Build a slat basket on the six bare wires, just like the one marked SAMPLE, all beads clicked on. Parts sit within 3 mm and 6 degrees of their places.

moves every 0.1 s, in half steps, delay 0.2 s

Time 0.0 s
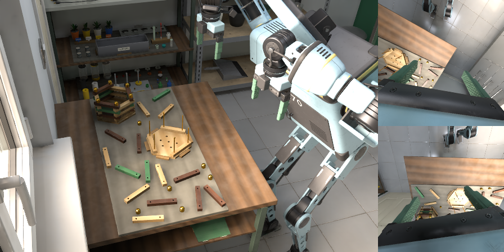C541 R524701592499600500553500415110e548656664 L565697501499600500553500415110e626664458

hold
B504498499
B513493496
B526487493
B537481490
B546476487
B551474485
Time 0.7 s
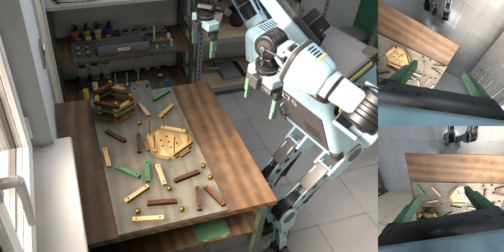C541 R519700593498600500552500415110e543656665 L559696501499600500552501414110e619664458

B552474485
B550474486
B544477488
B536481490
B525487492
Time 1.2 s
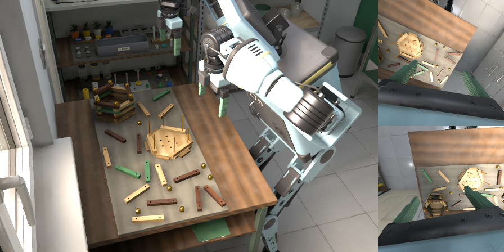C541 R488701597499600500547500412110e517656668 L523697504500600500547500412110e582664457

B512494496
hold
hold
hold
hold
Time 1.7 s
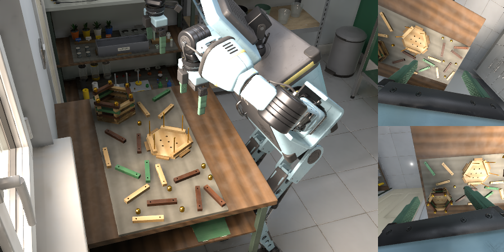C541 R475701599499600500545500411110e506656670 L508697505500600500545500411110e565664457

hold
hold
hold
hold
hold
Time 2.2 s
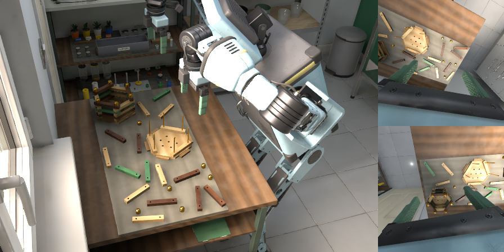C541 R475701599499600500545500411110e506656670 L508697505499600500545500411110e566664457

hold
hold
R498498504498502501500
R494496508496504501500
R489494512496506501500
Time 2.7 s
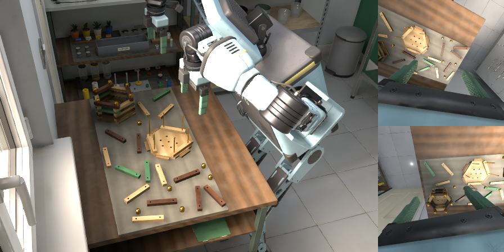C541 R475701599499600500545500411110e506656670 L508697505499600500545500411110e566664457

R485494519494510502500
R481492524491514502500e512514526
R481490530489516502500e515516529
R479490534487516503500e515522535
R475490538487518503500e513530539
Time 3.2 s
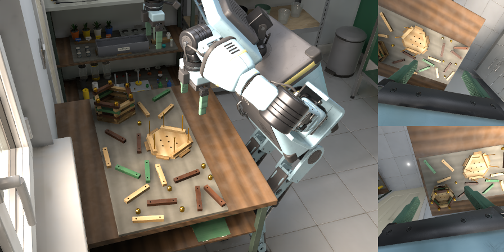C541 R471699605497600493536495407110e508658675 L508697505499600500545500411110e566664457

R470492542484520503500e511536540
R470496545483522502500e513542542
R470498548480524502500e511548543
R470502548479522500500e510554542
R467508547477522498500e507558539
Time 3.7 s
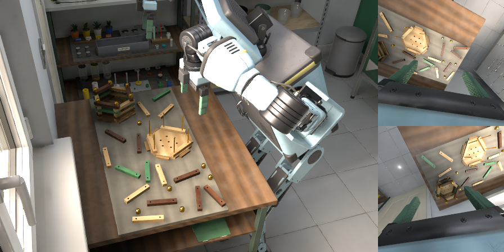C541 R465697615492598480521482404110e511668686 L508697505499600500545500411110e566664457

R467514545476522497500e502566536
R466518537476520497500e498568531
R465524530476520494500e490574525
R464530523476518491500e483578517
R462534512476514491500e479580510
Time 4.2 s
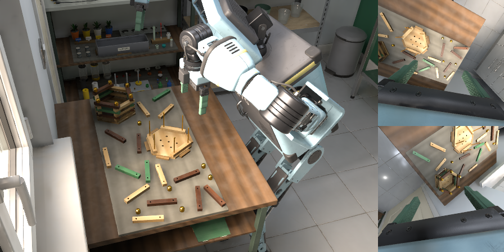C541 R455700628487590459498458409110e513685696 L508697506499600500545500411110e566664457

R463536498476512491500e470578499
R464536483478510490500e462578490
R462536469479506489500e455574479 Le502500499
R463536455482502489500e450566470
R466528437484500490500e446560460
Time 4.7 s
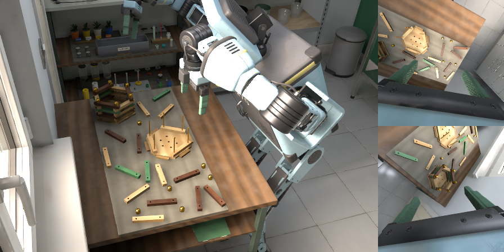C541 R446709629489581442484441421110e505707698 L508697506499600500545500411110e566664457

R470524423485498489500e438550448
R473516412489494491500e437536441
R478512399493492492500e436524433
R486506393498492491500e438514426
R495504388502492490500e440504419
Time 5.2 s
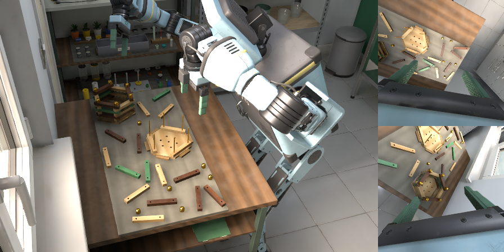C541 R436717608499572430478432430110e489723685 L508697505499600500545500411110e565664457

R500508388508494491500e446490420
R504512390515496490500e450482416
R508518400521500487500e457476418
R511522413524502487500e467470425
R513526427528506489500e473468430
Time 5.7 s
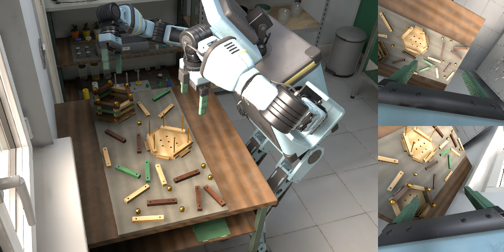C541 R435720577511577437476440424110e473722662 L508697505499600500545500411110e565664457

R513528438530510489500e479466433
R508526448530510492500e486462441
R507526457530512495500e489462445
R507522465528514499500e492464448
R503518470528514502500e496468450
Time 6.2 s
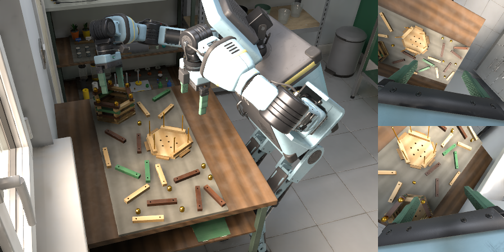C541 R438727559516590459464466413110e465713643 L508697505499600500545500411110e565664457

R500514476528514505500e499466453
R498512483525514505500e500464457
R497510487524514506500e502472463
R496504490521512508500e504472468
R496502493518512508500e503476470
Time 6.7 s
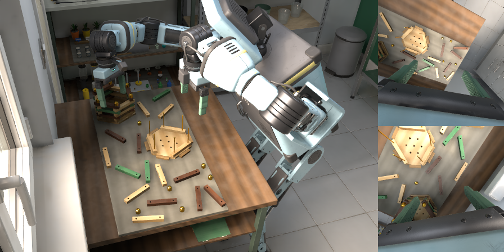C541 R438731552510598482453489413110e464703629 L508697505499600500545500411110e565664457

R495498494514512507500e505478475
R495502497514510507500e506480479
R496500498511508506500
R499500498507506505500
R497500500505504503500
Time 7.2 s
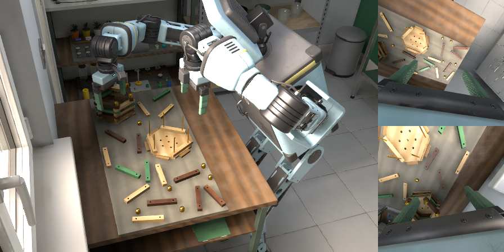C541 R437732551502600497444498417110e465696621 L508697505499600500545500411110e566664457

hold
hold
R500500500500500500460 L500502500500500500460
R500510500500500500460e501498504 L500508500500500500460
R502526499500500500460 L499520498500500500460
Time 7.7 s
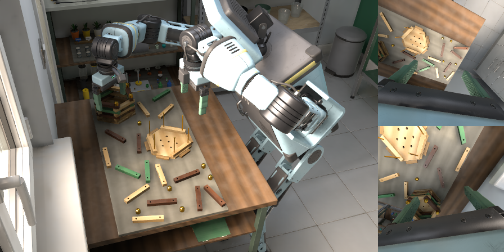C541 R437732551500600500442500419110e466695619 L508697505499600500545500411110e566664457

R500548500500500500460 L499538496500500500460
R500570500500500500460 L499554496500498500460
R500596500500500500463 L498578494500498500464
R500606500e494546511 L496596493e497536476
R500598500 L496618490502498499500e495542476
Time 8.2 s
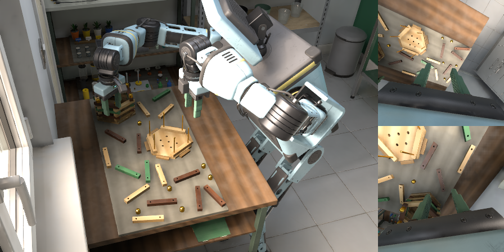C541 R437742550500600500442500419050e465700621 L508705505499600500545500411048e565668455

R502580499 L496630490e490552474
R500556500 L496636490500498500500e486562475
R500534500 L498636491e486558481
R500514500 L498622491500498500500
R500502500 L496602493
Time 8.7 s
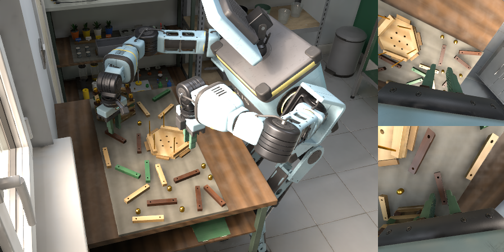C541 R436766550500600500442500419027e464710622 L507742502500600500547500412027e563681448

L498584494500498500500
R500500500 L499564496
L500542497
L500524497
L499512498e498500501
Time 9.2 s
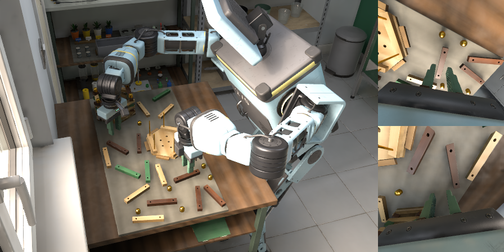C541 R437768550500600500442500419027e464711622 L506766500501600500548499412027e559694445

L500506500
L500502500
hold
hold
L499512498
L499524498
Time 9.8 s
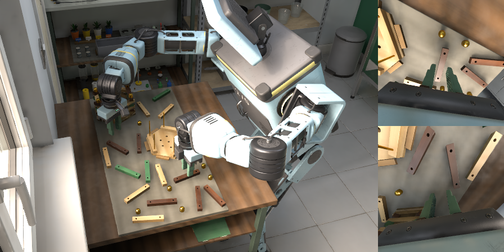C541 R437768550500600500442500419027e464711622 L506769500500600500548500412027e558696445

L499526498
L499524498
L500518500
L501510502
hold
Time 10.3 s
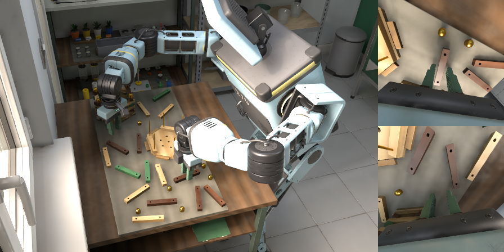C541 R437767550500600500442500419027e464711622 L506774500500600500548500412027e557699445

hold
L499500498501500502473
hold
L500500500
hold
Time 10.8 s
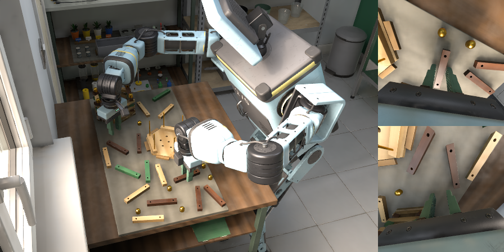C541 R437767550500600500442500419027e464711622 L506776500500600500548500412018e557700445

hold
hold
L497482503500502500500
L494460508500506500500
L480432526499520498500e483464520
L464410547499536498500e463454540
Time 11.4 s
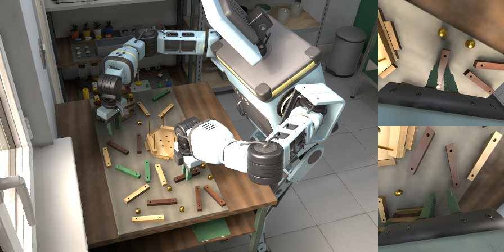C541 R437768550500600500442500419027e464711622 L505774500500600500547500412015e558699445

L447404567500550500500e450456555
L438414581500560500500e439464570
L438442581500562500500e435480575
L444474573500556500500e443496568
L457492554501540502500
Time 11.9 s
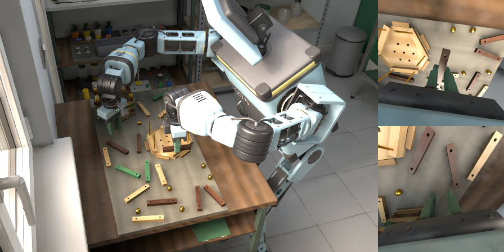C541 R437768550500600500442500419027e464711622 L494751515500600500511500401015e547688457

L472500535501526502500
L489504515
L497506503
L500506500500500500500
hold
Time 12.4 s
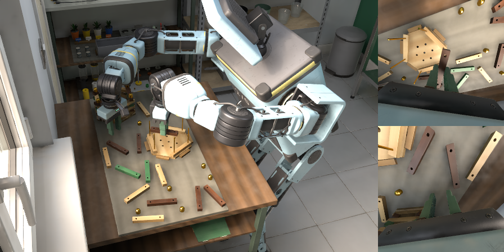C541 R436768550500600500442500419027e464711622 L485748528500600500478500402015e537689470

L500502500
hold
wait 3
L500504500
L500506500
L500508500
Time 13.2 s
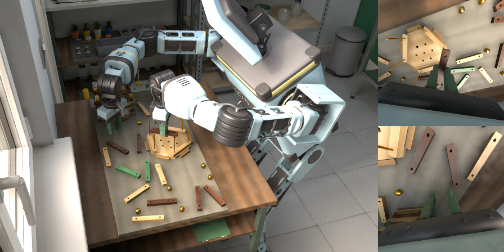C541 R437767550500600500442500419027e464711622 L485749528500600500478500402015e537689470

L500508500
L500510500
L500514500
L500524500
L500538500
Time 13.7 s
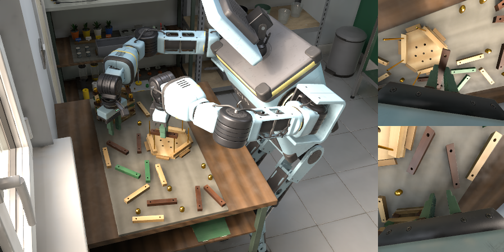C541 R437767550500600500442500419027e464711622 L485751528500600500478500402015e536691470

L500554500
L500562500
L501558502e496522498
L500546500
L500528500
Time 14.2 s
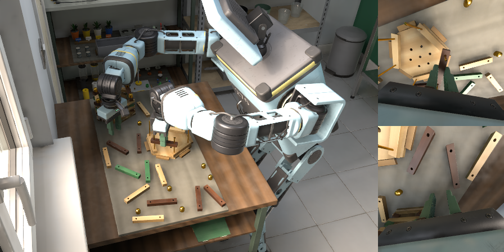C541 R437767550500600500442500419027e464711622 L485762528500600500478500402015e535697469

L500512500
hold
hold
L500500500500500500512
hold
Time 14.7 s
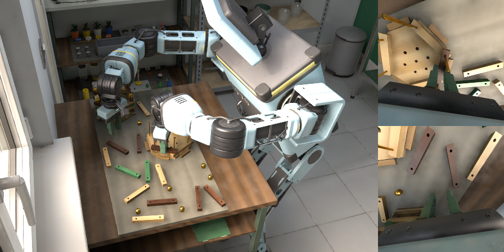C541 R437767550500600500442500419027e464711622 L485770528500600500478500403015e534700469

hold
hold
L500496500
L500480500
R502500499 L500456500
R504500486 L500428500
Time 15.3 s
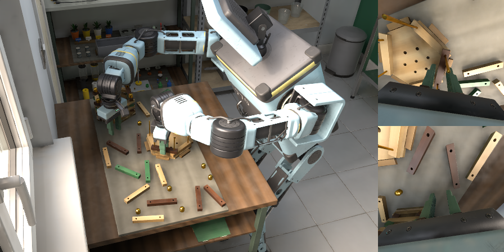C541 R437767550500600500442500419027e464711622 L485770528500600500478500403027e534700469

R508500469 L502410499500502500500e513454499
R513500448500498500500 L503420495500504500500e513458499
R516500433 L508442485500510500500e516470491
R514500440500498500500 L524476458500530500500e531490462
R510498460 L543504428500550500500e547510435
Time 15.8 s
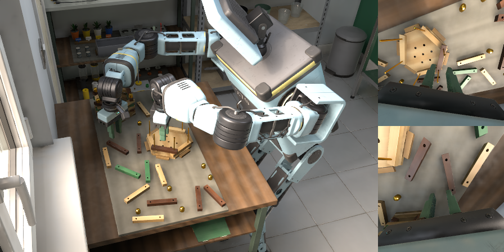C541 R438767544500600500442500419027e464711616 L485751527500600500476500403027e537691469

R504500480 L557528405500566500500e565526416
R500504494 L565544392502576499500e581540408
R500502500 L568558387500580500500e589546414
Re500500500 L567568388500580500500e597546423
L568568390500578500500e602546435
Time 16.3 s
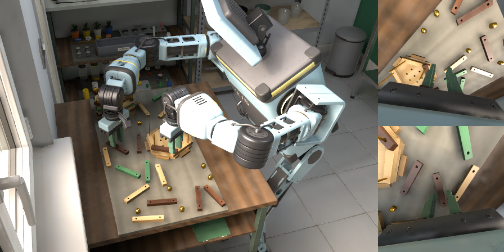C541 R440768534500600500443500418027e466712607 L497754506500600500433500426027e552695451

L562554398500574500500e598536448
L549540422500558500500e577526467
L530522452500536500500
L513506478498518501500
L505504493499506498500
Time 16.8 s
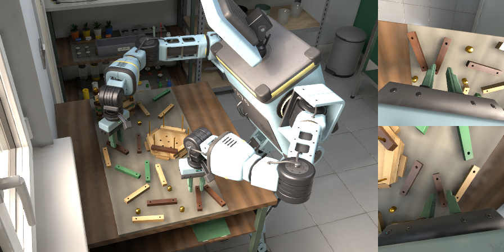C541 R441768534500600500443500418027e465713607 L514770478500600501401500485027e578705434

hold
hold
R500512500
R500524500
R501528502
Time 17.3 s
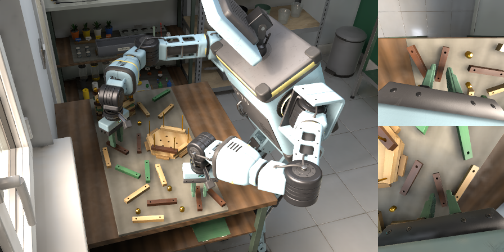C541 R440768534500600500443500418027e466712607 L516771475500600500400500494027e581706433

R500524500
R500516500
R500510500
hold
R500502500
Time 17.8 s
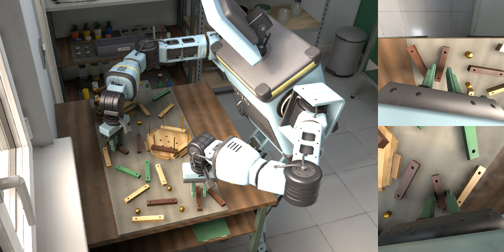C541 R440774534500600500443500418027e466715607 L516770475500600500400500494027e581706433

R500500500500500500473
hold
hold
hold
hold
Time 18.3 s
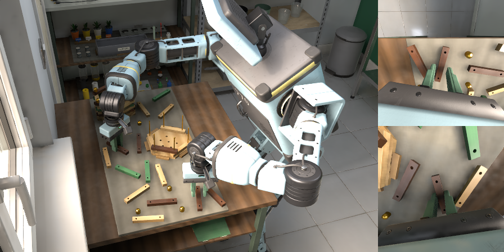C541 R440775534500600500443500418015e466716607 L516770475500600500400500494027e581706433

hold
R504482502500496500500
R510458505500490500500
R527426516500468500500e495458525
R546402529500446500500e495446539
R564394540500426500500e496446554
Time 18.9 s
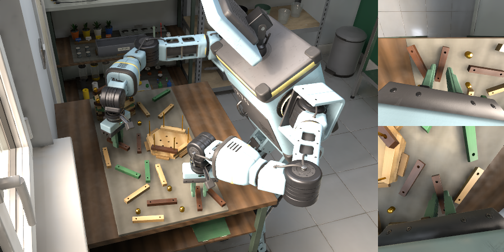C541 R442768535500600500448500414015e465714608 L516770475500600500400500494027e581706433

R578406546502414499500e498456549
R582438548502408499500e498476547
R579474548502408499500e499492541
R578496546502410499500e499504541
R574506545502416499500e499508535
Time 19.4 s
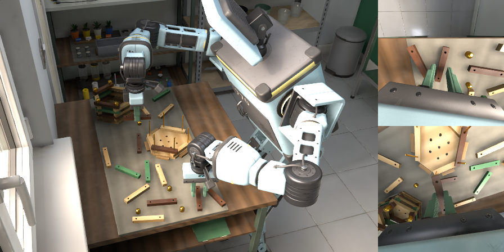C541 R462746546499600499522500402015e464702621 L516771475500600500400500494027e581706433

R556510533502436499500e500506527
R536508519500460497500e500504516
R518508508500480497500e500506506
R505506503
R500504500
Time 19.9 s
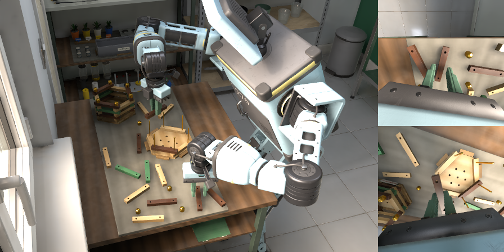C541 R476747555500600500573500431015e464703630 L516770475500600500400500494027e581706433

R500502500
hold
hold
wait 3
R499504498 L499510498
R497508497500498500500 L497518497
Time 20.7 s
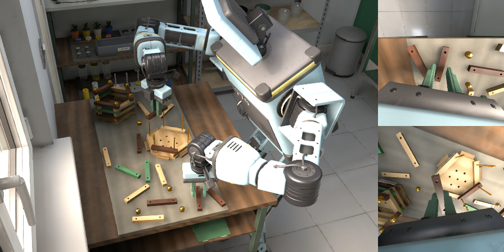C541 R477748555500600500573500432015e464703630 L516770475500600500400500494027e581706433

R497510497 L497522497
R499508498 L500520500
R500510500 L500514500
R501514502 L500508500500500500473
R500526500
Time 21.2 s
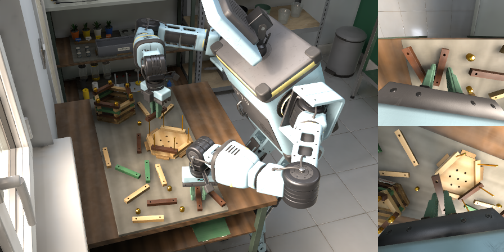C541 R476750554500600500574500433015e464704630 L515775475500600500400500494027e580708433

R500538500
R500552500
R500562500
R503558500
R503548500
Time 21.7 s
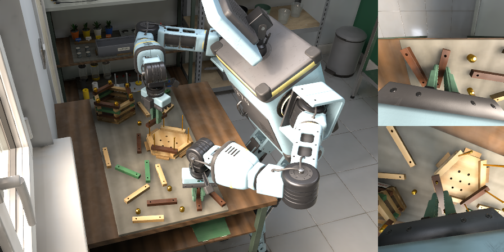C541 R476759554500600500574500432015e464709630 L515776475500600500400500494015e580708433

R500528500
R500512500
hold
hold
hold
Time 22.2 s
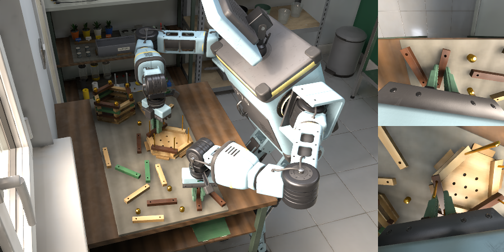C541 R476769554500600500574500433015e464715630 L515776475500600500400500494015e580708433

R500500500500500500512 L500480506
R500496500 L498456515500498500500
R500480500 L493426546498496501500
R500456500e500472500 L488404580500492500500e450446525
R498428501e502456499 L482404606499490498500e428436539
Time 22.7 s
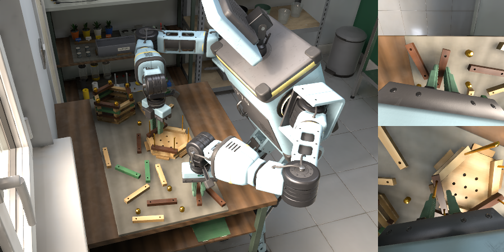C541 R476769554500600500574500433027e464715630 L515771476500600500400500493015e580707433

R498408504e502450499 L481420621499490498500e412446551
R502410511500498500500 L479448628500488500500e408458562
R505432527500496500500 L479480625502488499500e412470566
R511466552500492500500 L479494628502488499500e411476578
R513502576502488499500 L479498628501488502500e416480587
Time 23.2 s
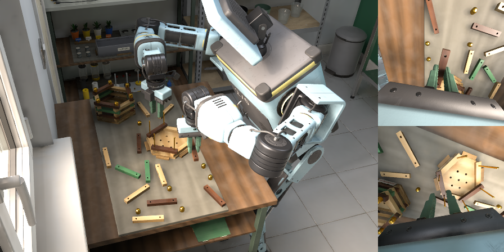C541 R477750556500600500574500433027e464704631 L511749506500600499401500483015e560692445

R517538592502486499500 L477498626501490502500e425484590
R521566596500486500500 L480500616500490500500e433490593
R519582592500486500500 L484500588500492500500e453496573
R517586581500486500500 L491500556501494502500e473498548
R514570559502490499500 L495502525e489500521
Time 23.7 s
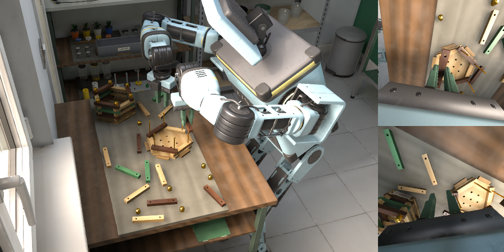C541 R481755579500600499582500443027e468707652 L505748543500600499404500472015e537687470

R510542536502494499500 L500504506e498498504
R503520516 L500506497e500500500
Le499506498
hold
hold
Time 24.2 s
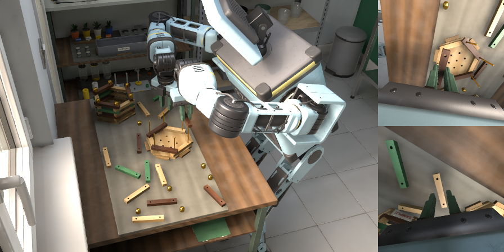C541 R484769591500600500586500448027e475715667 L504749548500600500405500470015e534687477

L500500500
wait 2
R500510500498502501500 L500504503
R500520500 L498506504
R500524500 L500506503
R500522500 L500508500
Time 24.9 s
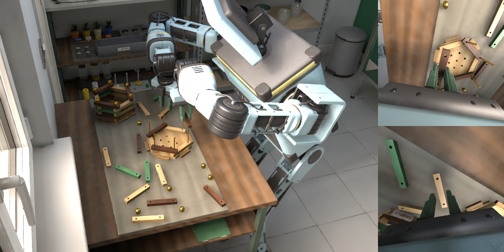C541 R484769590500600500585500448027e475715667 L504749548500600500405500470015e533688477

R500514500 L500510500
R500508500500500500473 L500514500
L501526502
L500538500
L500552500e493522501
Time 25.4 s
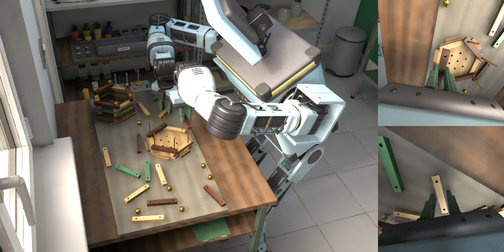C541 R484775591500600500585500447020e475717667 L504752549500600500405500470015e533689477

L500560500e493522501
L500558500
L500548500
R500502500 L500530500
L500512500
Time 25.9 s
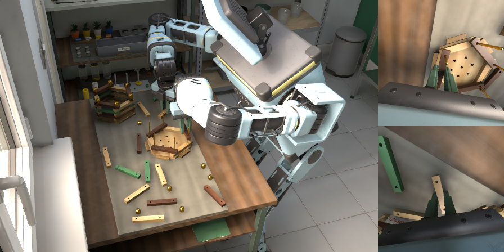C541 R484775591500600500585500447015e475717667 L504766549500600500405500470015e530696477

hold
hold
hold
L500500500500500500512
hold
hold
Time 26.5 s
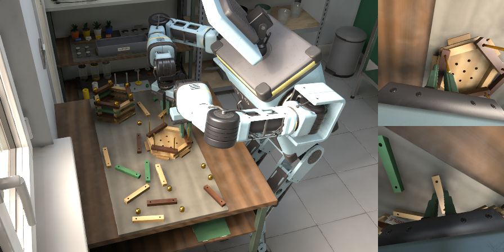C541 R484775591500600500585500448015e475717667 L504770549500600500405500470015e530698477

hold
L500488500
L500468500
L500442500
L500416500e513454499
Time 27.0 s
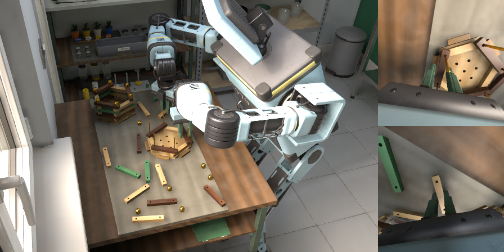C541 R484775591500600500585500448015e475717667 L504769549500600500405500470027e530698477

R500490500 L497416497500502500500e514456498
R500472500 L496438493500504500500e511470498
R496444490500496500500 L486464475500512500500e512490484
R492414470500486500500 L468486445500524500500e516506467
R486400438503472500500 L453500416502536499500e523520451
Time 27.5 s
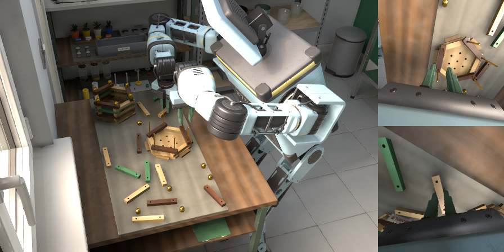C541 R484772591500600500585500448015e475716667 L503751548499600500404499472027e533688476

R478398402503456500500 L443502396502546499500e528522447
R475420381500444500500 L439504388500548500500
R475452371500440500500 L437504388498550501500
R474488374500440500500 L438516390498550501500
R473510375497442500500e494500383 L435528389500552500500e514532477
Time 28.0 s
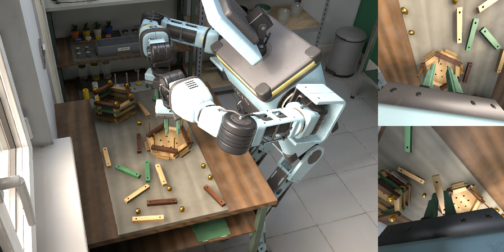C541 R479747570500600500597500478015e466705645 L490749525500600501400500507027e539693464

R479518394497450500500 L435546389501552502500e507532483
R484516427497466503500 L436560391500550503500
R490514458497480503500 L439564397500546503500
R495510486498492501500 L446560411498542501500
R499506498 L460548436498530501500
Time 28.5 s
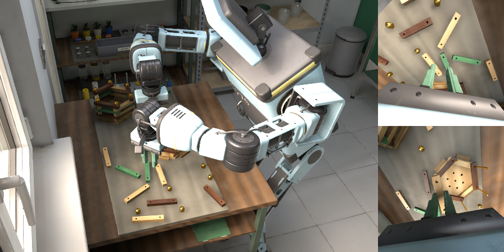C541 R474746542501600501597499523015e465704616 L474757497500600501412500548027e542703458

R498504501 L479532467498516501500
R500504500 L491516489
L497506500500502503500
L498502501
hold
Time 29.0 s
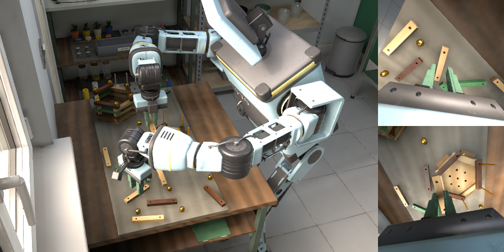C541 R473748539500600500596500529015e465705614 L464770478501600500429500571027e539710460

hold
hold
R501504502 L502510499
R501508502 L502520499
R500512500500498500500 L502524499e500504500
R500514500 L500522500
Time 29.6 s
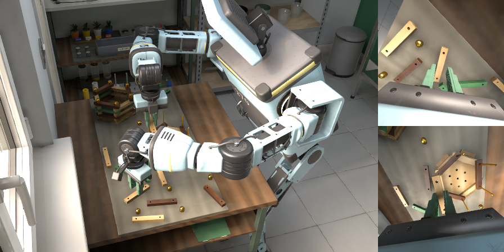C541 R473749539500600500596500529015e465706614 L464771478500600500430500571027e540711460

R500520500500500500500 L500514500
R500530500 L500510500499500498473
R500542500
R500552500 L500502500
R500550500
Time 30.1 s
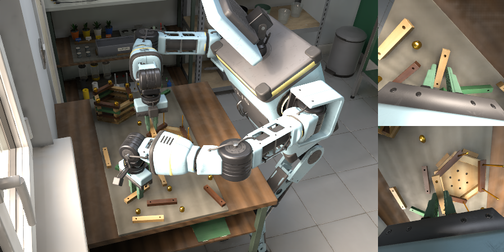C541 R473754539500600500596500530015e464708615 L464776478500600500429500571017e539713460

R500538500
R500522500
R501510502
R500504500
hold
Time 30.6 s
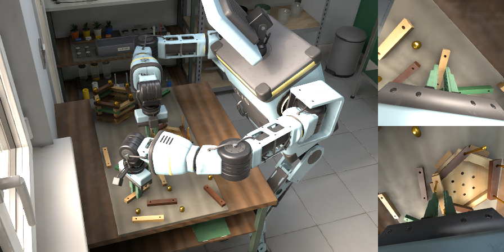C541 R473765539500600500596500530015e464715615 L464776478500600500430500571015e539713460

hold
R500500500500500500512
hold
hold
hold
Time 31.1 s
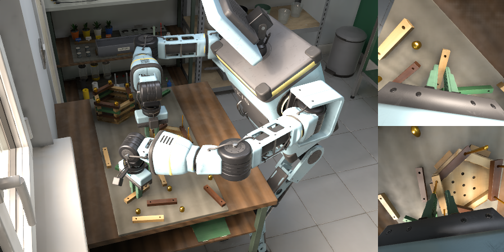C541 R473766539500600500596500530027e464715615 L464776478500600500430500571015e539713460

R500496500
R500478500
R500456500 L500500500
R500430500e502458496 L500492500
R497418497e503450492 L501478502
R485436492 L512456516
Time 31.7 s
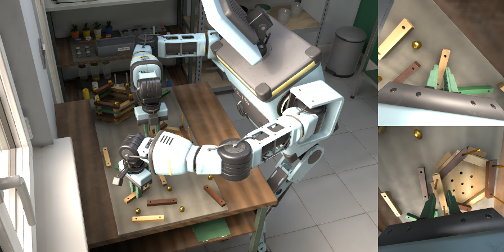C541 R473762539499600500596501529027e464713615 L464776478500600500430500571015e539713460

R468464488 L523440536
R441488478 L541426565
R413506467 L559422589500498500500e516450488
R400534462 L567426601e512448495
R395560459e511524448 L570434604502498499500e503454503
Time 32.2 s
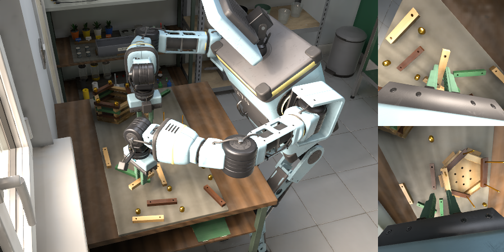C541 R468747537500600500596500530027e465705612 L468765484500600500429500571015e542706458

R403578462e515528441 L568456600500498497500
R410580464 L563472596502498499500
R429576474 L563494596502496499500
R452552481498498501500 L563502599
R472528490 L554506583
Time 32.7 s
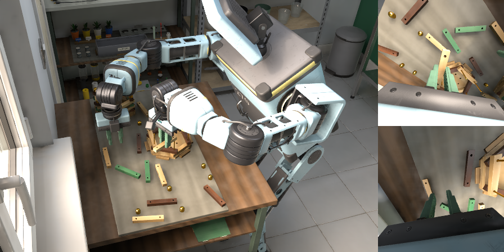C541 R441760527501600500596499529027e469712596 L486748511499600499428500570015e543695459

R489512496500500503500 L536504556500500497500
L518504527
L505506509
L501506502
L500504500e501492502
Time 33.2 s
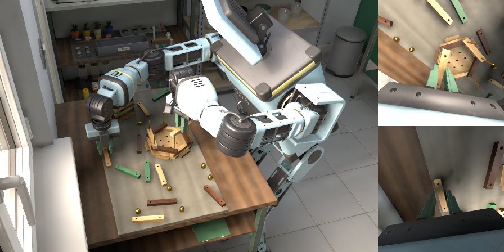C541 R432770524500600500595500530027e472715589 L500748532500600500427500568015e539694465

Le501492502
hold
hold
hold
hold
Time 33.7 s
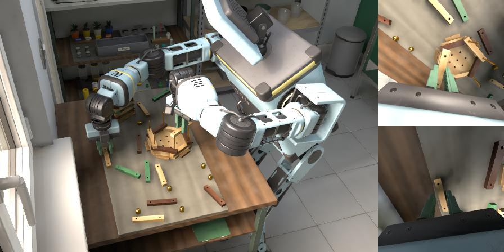C541 R432770524500600500595500530027e472715589 L500749533500600500427500568015e539693465

R500508500 L500506500
R500516500 L497510500
R500520500 L497512500
R500520500 L500514500
R500514500 L502522499
R500508500500500500473 L500532500
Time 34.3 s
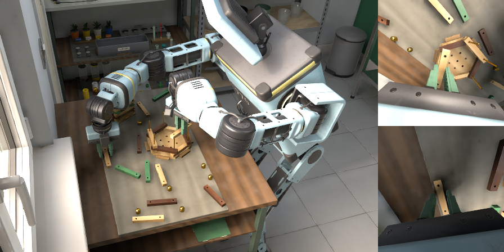C541 R432773524500600500595500530027e472717589 L500752533500600500427500568015e538694465

L500544500
L500552500
L500548500
L500538500
L500522500
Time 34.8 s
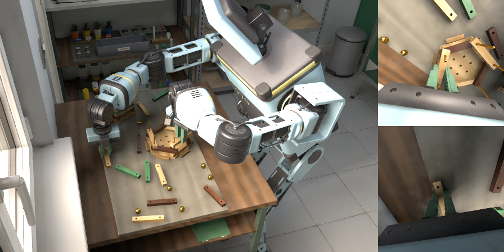C541 R432775524500600500595500530015e472718589 L500763533501600500427501568015e537700465

L500510500
Le498494504
hold
hold
hold
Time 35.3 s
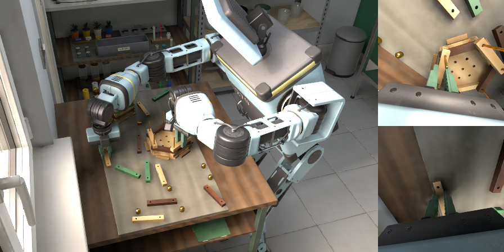C541 R432775524500600500595500530015e472718589 L500767533500600500427501568015e537703465

L500500500500500500512
hold
hold
hold
L500488500
L500468500
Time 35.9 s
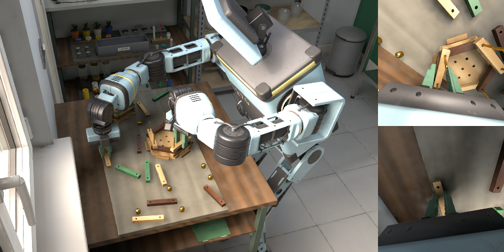C541 R432775524500600500595500530015e472718589 L500767533500600500427501568027e537702465

L500444500
L500422500
R501490502500498500500 L495428491500494500500
R507470505 L487456479500486500500e513470494
R520446514500490500500 L474482461500474500500
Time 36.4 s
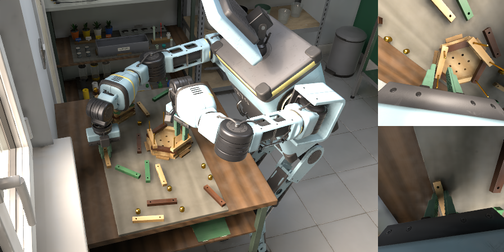C541 R432775524500600500595500530015e472718589 L500755533500600500427500568027e538697465

R542422527500478500500 L460494442500460500500
R558412539500468500500e474454573 L452502427500450500500
R575416549500460497500e478456575 L449510420500446500500
R587426557500456497500e482470574 L446518417500446500500
R595450563502450499500e487480573 L443532414500444500500
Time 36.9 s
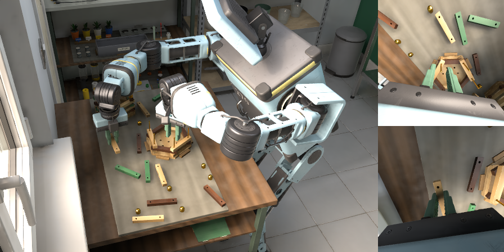C541 R438761528499600500591501541015e467710601 L493749522500600500412500548027e542694461

R600478566502448499500e491490572 L444540418498444501500
R605494568500446497500 L456536435498456501500
R603500569503446497500 L473524460498472501500
R600502566503448497500 L487512482498486501500
R597500562502450499500 L495502494
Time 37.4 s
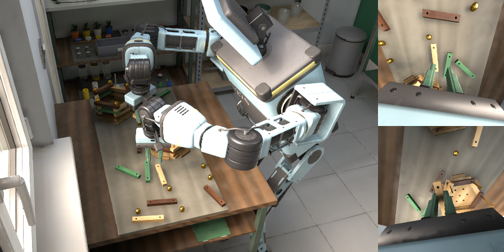C541 R466747545499600499560502580015e464706622 L477757498500600500400500495027e543699457

R575502549500462497500e502496527
R546504531500474497500e502498517 L500500500
R523506514
R508506503502496499500
R500504500
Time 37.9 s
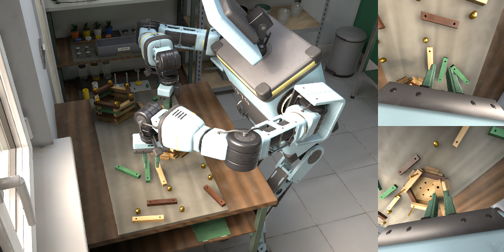C541 R488747559500600499524501597015e464706632 L476759496500600500401500488027e543700457

R500504500
hold
hold
hold
hold
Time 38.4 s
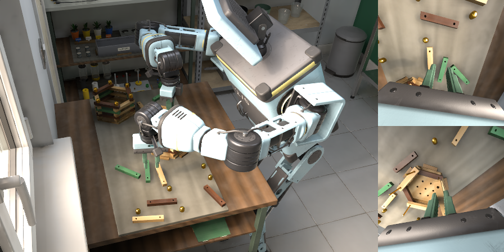C541 R489749560500600500522500597015e464707632 L475759495500600500401500488027e543700457

hold
R500506500
R499510498
R499512498
R500514500
R501522502
R500532500
R500542500
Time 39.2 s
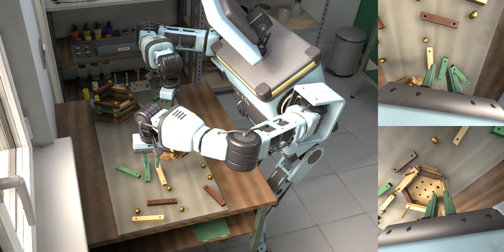C541 R489751560500600500522500597015e464709632 L475759495500600500401500489027e543700457

R500550500
R500548500
R501540502
R500524500
R500510500
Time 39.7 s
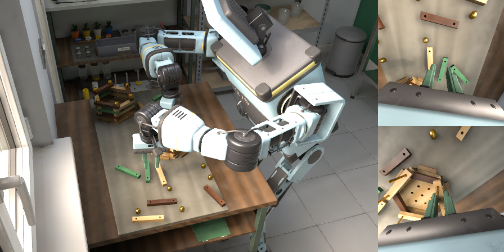C541 R489763560500600500522500597015e464716632 L475759496500600500401500489027e543700457

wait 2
R500500500
hold
R500500500500500500512 L498502501
L497510508
R500496500 L492522518
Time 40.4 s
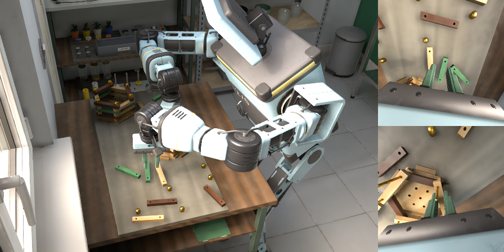C541 R489766560500600500522500597015e464717632 L475759495500600500401500489027e543700457

R500480500e498482501 L485538529
R500456500 L480548538502500499500
R499430498 L484540533e476518527
R498412501500502500500 L487528522e485510519
R498430515500514500500 L495514510e494504508
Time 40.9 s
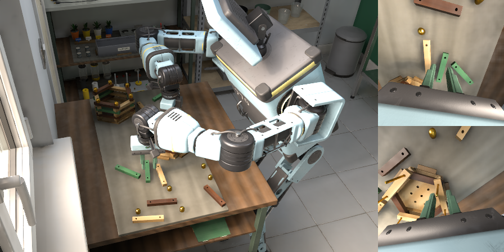C541 R489762560500600500522500597027e464714632 L472767502500600500401500489027e539705462

R494462532500532500500 L500508503
R486494557500558500500
R482520580502580499500
R481538588502590499500
R481546591500594500500e535516607
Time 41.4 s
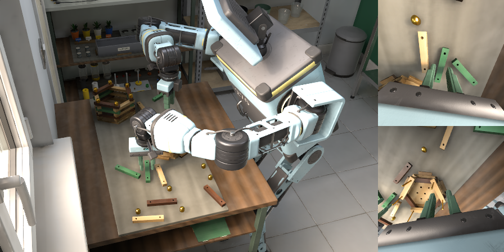C541 R487747567500600500547501588027e465706640 L471771504500600500401500489027e537706464

R481550591501594502500
R481552591502594499500
R481550591502594499500
R481544594502594499500
R481534588500592500500
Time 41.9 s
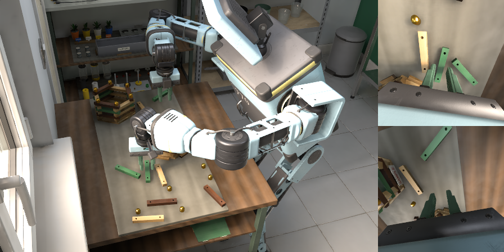C541 R482760592500600499598500519027e476712669 L471771504500600500401500489027e537706464

R482526582501586502500
R486518563503566500500 L500500500
R490510540500542500500
R493504519500520500500
hold
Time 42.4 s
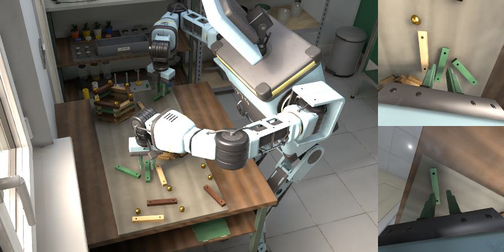C541 R478769614500600500584500445027e495714691 L471771505500600500401500489027e537706464

R500500500
hold
L500502500
L500508500
L500516500
L500520500
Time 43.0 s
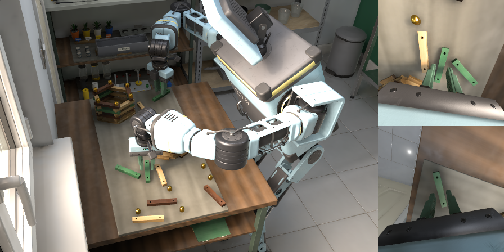C541 R477770618500600500576500434027e497714693 L471771505500600500401500489027e537706464

L500518500
L500514500
L500508500
hold
hold
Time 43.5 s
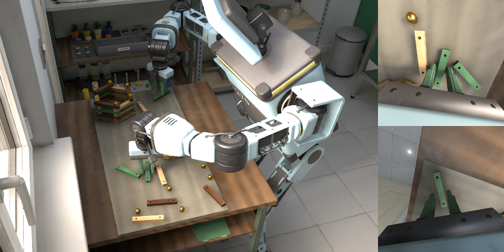C541 R477770618500600500576500435027e497714693 L471775505500600500401500489027e536709464

L500500500500500500473
hold
hold
hold
hold
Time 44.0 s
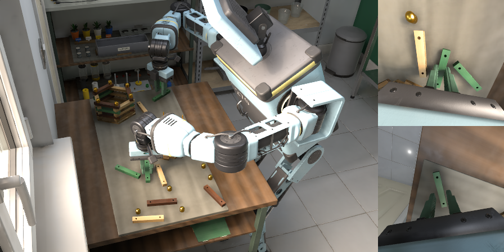C541 R477770618500600500576500435027e497714692 L471776505500600500401500489015e536709464

hold
L500480500
L500456500
L503426503
L509404511500498500500e510444499
L526398533500496500500
L544412560500494500500
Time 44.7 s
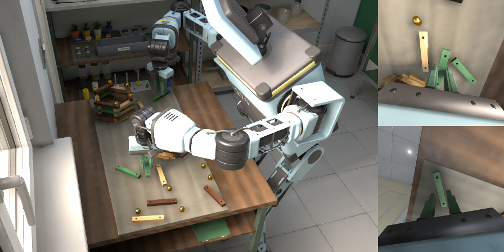C541 R477770618500600500576500435027e497714692 L471769504500600500401500489015e537705464

L560444581499490498500
L568474592499488498500e497466518
L572494597500488500500
L573500598502488499500
L570504595502488499500
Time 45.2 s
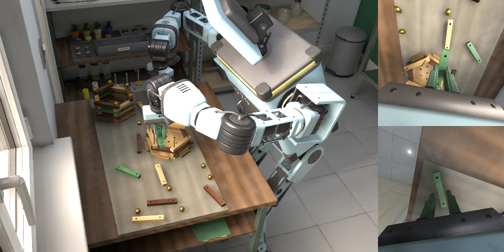C541 R477770618500600500576500435027e497714692 L484747522500600500402499481015e538691466

L564508588502490499500e482484540
L551508567502492499500
L531504542
L514504519500498500500
L504506505
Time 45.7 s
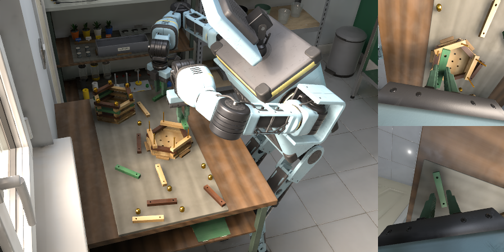C541 R477770618500600500576500435027e497715692 L502748546500600500404500471015e534687475

hold
L499504498
hold
hold
hold
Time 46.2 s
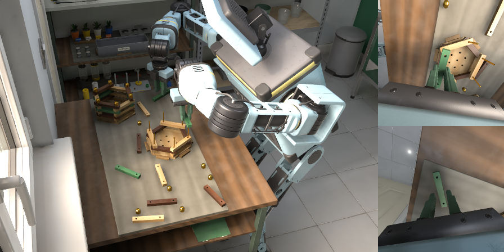C541 R477770618500600500576500435027e497714693 L504749549500600500405500470015e533687477

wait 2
R500510500500502500500 L498504501
R500518500 L498510501
R500522500500502500500 L498512501
R500520500 L500514500
R500514500 L501528502
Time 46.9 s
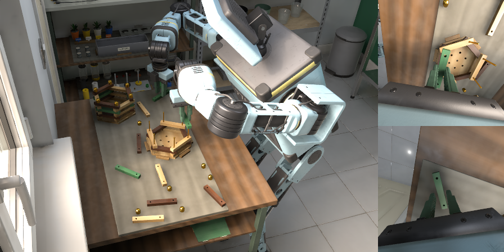C541 R477772618500600500575500434027e497715692 L504751549500600500405500470015e533688477

R500508500500500500473 L500542500
L500548500
L500548500e494518500
L502532499
L500512500
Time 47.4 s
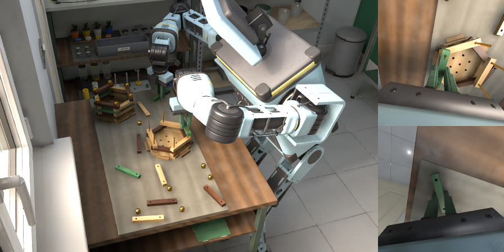C541 R477775618500600500575500433015e497716692 L504761549500600500405500470015e531693477

L500504500
hold
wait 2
L500500500500500500512
hold
hold
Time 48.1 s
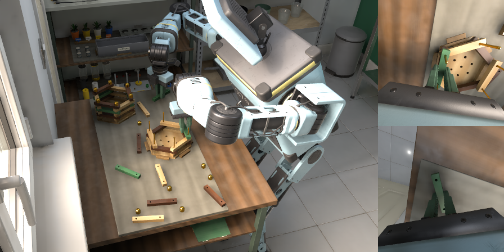C541 R477775618500600500575500433015e497715692 L504764549499600500405499470015e531694477

hold
L500488500
L500466500
R500494500 L500444500
R500486500 L500426500
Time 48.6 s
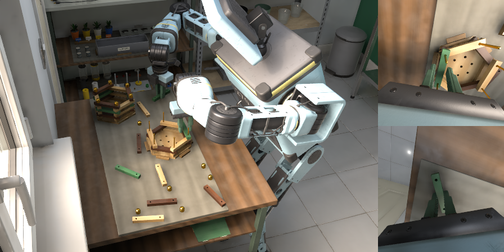C541 R477775618500600500575500433015e497715692 L504763549499600500405500470027e531694477

R502468490 L495436494500498500500
R502448472 L484464485500492500500
R498434440e442486449 L464486468500484500500e509492489
R496428408 L443496447500474500500e511498482
R498426385503502500500 L427500431500468500500e508506482
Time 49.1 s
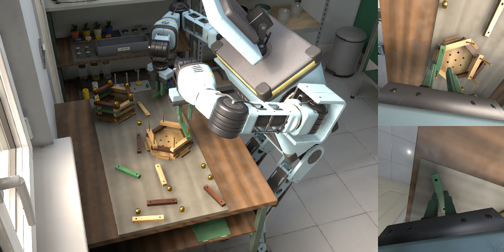C541 R477768615500600500575500433015e494714690 L502748548499600500405499468027e534687476

R498432377 L420502427502464499500e502512487
R498450374 L419504425500462500500e499512493
R498470374497502500500 L419506425498462501500e496514498
R500488378 L419524425500462500500e490524504
R499496381 L417548426500462500500
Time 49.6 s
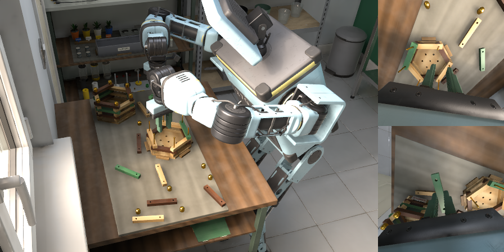C541 R476749584500600501574501433015e471707660 L482747529500600500420500440027e535689472

R498502398 L418570428498464501500
R499506429 L421590431498464501500
R497506463 L436584445498470501500
R498506489 L457558466500482503500
R500506500 L477532483500490503500
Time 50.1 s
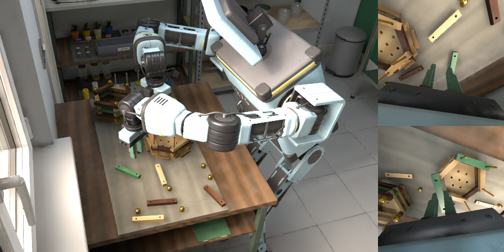C541 R476747557500600501573500432015e464705630 L462760510501600500443501418027e530701476

L492514494
R500502500
hold
R500502500
hold
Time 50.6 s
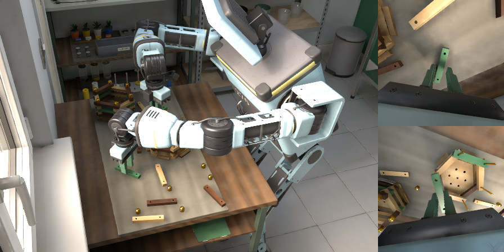C541 R476749554500600500573500432015e464705629 L454771503500600500454500411027e528708480

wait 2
R500504500 L500508500
R499510498 L499516498
R499512498 L499520498e500502503
R500514500 L500516500
R501528502 L501510502
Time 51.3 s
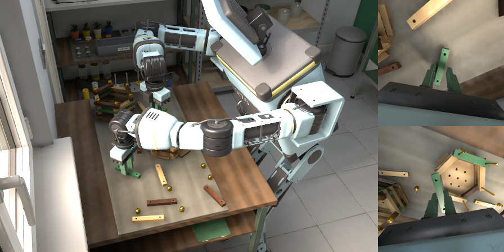C541 R476750554500600500573500432015e464706629 L454773503500600500454500411027e527709480

R501542502 L500508500500500500473
R500550500e500518500
R500548500
R500530500
R500514500
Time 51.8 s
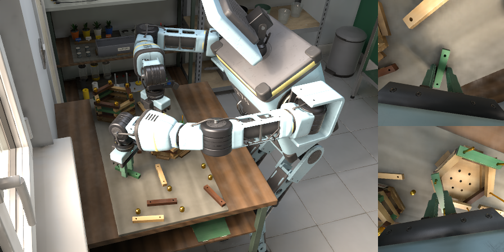C541 R476759554500600500573500432015e464710629 L454776503500600500454500411027e527709480

hold
hold
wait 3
R500500500500500500512
hold
hold
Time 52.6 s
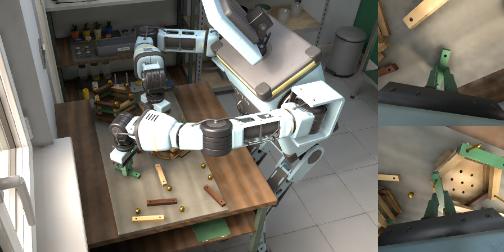C541 R476763554500600500573500432015e464712630 L454776503500600500454500411015e527709480

hold
R500488500
R500468500
R497444500500498500500 L503490503
R494422502500494500500 L505474506
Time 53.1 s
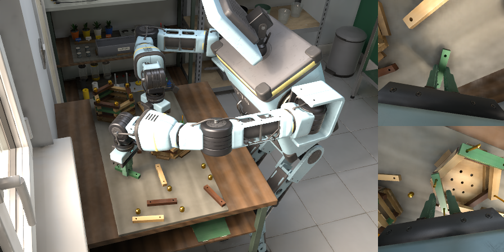C541 R476762554500600500573500432027e464712630 L454776503500600500454500411015e527709480

R484426506500480500500 L519446515500496500500
R467458513500458500500 L545420533500490500500
R449492518500438500500e502498520 L565408550499484498500
R438520523500424500500 L578412562499482498500e530430474
R432540525500416500500 L587428570500480497500e531436478
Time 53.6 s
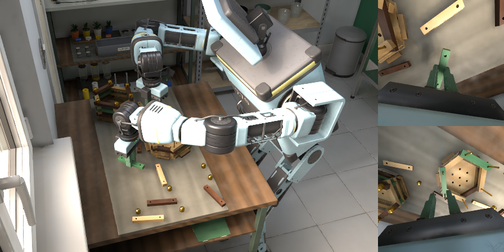C541 R473746555500600500581500442027e464705631 L457767506500600500457500410015e530702476

R432550525500416500500 L587458570500480497500e524452487
R439546521498426501500 L577484560500482497500
R458532516500446503500 L555498542502486499500
R477516507501470502500 L531502523502492499500
R491508502500488500500 L511504509
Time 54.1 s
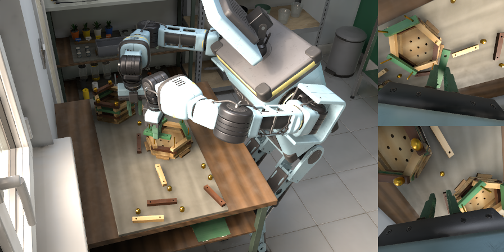C541 R456754561501600500599499511027e464711638 L479749523499600499473499404015e537687471

L501506504
hold
L500504500
hold
hold
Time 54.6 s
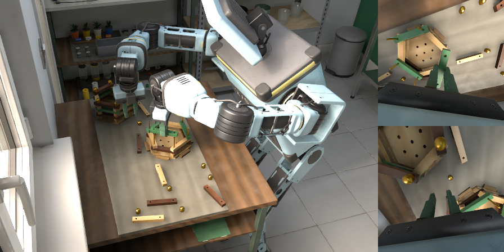C541 R451758563500600500595500531027e464712638 L485749528500600500478500402015e537687471

hold
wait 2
L500504500
L500508500
L500512500
L500516500
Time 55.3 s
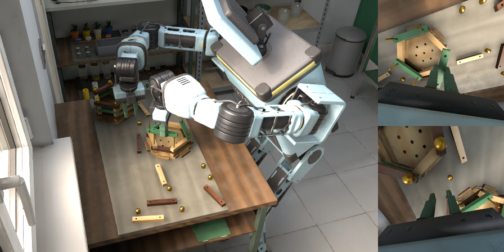C541 R451758563500600500595500530027e465712638 L485750528500600500478500402015e537687471

L500528500
L500540500
L500548500e494518500
L501548502
L500532500
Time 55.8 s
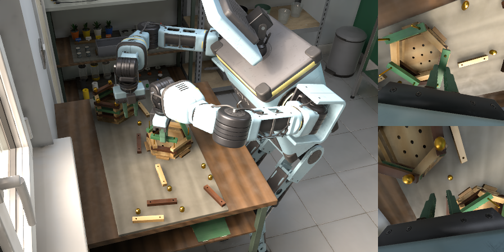C541 R451758563500600500595500530027e465712638 L485757528500600500478500402015e536691470

L500514500
hold
hold
L500500500500500500512
hold
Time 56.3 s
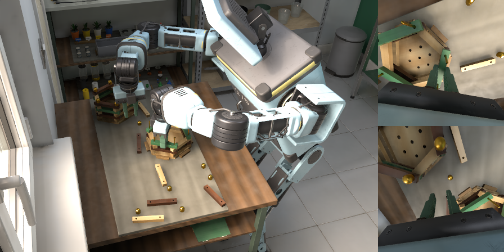C541 R451758563500600500595500530027e464712638 L485764528500600500478500402015e535694470

hold
hold
L500496500
L500478500
L500454500
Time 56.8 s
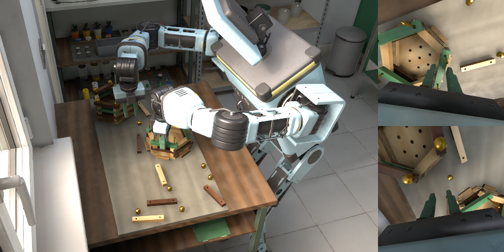C541 R451758563500600500595500530027e464712638 L485764528500600500478500402027e535694470

L500434500
R502498499 L499428496e513462502
R507494486 L497454481500498500500
R515488468 L495484461500494500500
R530476440e495482443 L492508427500490500500
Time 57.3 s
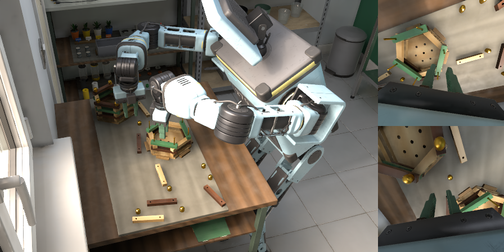C541 R451758563500600500595500530027e464712638 L484749527500600500478500402027e537687470

R543466415e497474418 L488522399500488500500
R550462403e502474405 L488534383500486500500
R554462397e510474399 L487542379500486500500
R552470399 L485548380500486500500
R552488399 L485552380500484500500
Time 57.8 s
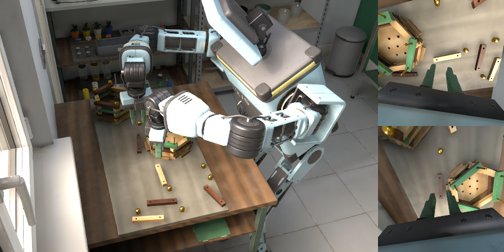C541 R462749542500600500595500530027e464708621 L482754502500600500489500401027e544690459

R553526400 L485550380500484500500
R555558399 L484544381500486500500e520528477
R552582401e539534408 L485536383498486501500e514522485
R547590408 L486526390498486501500e509520489
R534570433 L490516419498490501500
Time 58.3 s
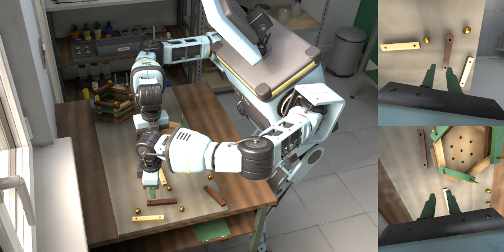C541 R475753516500600500595500530027e471708592 L478766472500600501502501400027e551700450

R521548460 L493512450500494500500
R507522483 L494504478
R502510496
hold
hold
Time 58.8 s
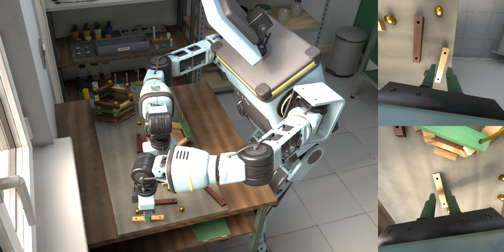C541 R483769500500600500595500530027e479716577 L475771452500600501510501400027e552704448

hold
R500510503
R500520503
R500524500
R500522500 L502500499
R500516500
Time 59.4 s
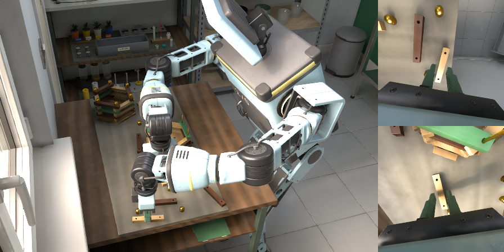C541 R483771501500600500595500531027e479717577 L475771452500600500510500400027e552704448

R500508500
hold
R500502500
R500500500500500500473
hold
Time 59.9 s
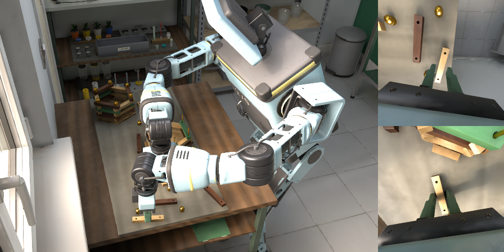C541 R483775501500600500595500530027e479719577 L476771452500600500510500400027e552704448

hold
hold
hold
hold
R500482500
R498458501
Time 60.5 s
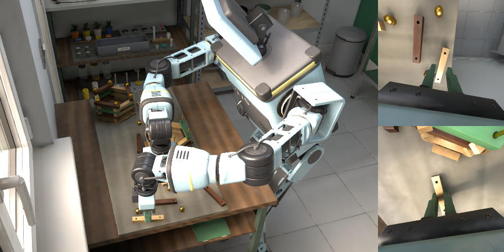C541 R483775501500600500595500530015e479719577 L476771452500600500510500400027e552704448

R495426512e491456511
R491404529e483444526
R483398557e471448546
R478410581e463456570
R474444595e461474582
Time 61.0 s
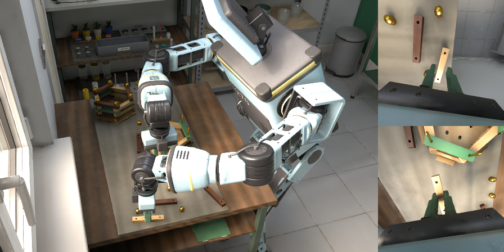C541 R482757505500600500595501531015e477710581 L476771452500600500510500400027e552704448

R472476602e461494595
R472498599502502499500e468502591
R476510588
R483510565
R490508540
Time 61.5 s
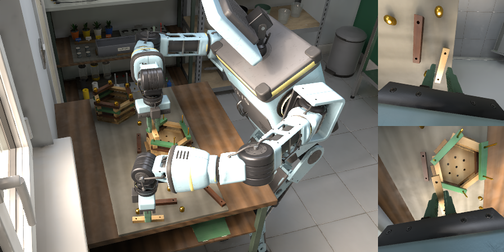C541 R475747531500600499595501530015e467705604 L476771452500600500510500400027e552704448

R495506518 L500500500
R498506504
R500506500
hold
R500502500
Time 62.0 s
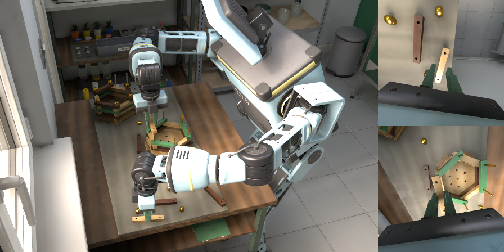C541 R473748539500600500595500530015e465707614 L476771452500600500510500400027e552704448

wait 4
R500504500 L502508499
R500510500 L503516497
R500514500 L502520499
R500514500 L499518498
R500520500 L499512498
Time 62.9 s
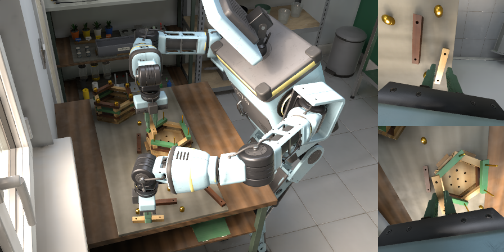C541 R473750539500600500595500530015e464708614 L476772452500600500510500400027e552705448

R500530500 L500506500498500501473
R501536502
R500534500
R500522500 L500500500
R500510500
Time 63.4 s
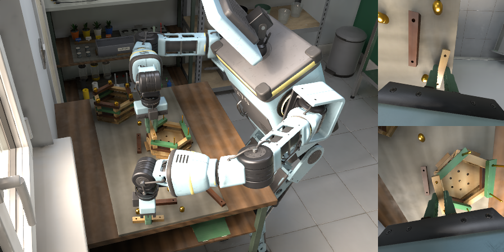C541 R473757539500600500595500530015e464711615 L476775452500600500510500400015e552706448

hold
hold
hold
R500500500500500500512 L501480504500498500500
R500496500500500500540 L505456514500496500500
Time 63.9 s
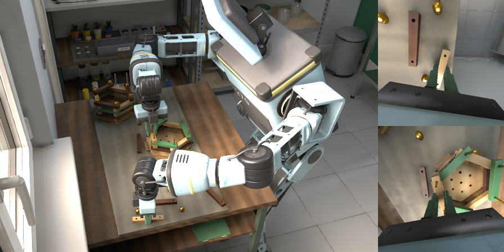C541 R473760539500600500595500530015e464713615 L476775452500600500510500400015e552706448

R500478500500500500540 L513424542500490500500
R500456500500498500540e500488497 L524406572500482497500e514440501
R498442513500488500540e501466507 L529404597500474497500e514434509
R494442529500474500540e500460524 L534418614502470499500e506442513
R488462553500452500535 L537450622500470500500e500454516
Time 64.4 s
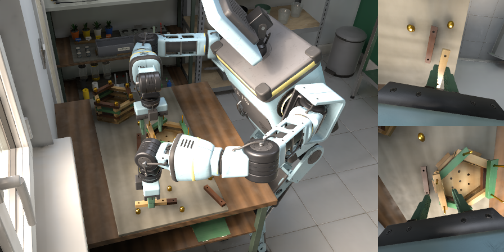C541 R473755539500600500595500530061e464712615 L478760461499600500518500402015e555698447

R484486573500432500500 L536480623499470498500
R480504584500422500500 L536496620500468497500
R479512588500418500500 L537498622502468499500
R480528589500416500500e511520591 L536500620502470499500e472474538
R481544591500414500500e516522595 L536500620502470499500e467470547
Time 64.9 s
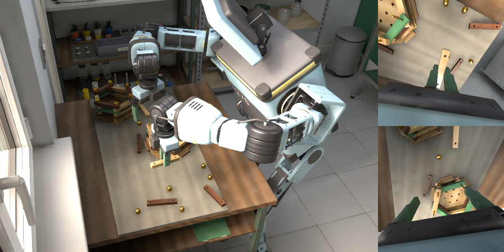C541 R469747555500600500569500573110e464708630 L488748494500600499546499411015e554686452

R481560591500414500500e524530594 L535500616500470500500e465474552
R481570591500414500500e531534593 L534502609500470500500e465478554
R482564585500418500500e534526587 L524500582502478499500e474480544
R483554578500424500500e536518578 L515502551502486499500
R488538559500444500500e529510554 L507504523
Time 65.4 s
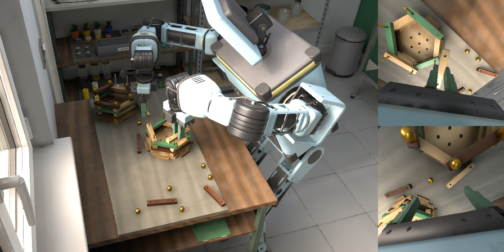C541 R464760580500600500494500600110e469716656 L498748526500600499569500428015e545678466

R492524536500464500500 L502506506
R498510515500482500500
L499504498
L499502498
hold
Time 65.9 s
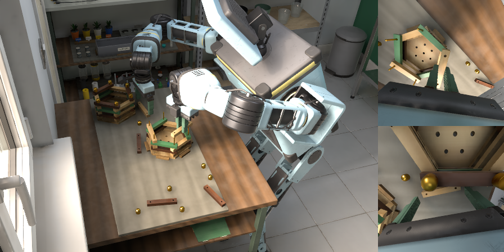C541 R461770594500600500450500587110e476719669 L500749533500600500573500432015e542677470

hold
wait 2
R497508500 L500504500
R494518500500502500500 L500508500
R497520500 L500512500
R499518498 L500514500
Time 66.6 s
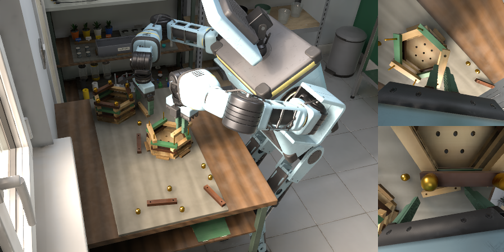C541 R461770594500600500450500587110e476719669 L500750533500600500573500432015e542678470

R500514500 L500522500
R500508500500500500460 L500530500
R500502500500500500460 L500534500
R500500500500500500460 L500532500
R500500500500500500490 L500522500
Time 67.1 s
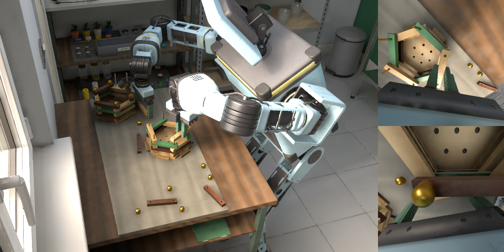C541 R461775594500600500451500587102e476721669 L500755533500600500573500432015e541680470

R500500500500500500490 L500510500
R500500500500500500490 L500504500
hold
hold
hold
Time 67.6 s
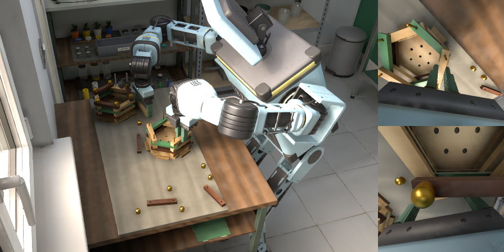C541 R461775594500600500451500587098e476721669 L500760533500600500573500432015e539683470

hold
R505480496500498500500 L500500500500500500512
R511456488500492500500 L500496500
R533426465500474500500 L500478500
R556404440500456500500e468464443 L500458500e511476501
R576400420501442502500e459456414 L502444496500504500500e517468498
R587416411500436500500e460460394 L508444488500512500500
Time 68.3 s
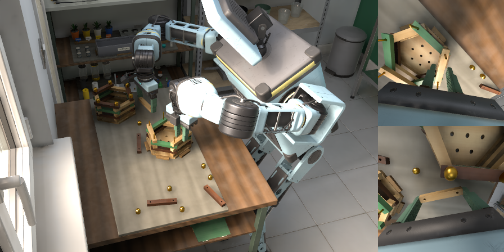C541 R466762588500600500439500579098e474718666 L500757533500600500573500432027e540682469

R588450407502434499500e465474384 L519464467500532500500
R584482413502438499500e475490386 L532488443500552500500
R564498433499452498500e487496416 L542504421500572500500
R541504456499470498500 L549514407500586500500
R518506479499486498500 L552530404502590499500
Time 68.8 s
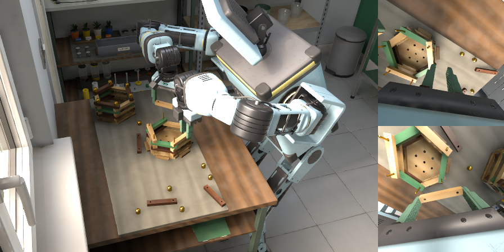C541 R489747564499600501405499532098e464709637 L505748523500600500549500413027e547678463

R503506495 L552546407502590499500e577550427
R498504501 L552560407500590500500e584550435
L552566407500588500500e587556442
R500502500 L550564408500586500500e593552451
L547554414498582501500
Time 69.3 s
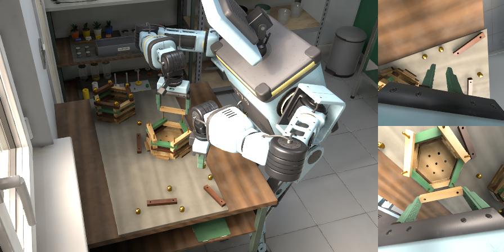C541 R492749560500600500403500523098e464710630 L519760496500600500466500406027e569691441

L535538437498562501500
L522520462500540500500
L510510481499520498500
hold
hold
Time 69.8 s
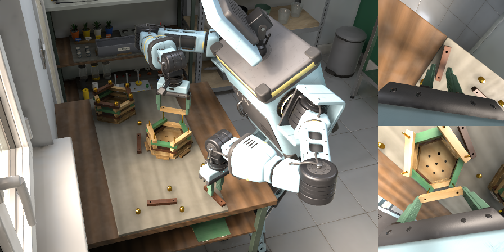C541 R492749560500600500403500523098e464710630 L529771478500600500420500440027e590702432

hold
R500504500 L499508498500500500500
R500510500 L499518496
R500512500 L497522497
R500512500 L499518498
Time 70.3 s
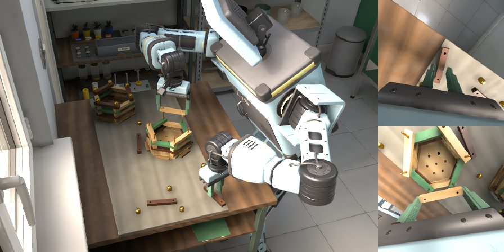C541 R492749560500600500403500523098e464710630 L529771478500600500420500440027e590703431

R500520500 L500512500
R500530500 L500508500500500500473
R500534500
R500534500
R500524500
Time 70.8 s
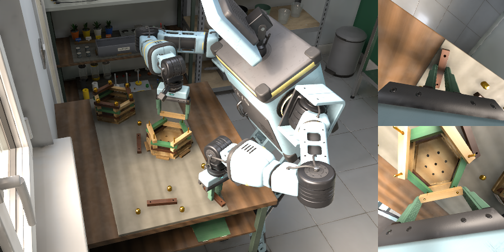C541 R492754560500600500403500523098e464714630 L529776477500600500420500440018e589705431

R500512500
hold
hold
R500500500500500500512
hold
hold
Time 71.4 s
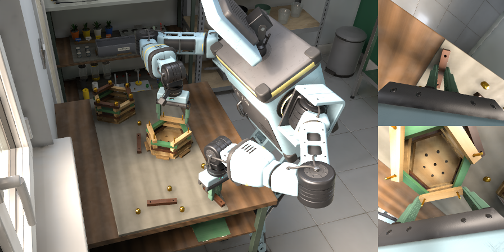C541 R492760560500600500403500523098e464717631 L529776477500600500420500440015e589705431

hold
R500496500 L501496502
R500478500e500480500 L500480506
R500456500 L495458515500502500500
R496438498500504500500 L483428544500508500500e465454515
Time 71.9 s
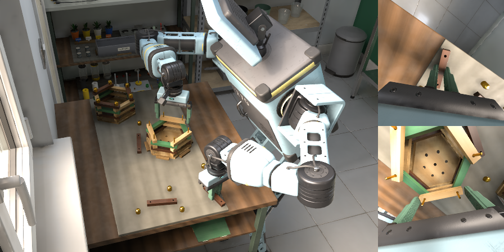C541 R492759560500600500403500523110e464717631 L529775478500600500420500440015e589705431

R490432495500510500500 L471406576500512500500
R470452484500530500500 L464404601499514498500
R450480470500552500500e502478487 L458418616500516500500
R433498457500572500500 L455452622502516499500
R421500449500586500500 L452478624502516499500
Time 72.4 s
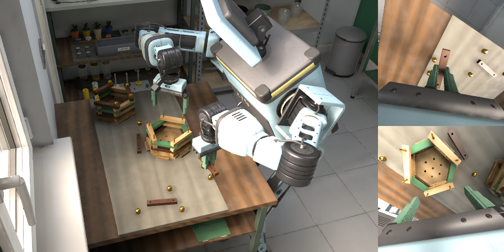C541 R487745557500600500408500539110e464708629 L522753497500600499414499448015e576692437

R418510449500588500500 L455496622500516500500
R420518451501588502500e501500465 L455498622501516502500e405488591
R428544457501578502500e501512467 L455500622501516502500e414490599
R441570464498562501500e502528475 L457502612501516502500e430496596
R465590478498540501500 L467504587501512502500e450504573
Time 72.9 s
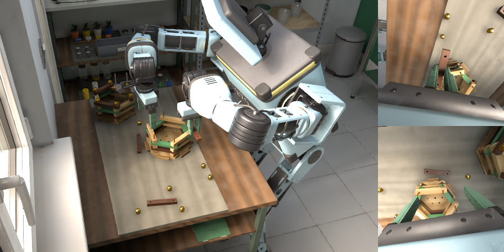C541 R466747544501600501464500593110e464707621 L510748532500600499407500462015e546684460

R484594490498518501500 L478504557501508502500e471502546
R496572495 L489504523
R502546499 L497504505
R502522499 L499506498
hold
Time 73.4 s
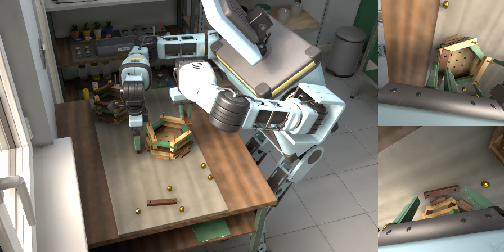C541 R459768540500600500489500599110e464716617 L504749549500600499405500470015e534683478

hold
hold
hold
L500502500
hold
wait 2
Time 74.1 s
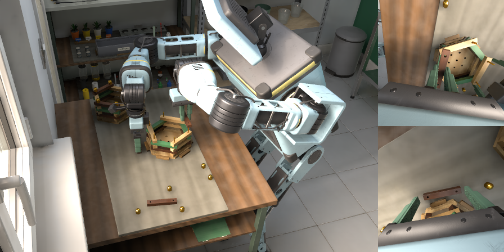C541 R459770540500600500488500599110e464718617 L503750549500600500405500470015e534684478

R498508501500502500500 L502506499
R497516503 L502512499
R498520501 L500514500
R501518502 L500514500
R501514502 L500524500
R500508500500500500460 L500532500
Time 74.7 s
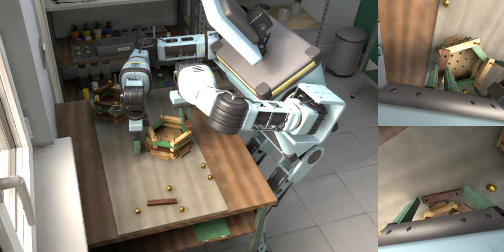C541 R459773541500600500489500599110e464719618 L504752549500600500405500470015e534685478

R499504498500500500460 L500526500
R500500500500500500460 L500512500
R500500500500500500490
R500500500500500500490
R500500500500500500490
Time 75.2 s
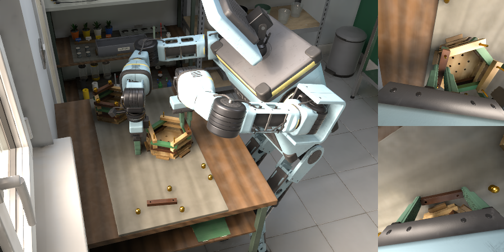C541 R459775541500600500489500599098e464720618 L504758549500600500405499470015e532688478

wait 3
L500502500500502500512
hold
L500500500
hold
L500488500
L500470500
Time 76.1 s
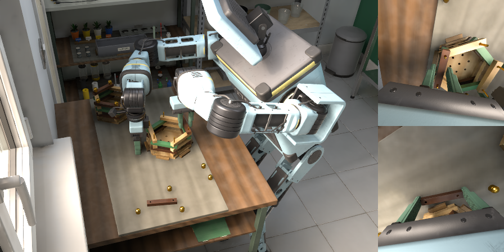C541 R459775541500600500489500599098e464720618 L504758549500600500404500471027e532689478

L499460498500498500500
L499462496500496500500
R500490500 L495474476500486500500e517482483
R500474500 L488488444500472500500e527486463
R500446497 L482498415500458500500e536496444
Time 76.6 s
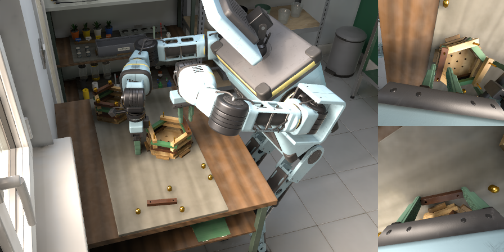C541 R459775541500600500489500599098e464720618 L504751549500600500405500470027e534685477

R500418497 L477502398500448500500e544502435
R504404505501506502500 L474504385500442500500e548506434
R513406512501518502500 L474504382500440500500e549504441
R525428523502540499500 L475516384499440498500
R541460538502564499500e499476533 L474532385500440500500
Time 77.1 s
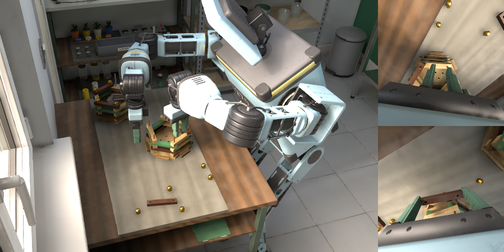C541 R459757541500600500491500600098e464712618 L498749524499600500425500433027e544684462

R551486546500578500500e499486544 L471548385500440500500
R556500549500582500500e500492545 L472564383500440500500
R547504541502570499500 L475568386500442500500
R532502528500548497500 L475560389500444500500
R519506515500526497500 L479546409499452498500
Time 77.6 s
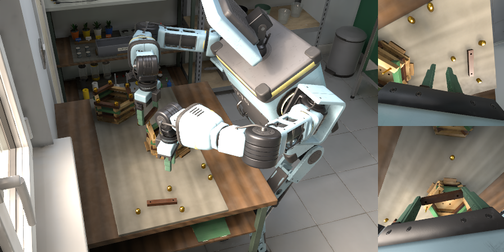C541 R469747550499600500542501591098e464706627 L491758495500600500469500405027e555691449

R507506508502510499500 L484530437498468501500
R500506503 L491516465498482501500e503504497
R500504500500500500500 L497506487
hold
hold
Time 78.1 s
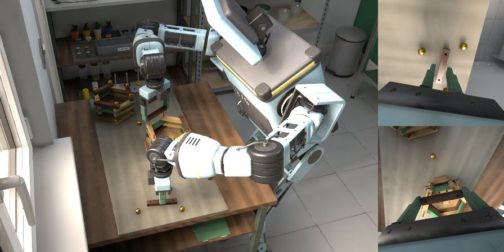C541 R476748555500600500568500573098e464706630 L486771470500600500512500401027e558698445

hold
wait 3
R500502500
R500506500
R498508501
R498508501
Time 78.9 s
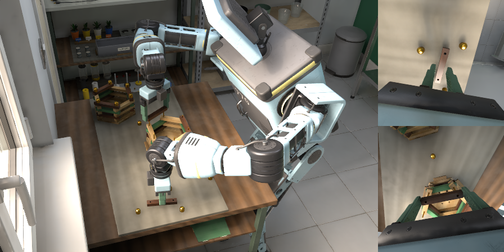C541 R476749555500600500568500573098e464706630 L485771470500600500513500401027e557698445

R500508500
R500508500
R500506500
R500504500
hold
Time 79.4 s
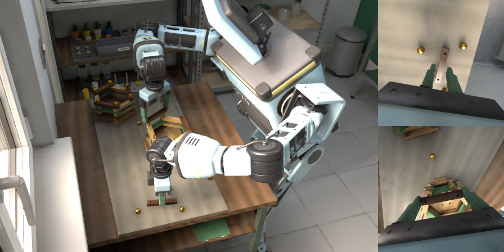C541 R475751555500600500568500573098e464707630 L485771470500600500513500401027e557698445

hold
hold
R500506500 L502508499
R500512500 L502516499
R500518500 L500518500
R500520500 L500516500
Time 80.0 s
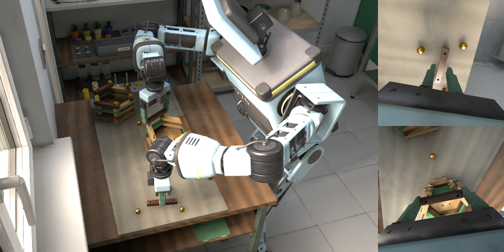C541 R475752555500600500568500573098e464708631 L486771470500600500513500401027e557698445

R500516500 L500512500
R500508500 L500508500
hold
hold
L500500500500500500473
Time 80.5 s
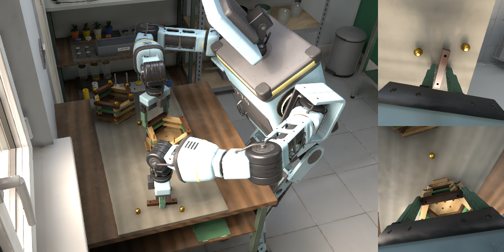C541 R475756555500600500568500573098e464710631 L486775470500600500513500401027e557700445

hold
hold
hold
hold
hold
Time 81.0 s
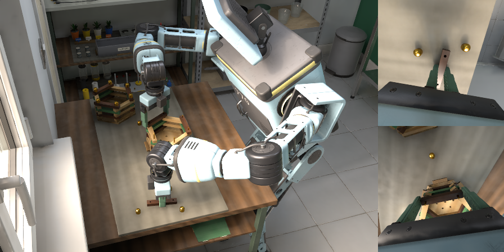C541 R475756555500600500568500573098e464710631 L486775470500600500513500401015e557700445

R500500500500500500512 L498480504
R500498500 L499456514500502500500
R500480500 L500426545500508500500e496456514
R500462500 L499404581500514500500
R500460503 L499404605499518498500
R494468505500504500460 L498418619499522498500
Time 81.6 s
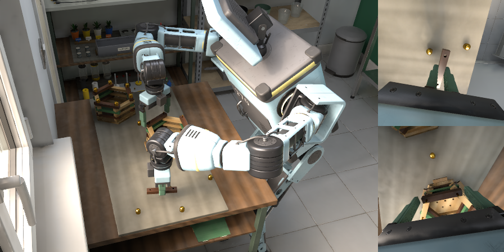C541 R475753555500600500568500573110e464709631 L485763477500600500509500400015e557695447

R483484514500514500460 L497452625500522500500e457464554
R471504525500524500460 L497480627502522499500e452478558
R455532537500538500460 L499494623502522499500e449490560
R445556546500548500460 L498500616500520500500e453492562
R446576547500546500466 L497500588500514500500
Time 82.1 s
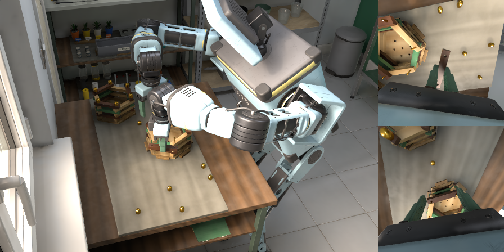C541 R472748558500600500575500566076e464707634 L485748507500600500490500400015e546684460

R453588541500540500500e508534546 L499502557501510502500
R466568527500530500500 L498504525
R479542516500518500500 L500506506
R491520508
R498506501501502502500 L500504500
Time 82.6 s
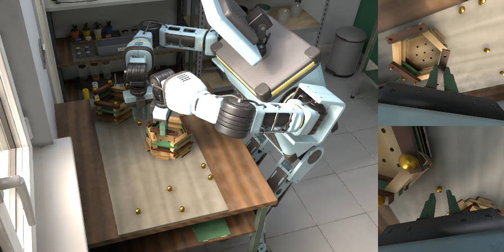C541 R459767570500600500595500532027e466715646 L485749528499600500478500402015e538684472

L500502500
hold
hold
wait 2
R500508500 L502502499
R500516500 L500504497
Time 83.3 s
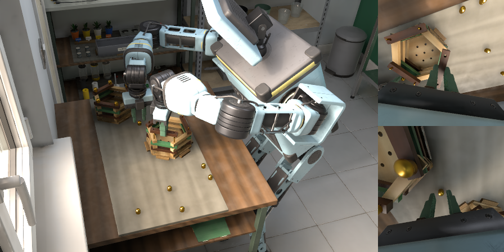C541 R458770571500600501596500529027e466716647 L485749528499600500478500402015e538684471

R500520500499500498500 L500506497
R500518500 L500506500
R500512500 L501508502
R500506500498500501473 L500514500
R500504500 L500526500
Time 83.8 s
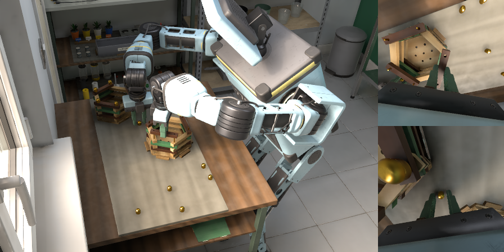C541 R458774571500600500596500529027e466718647 L485751528499600500478500402015e538685471

L500534500
L500526500
L500510500
L500502500
hold
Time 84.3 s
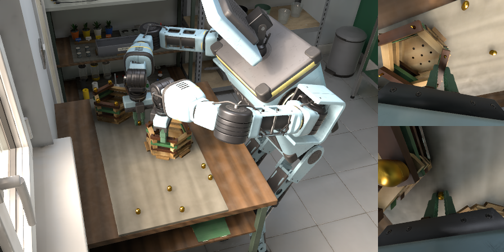C541 R458774571500600499596500529015e467718647 L485757528499600500478500402015e537688471

hold
L500500500500500500512
hold
hold
hold
R504492499 L500488500
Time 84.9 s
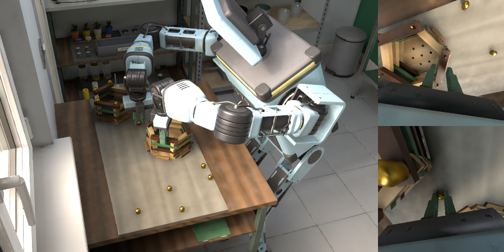C541 R458774571500600499596500529015e467718647 L485757528499600500478500402027e537688471

R512474495 L500468500e505480503
R526444490 L498452491500504500500e510476499
R542414484 L493446477500510500500e515478492
R557398480503500500500 L488458452500522500500e518492479
R567398476 L480480422500536500500e522508465
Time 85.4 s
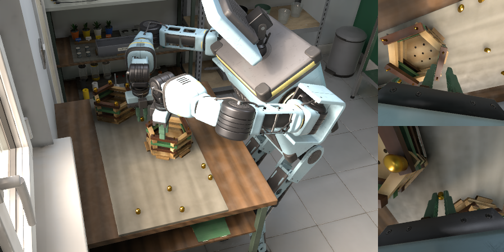C541 R461768569500600499596500529015e466716647 L485751527499600500477500403027e538685471

R570420473 L474504400502544499500e523524456
R562452477 L472516392500546500500e521530457
R549478483 L470530390500550500500e520534462
R532494491 L470546390500550500500e512542468
R516500494 L470560390500550500500e509546474
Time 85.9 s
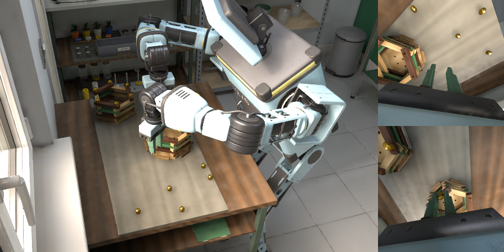C541 R480745562499600500596501529015e465704637 L478747502500600501442500418027e543688461

R506504498 L469572389498550501500
R500504500 L472570392500550503500
R497502500 L472560395500548503500
R500504500 L476546412498540501500
R500502500 L482530444498526501500
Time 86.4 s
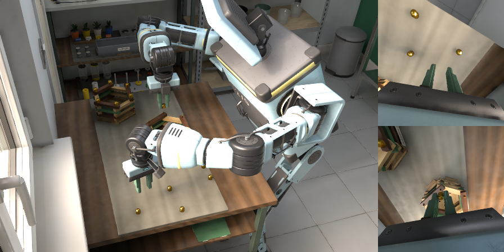C541 R483745561500600500596500529015e465704635 L470765471500600501411501454027e546701454

L489514470498514501500
L496504490498506501500
hold
L498500501
hold
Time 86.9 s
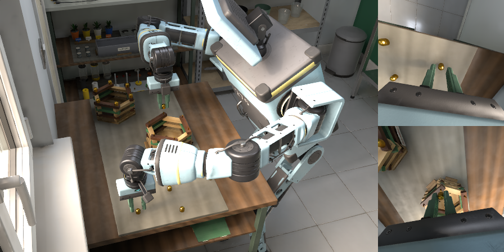C541 R483745561500600500596500529015e465704635 L467771460500600500404500471027e544708455

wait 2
R500502500
R500506500
R500510500
R500512500
R500512500
R500510500
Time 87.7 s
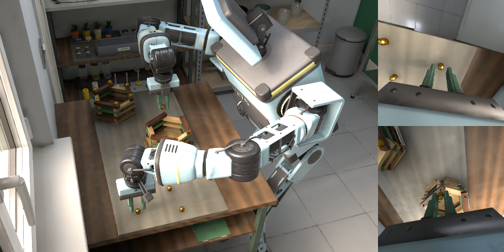C541 R483747561500600500596500529015e464705635 L467771460500600500404500471027e544708455

R500510500
R500510500
R500510500
R500510500
R502508499
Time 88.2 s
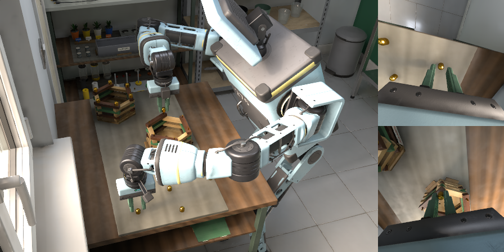C541 R483750561500600500596500529015e464706635 L467771460500600500404500471027e544708455

hold
hold
hold
R500508500
R500514500
R500516500 L500508500
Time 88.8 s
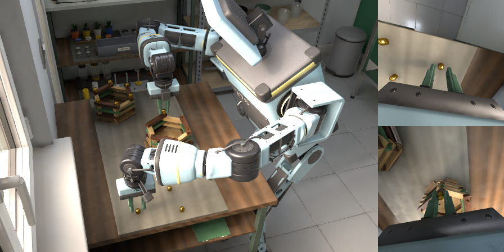C541 R483751561500600500596500529015e464707635 L467771460500600500404500471027e544708455

R500520500 L500516500
R500522500 L499520498e497502503
L499520498
R500514500 L499514498
R500506500 L499510498
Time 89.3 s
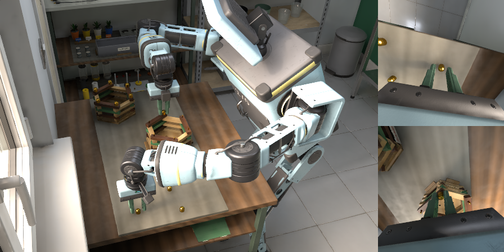C541 R483753561499600500596501529015e464708635 L467773460500600500404500471027e544709455

R500504500 L497502500
hold
R500504500500500500512 L500498500500500500473
hold
hold
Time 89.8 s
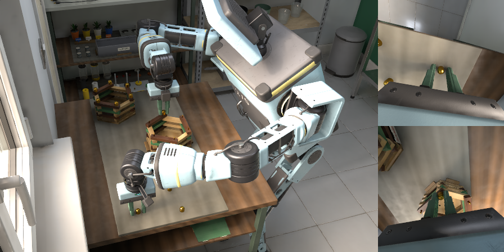C541 R483753561499600500596501529015e464708635 L467776460500600500404500471027e544709455

hold
hold
hold
R500480500 L501482504
R504462499e502474499 L502458514
R519460494500498500500 L504426544
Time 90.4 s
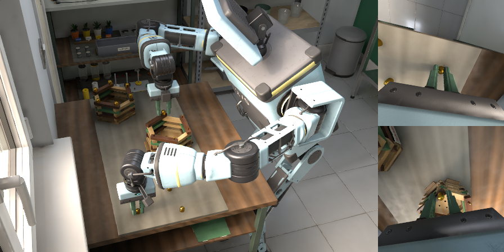C541 R483753561500600500596500529027e464708635 L467775460500600500404500471014e544709455

R540470489500494500500 L511404576
R575484479500488500500 L513396603e499440514
R603496471500484500500 L515406617e491442526
R616504465500482500500 L516438622e485456532
R620514464502480499500 L517472623e478474535
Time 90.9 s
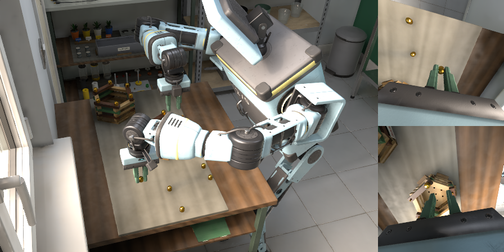C541 R492745558499600500594501533027e464702629 L469754475499600500404499470014e544698457

R617536467500482497500 L515488623e473484539
R611558469499484498500 L515496623e470488545
R585554476499486498500 L515498620e468490549
R553540485499490498500 L514500610e470494550
R525522492 L508500586e476492545
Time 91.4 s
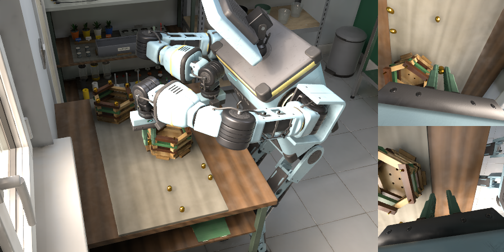C541 R527754548499600500586501550027e468702601 L474745513500600500404500471014e538690467

L506502556
L503500524500500500500
L501504504
L499504498
L499504498
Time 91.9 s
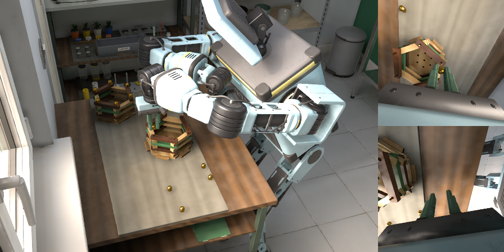C541 R532758546500600500585501553027e470705593 L476746530500600500404500471014e533688477

hold
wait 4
L500502500
L500506500
L500510500
L500512500
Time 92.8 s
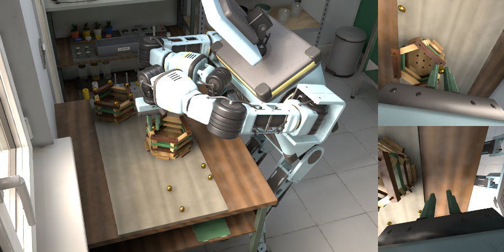C541 R531758546500600500585500553027e470705593 L476746530500600500404500471014e533689477

L502512499
L502510499
L500510500
L500512500
L500512500
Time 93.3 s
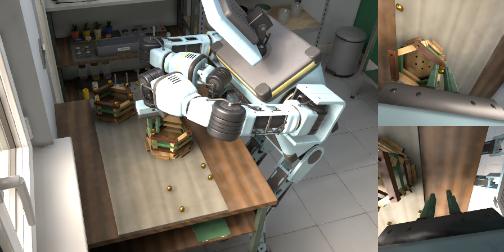C541 R531758546500600500585500553027e470705593 L476749530500600500404500471014e532690476

L500510500
L500508500
hold
hold
hold
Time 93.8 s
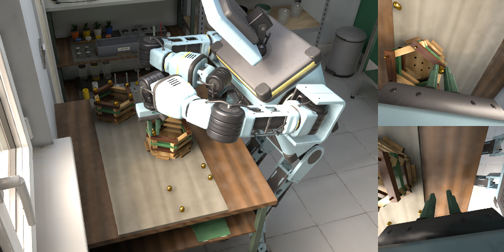C541 R531758546500600500585500553027e470705593 L476752530500600500404500471014e532692476

L500506500
L500514500
L500518500
L500520500
L500522500
hold
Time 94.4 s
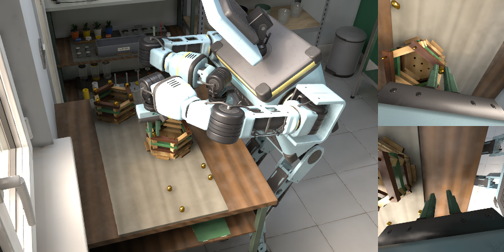C541 R532758546500600500585501553027e470705593 L476753530500600500404500471014e532693476

L500512500
L500506500500500497513
L500504500
L500504500500500500500
hold
hold
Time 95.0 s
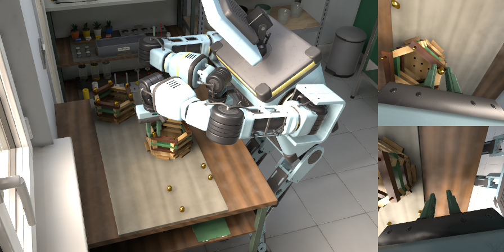C541 R531758546500600500585500553027e470705593 L476754530501600500404501470028e532693476

hold
hold
R485490513 L500480500e504484502
R464478532 L502460496e508472501
R437472555 L507464481
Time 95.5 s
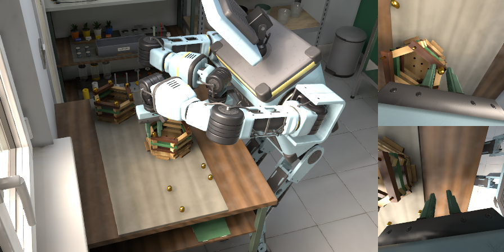C541 R531758547500600500585500553027e470705593 L476754530500600500404500470027e532693476

R414474575 L516484457
R402484583 L528518422
R402498583e494510654 L538548392e552524414
R402510583 L544568377e564532409
R410518579 L544572377e569536415
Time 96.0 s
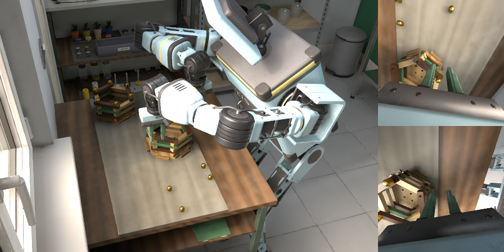C541 R510752565500600499585500553027e464704622 L480751517500600500404500470027e537690468

R429526562 L541568389e566534429
R453530541 L533554407e555526447
R477522520 L522538441
L509522474
L500510494
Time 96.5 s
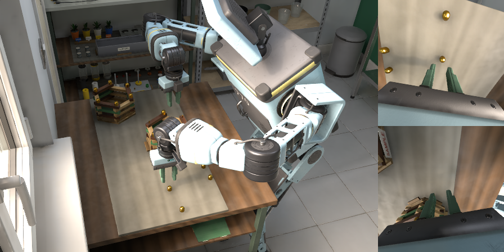C541 R492757581500600499585500553027e469710655 L490767488500600500404500471027e555699447

L500506500
L500502500
hold
hold
L500508500
L499518498
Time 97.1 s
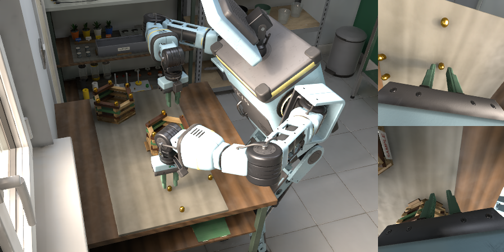C541 R491758582500600500585500553027e469711656 L491771485500600500404500471027e557701445

L499520498500502500500
L500516500
L500512500
L500508500
hold
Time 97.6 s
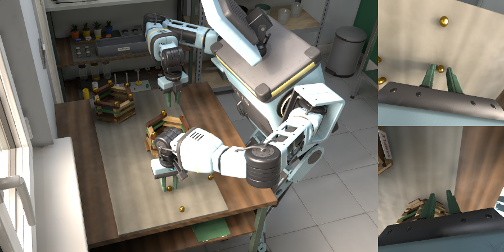C541 R491758582500600500585500553027e469711655 L491774484500600500404500471027e556703445

hold
L500500500500500500472
hold
hold
hold
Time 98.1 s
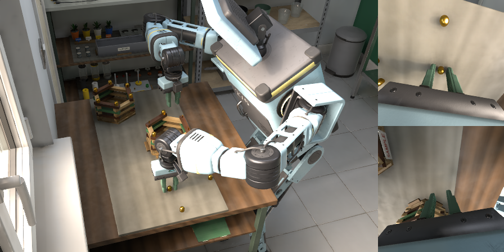C541 R491758582500600500585500553027e469711655 L491776484500600500404500471021e556704445

hold
hold
L501482504
L502458514
L502426541e492460512
L505404573e483444526
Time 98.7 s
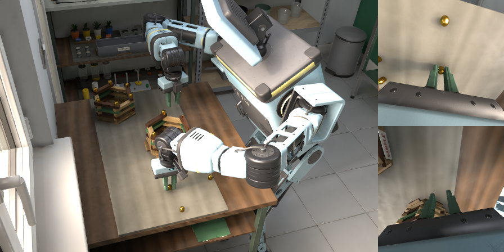C541 R491758582500600500585500553027e469711655 L491773485500600500404500471015e556703445

R498500501 L505398600e469440540
L508410613e461444553
L506434617500498500500
L507468608
L505486581
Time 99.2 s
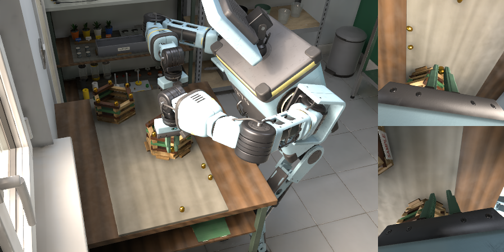C541 R491758582500600500585500553027e469711656 L493748510500600500404500471015e550689454

L504498550
L501504523
L500506506
L499506498
hold
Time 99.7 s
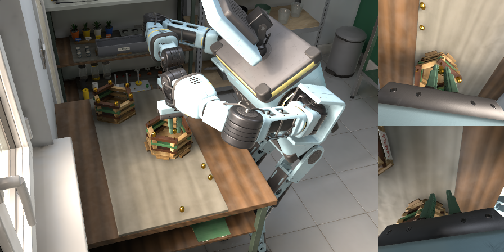C541 R491758582500600500585500553027e469711656 L494746526500600500404500470015e542686464

L500502500
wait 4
L500502500
L500506500
L500510500e498500501
L500510500e498500501
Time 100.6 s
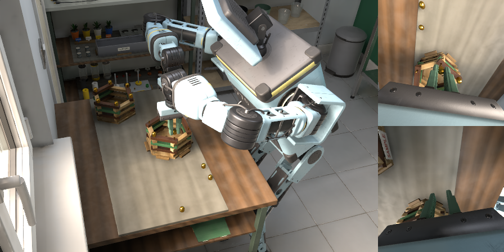C541 R491758582500600500585500553027e469711656 L494747526500600500405500470015e542686464

L500510500e500500500
L500512500
L500510500
L500510500
L500510500
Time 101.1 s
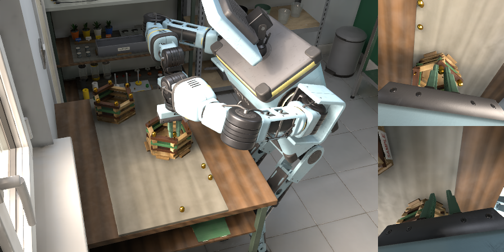C541 R491758582500600500585500553027e469711656 L494750526500600500404500470015e541687464

L500510500
L500508500
hold
hold
hold
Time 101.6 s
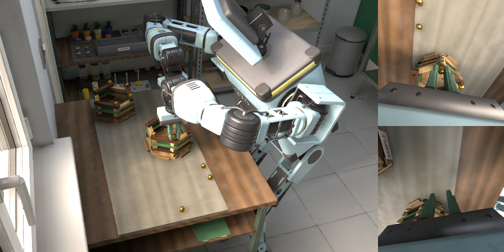C541 R491758582500600500585500553027e469711656 L494752526500600500405500470015e541688464

L500508500
L500514500
L500516500
L500520500
L500522500
hold
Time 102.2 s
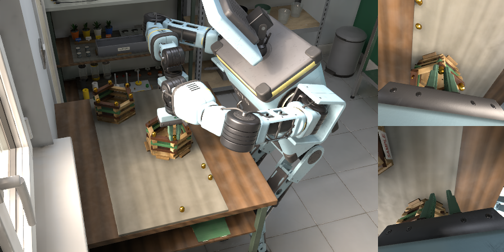C541 R491758582500600500585500553027e469711656 L494753526499600500405499470015e541689464

L500512500
L500506500500500497512
L500504500
hold
hold
hold
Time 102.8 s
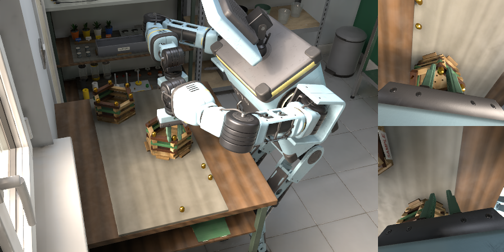C541 R491758582500600500585500553027e469711656 L494754526500600500405500470027e541690464

hold
L500480500
L502460499
L512460489e516474494
L527470479
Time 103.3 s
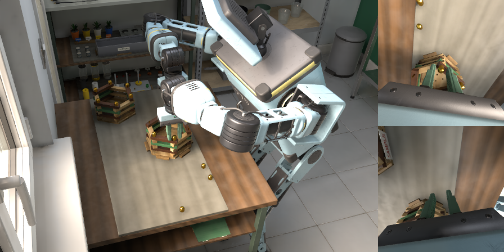C541 R491758582500600500585500553027e469711656 L494751526500600500405500470027e541689464

L548488461
L569510445
L579540436500502500500e570518428
L582566433e573530431
L581586435e572546434
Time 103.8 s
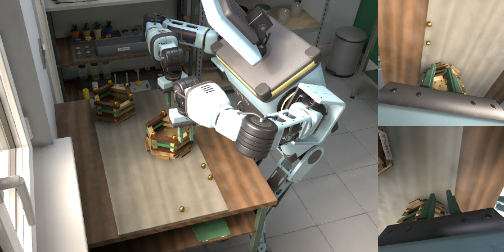C541 R491758582500600500585500553027e469711656 L506748515500600500404500470027e551686455

L575590440e569548445
L555568457
L536544474
L515520487
L505510496
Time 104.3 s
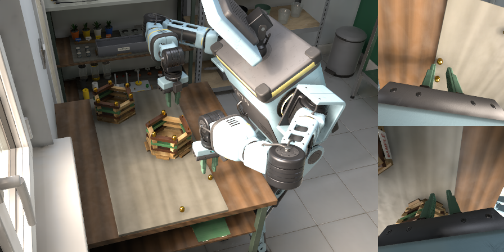C541 R491758582500600500585500553027e469711656 L525769500500600500404500471027e569696439

hold
hold
hold
L499508498
L499516498
L500520500
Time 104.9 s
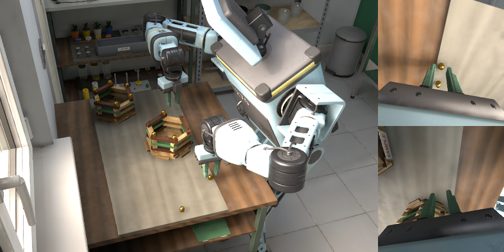C541 R491758582500600500585500553027e469711656 L526771499500600500404500471027e571698438

L500518500
L500512500
L500508500
hold
hold
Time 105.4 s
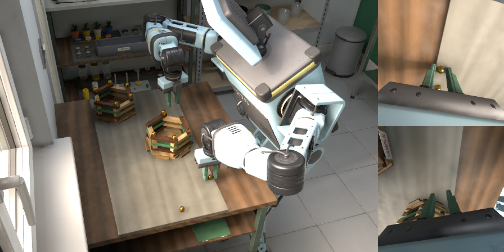C541 R491758582500600500585500553027e469711656 L526775499500600500404500471027e570701438

L500500500501500502473
hold
L500500500500500500500
hold
hold
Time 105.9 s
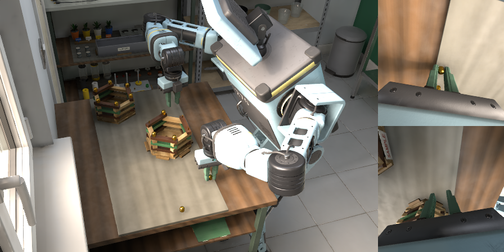C541 R491758582500600500585500553027e469711656 L526776499500600500404500471015e571701437

hold
L498482504
L493458514
L479428543e464452529
L463404573
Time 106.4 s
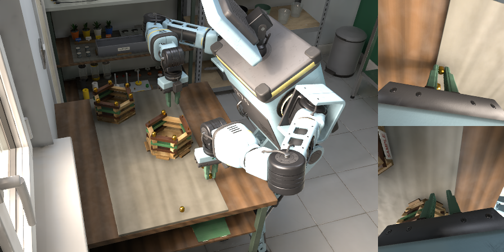C541 R491758582500600500585500553027e469711656 L526774499500600500404500471014e570700438

L451398596
L445408610e412440588
L444436613e414452596
L448466607500498500500e421472595
L459488581
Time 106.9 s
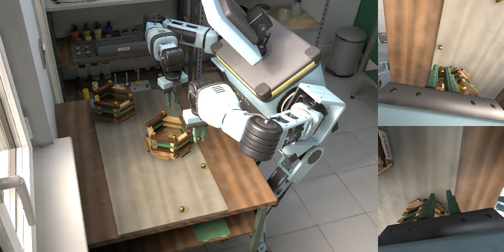C541 R491758582500600500585500553027e469711656 L514748524500600500404500471014e553685453

L474496552
L489504523
L497506505
hold
L499504498
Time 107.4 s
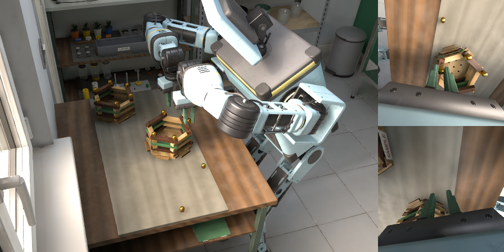C541 R491758582500600500585500553027e469711656 L506746540500600500405500470014e540681470

hold
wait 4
L502502499
L502506499
L500510500
L500510500
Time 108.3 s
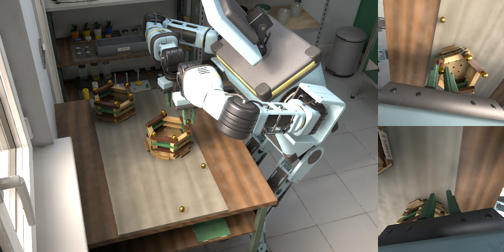C541 R491758582500600500585500553027e469711656 L506747540500600500405500470014e540682470

L500510500
L500510500
L500510500
L500510500
L500512500
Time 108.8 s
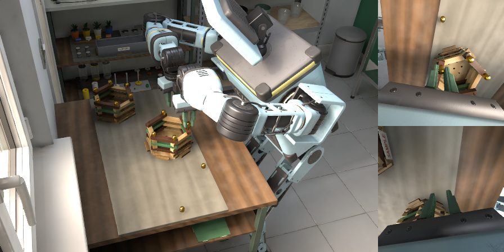C541 R491758582500600500585500553027e469711656 L506749540500600500405500470014e539684470

L500512500
L500508500
hold
hold
hold
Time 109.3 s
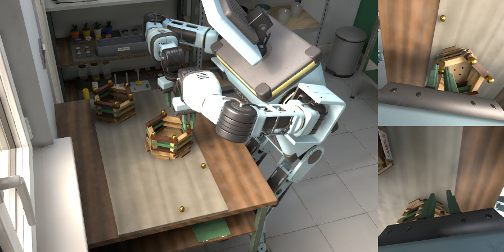C541 R491758582500600500585500553027e469711656 L506752540500600500405500470014e538685470

L500508500
L500514500
L500516500
L500516500
L500518500e498502501
hold
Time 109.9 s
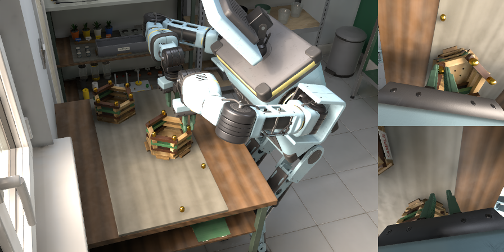C541 R491758582500600500585500553027e469711656 L506754540500600500405500470014e538686469

L502510499
L502504499499500498512
L502502499
L500502500500500500500
hold
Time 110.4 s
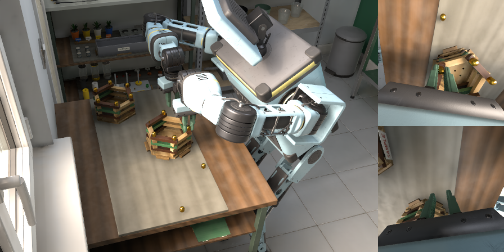C541 R491758582500600500585500553027e469711656 L506754540500600500405500470017e538685470

L500498500
hold
hold
hold
L500480500
R502496496 L500462497
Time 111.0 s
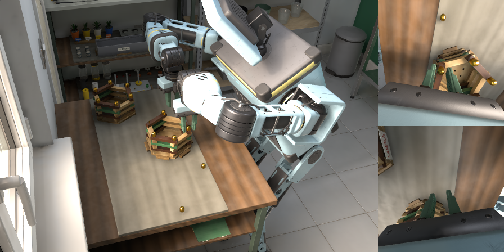C541 R491758582500600500585500553027e469711656 L507754540500600500405500470026e538685470

R508478479 L500460482500498500500
R517456459 L498470459500496500500
R530438425 L496484426500494500500e540496452
R544434395 L494496396500490500500e555506433
R550454381 L494500381500488500500e564514428
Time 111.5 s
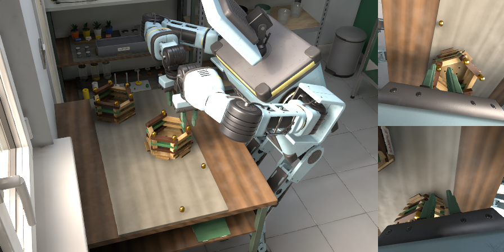C541 R493753577500600500585500553027e467708649 L506746535500600500405500469026e542683466

R553482379 L495504376502488499500e567518434
R553506382 L494508381500490500500e565522441
R552522383500500500500 L492516379498490501500e563524447
R552550380 L493542376500488500500
R552576380 L493568376500488500500
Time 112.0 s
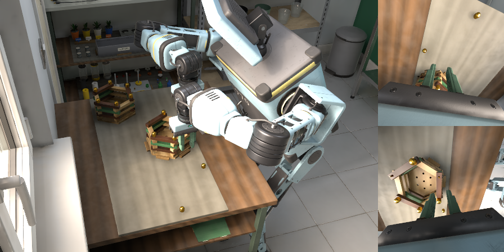C541 R506743546500600500585500553027e466699611 L504746503500600501409500459026e559687448

R548592391 L491586380500488500500
R539594410e541548422 L493588392498488501500e534544478
R522572446e526532456 L495568419498492501500
R509546476 L496542447498496501500
R500524494 L497520476
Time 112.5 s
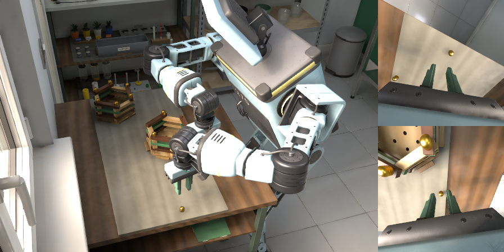C541 R519760518500600501585499553027e478708580 L503763472500600501413501450026e572699437

R500512500
R498504501499500498500
hold
hold
hold
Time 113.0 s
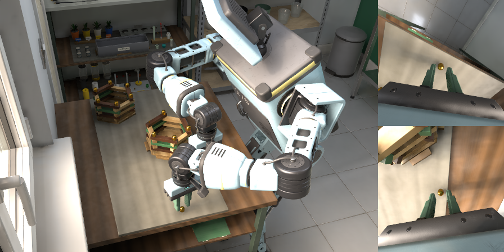C541 R521770513500600500585500553027e479711577 L502771462500600500415500448026e574702436

R500510500
R499518498
R500522497
R502520499
R500514500
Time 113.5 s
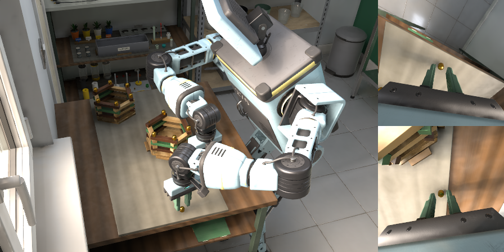C541 R520772513500600500585500553027e479713577 L502771462500600500415500448026e574702436

hold
R500502500
R500502500500500500473
hold
hold
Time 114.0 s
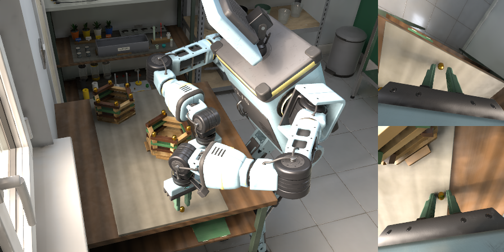C541 R521775512500600500585500553027e479715577 L502771463500600500415500448026e574702436

hold
hold
hold
R498480504
R494456511
R484428533
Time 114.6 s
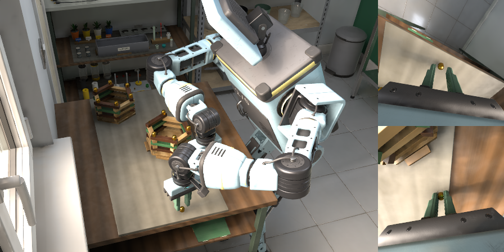C541 R521775512500600500585500553015e479715577 L502771463500600500415500448026e574702436

R475404556
R464396580e464440574
R454406596e461442595
R452434603
R455466603
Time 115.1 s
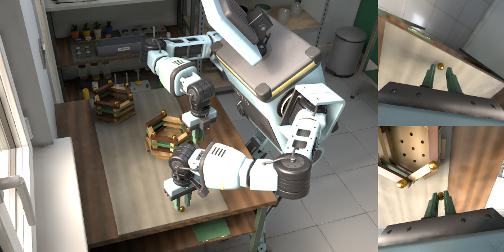C541 R515754524500600499585500553015e473704589 L502771462500600500415500448026e574702436

R457488599
R460500591501500502500
R471504568
R482502543
R490504519
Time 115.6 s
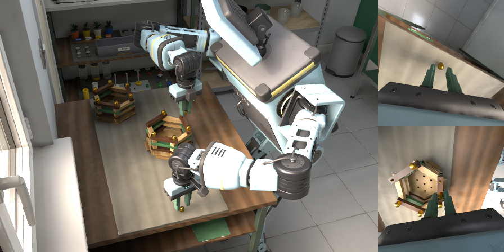C541 R503745551500600499585500553015e465701617 L502771463500600500415500448026e574702436

R497506505
R500506500
hold
hold
hold
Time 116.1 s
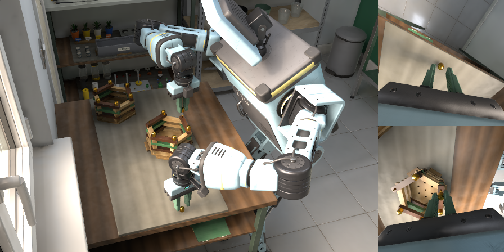C541 R501746557500600500585500553015e464702624 L502771462500600500415500448026e574702436

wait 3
R500504500
R500508500
R500510500
R500510500
R500508500
R500510500e500500503
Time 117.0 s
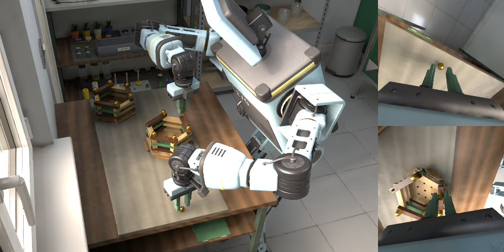C541 R501748557500600500585500553015e464703624 L502771463500600500415500448026e574702436

R500510500e500500503
R500510500e500504500
R500512500e498508501
R500510500e500502500
R500506500e500502500
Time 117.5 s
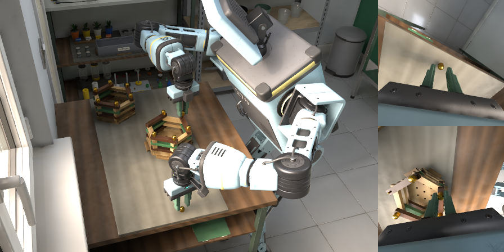C541 R501751557500600500585500553015e464704624 L502771463500600500415500448026e574702436

R500502500
hold
hold
R500508500
R500514500 L500502500
R500516500 L500508500
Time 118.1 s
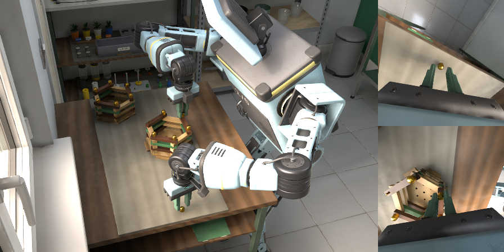C541 R501752557500600500585500553015e464705624 L502771463500600500415500448026e574702436

R500518500 L497516500500498500500
R500520500 L497518500
L499518498
R500512500 L499514498
R500506500
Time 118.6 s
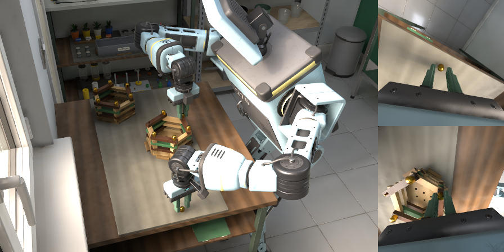C541 R501753557499600499585501553015e464706624 L502773463500600500415500447026e574703436

R500504500
R500504500502500499513 L500500500500500500473
hold
hold
hold
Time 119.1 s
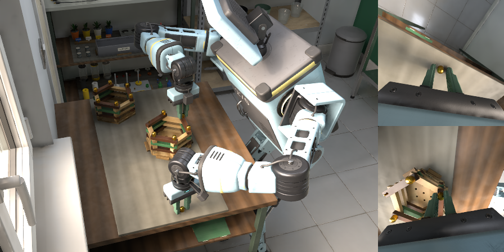C541 R501753557500600500585500553017e464706624 L502775462500600500415500447023e573704436

hold
hold
R500488500 L500492500
R500474500 L500478503
R495456504 L493456517
R488444511 L485440537
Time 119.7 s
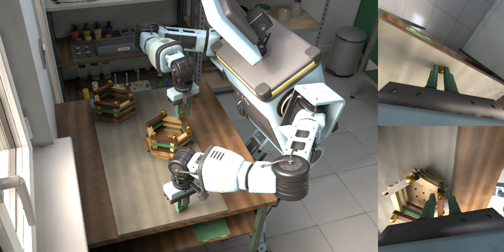C541 R501752557500600500585500553028e464706624 L502774463500600500415500447015e574704436

R464446532 L473428569e457458527
R440456556 L462424597e439450540
R420472575 L457424612e426456552
R409490585 L457432615e427460559
R406498587e525518608 L457450615e425468566
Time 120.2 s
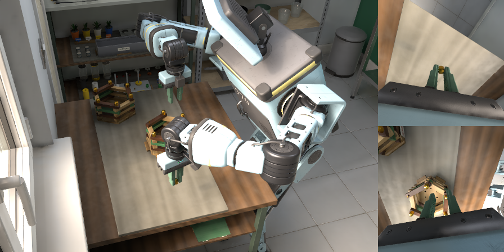C541 R493739564500600500585500553028e465700634 L496758477499600500415500447015e565695441

R403500587e532516600 L455466616500500500500e423480573
R405500586e533514586 L454482615e425486579
R412502582e532516570 L456496613e431494582
R432502562e524510548 L454498615e435496589
R456502538 L456500613500500500500e438502597
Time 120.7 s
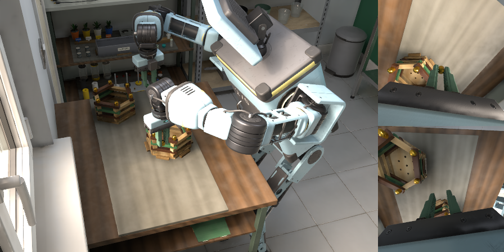C541 R465738591501600500585499553028e472705662 L483745513500600500415500447015e544687461

R480500517 L457500612e447504600
L461502604e455508598
R500500500 L469500580e471508576
L480500550e484506549
L490500519
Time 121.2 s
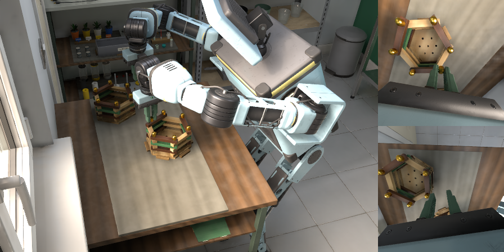C541 R457738599501600500585499553028e476706669 L473745541501600500415500447015e529688488

R500500497 L498506504
hold
L499502498
hold
L500502500
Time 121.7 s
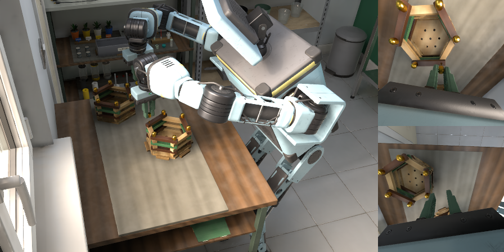C541 R457738598500600500585500553028e476706669 L470746548500600500415500447015e526689494

hold
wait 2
L500502500
L500506500
L500510500
L500512500
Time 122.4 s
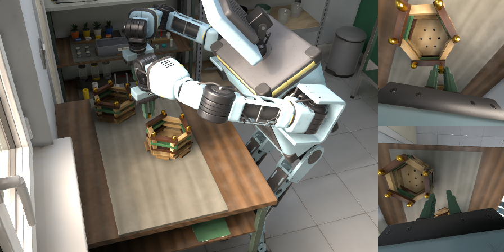C541 R457738598500600500585500553028e476706669 L470746548500600500415500447015e526689494

L502512499
L502510499
L500510500
L500512500
L500512500
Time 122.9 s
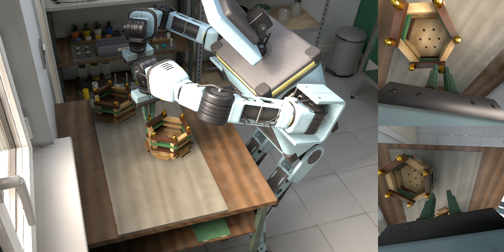C541 R457738598500600500585500553028e476706669 L470749548500600500415500447015e526691494

L500510500
L500508500
hold
hold
hold
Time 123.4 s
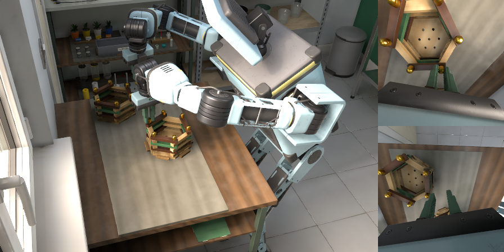C541 R457738598500600500585500553028e476706669 L470752548500600500415500447015e525692493

L500506500
L500514500
L500518500
L500520500
L500522500
hold
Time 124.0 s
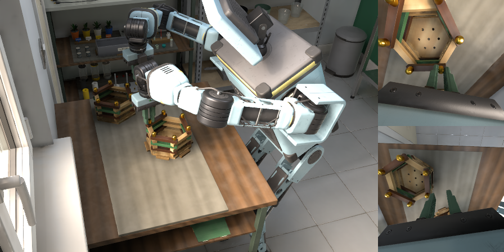C541 R458738598500600500585500553028e476706669 L470753548500600500415500447015e525693493

L500514500
L500508500499500498512
L500506500
hold
hold
hold
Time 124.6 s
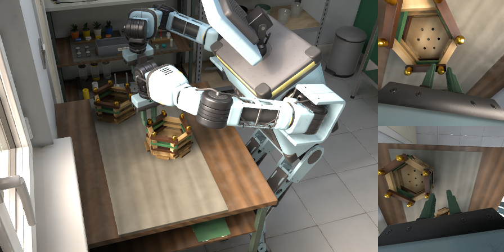C541 R457738598500600500585499553028e476706669 L470754548500600500415500447027e525694493

hold
R500500500500500500540 L500494500
R500500500500500500540 L500486500e504486502
R500500500500500500540 L503474495
R500500500500500500540 L509466486500500500540
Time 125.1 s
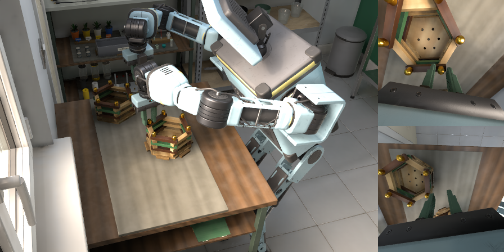C541 R457738598500600500585500553037e476706669 L470754548500600500415500447027e525693493

R500500500500500500540 L528458462500500500540
R502500499500500500530 L550458432500500500540
L567460409502500499540e556464400
L578466397502500499540
L579476393500500500536
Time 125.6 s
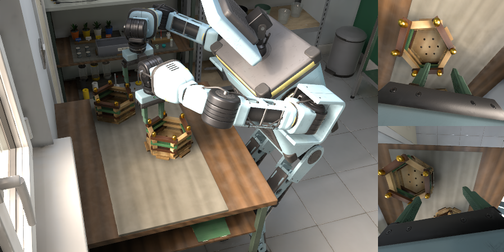C541 R457738599500600500585500553109e476706669 L476744539500600500415499447059e530687484

L579488393e583492401
L581496392e591498407
L581500392e597510413
L578502395e602514422
L575502400e601518433
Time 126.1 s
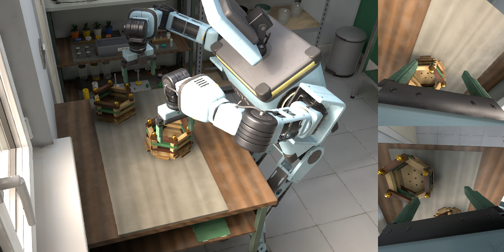C541 R457738598500600500585500553110e476706669 L497738510499600500415499447110e553682455

L558502423e578520453
L536502450e551512474
L516502478
L505502493
hold
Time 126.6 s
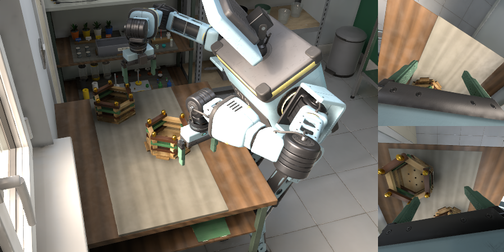C541 R458738598500600500585500553110e476706669 L514739487499600500415500447110e575687439

L500500500
hold
hold
hold
hold
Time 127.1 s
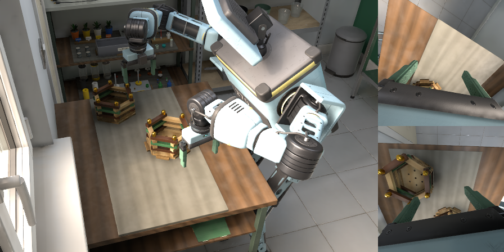C541 R457738598500600500585500553110e476706669 L515739486500600500415500447110e576687439

hold
hold
hold
hold
hold
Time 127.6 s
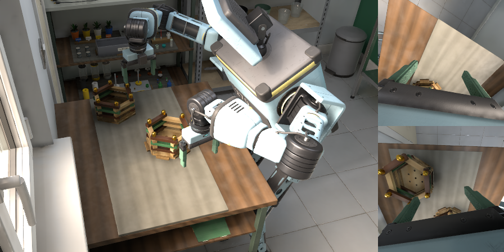C541 R457738598500600500585500553110e476706669 L515739486500600500415500447110e576687439

done
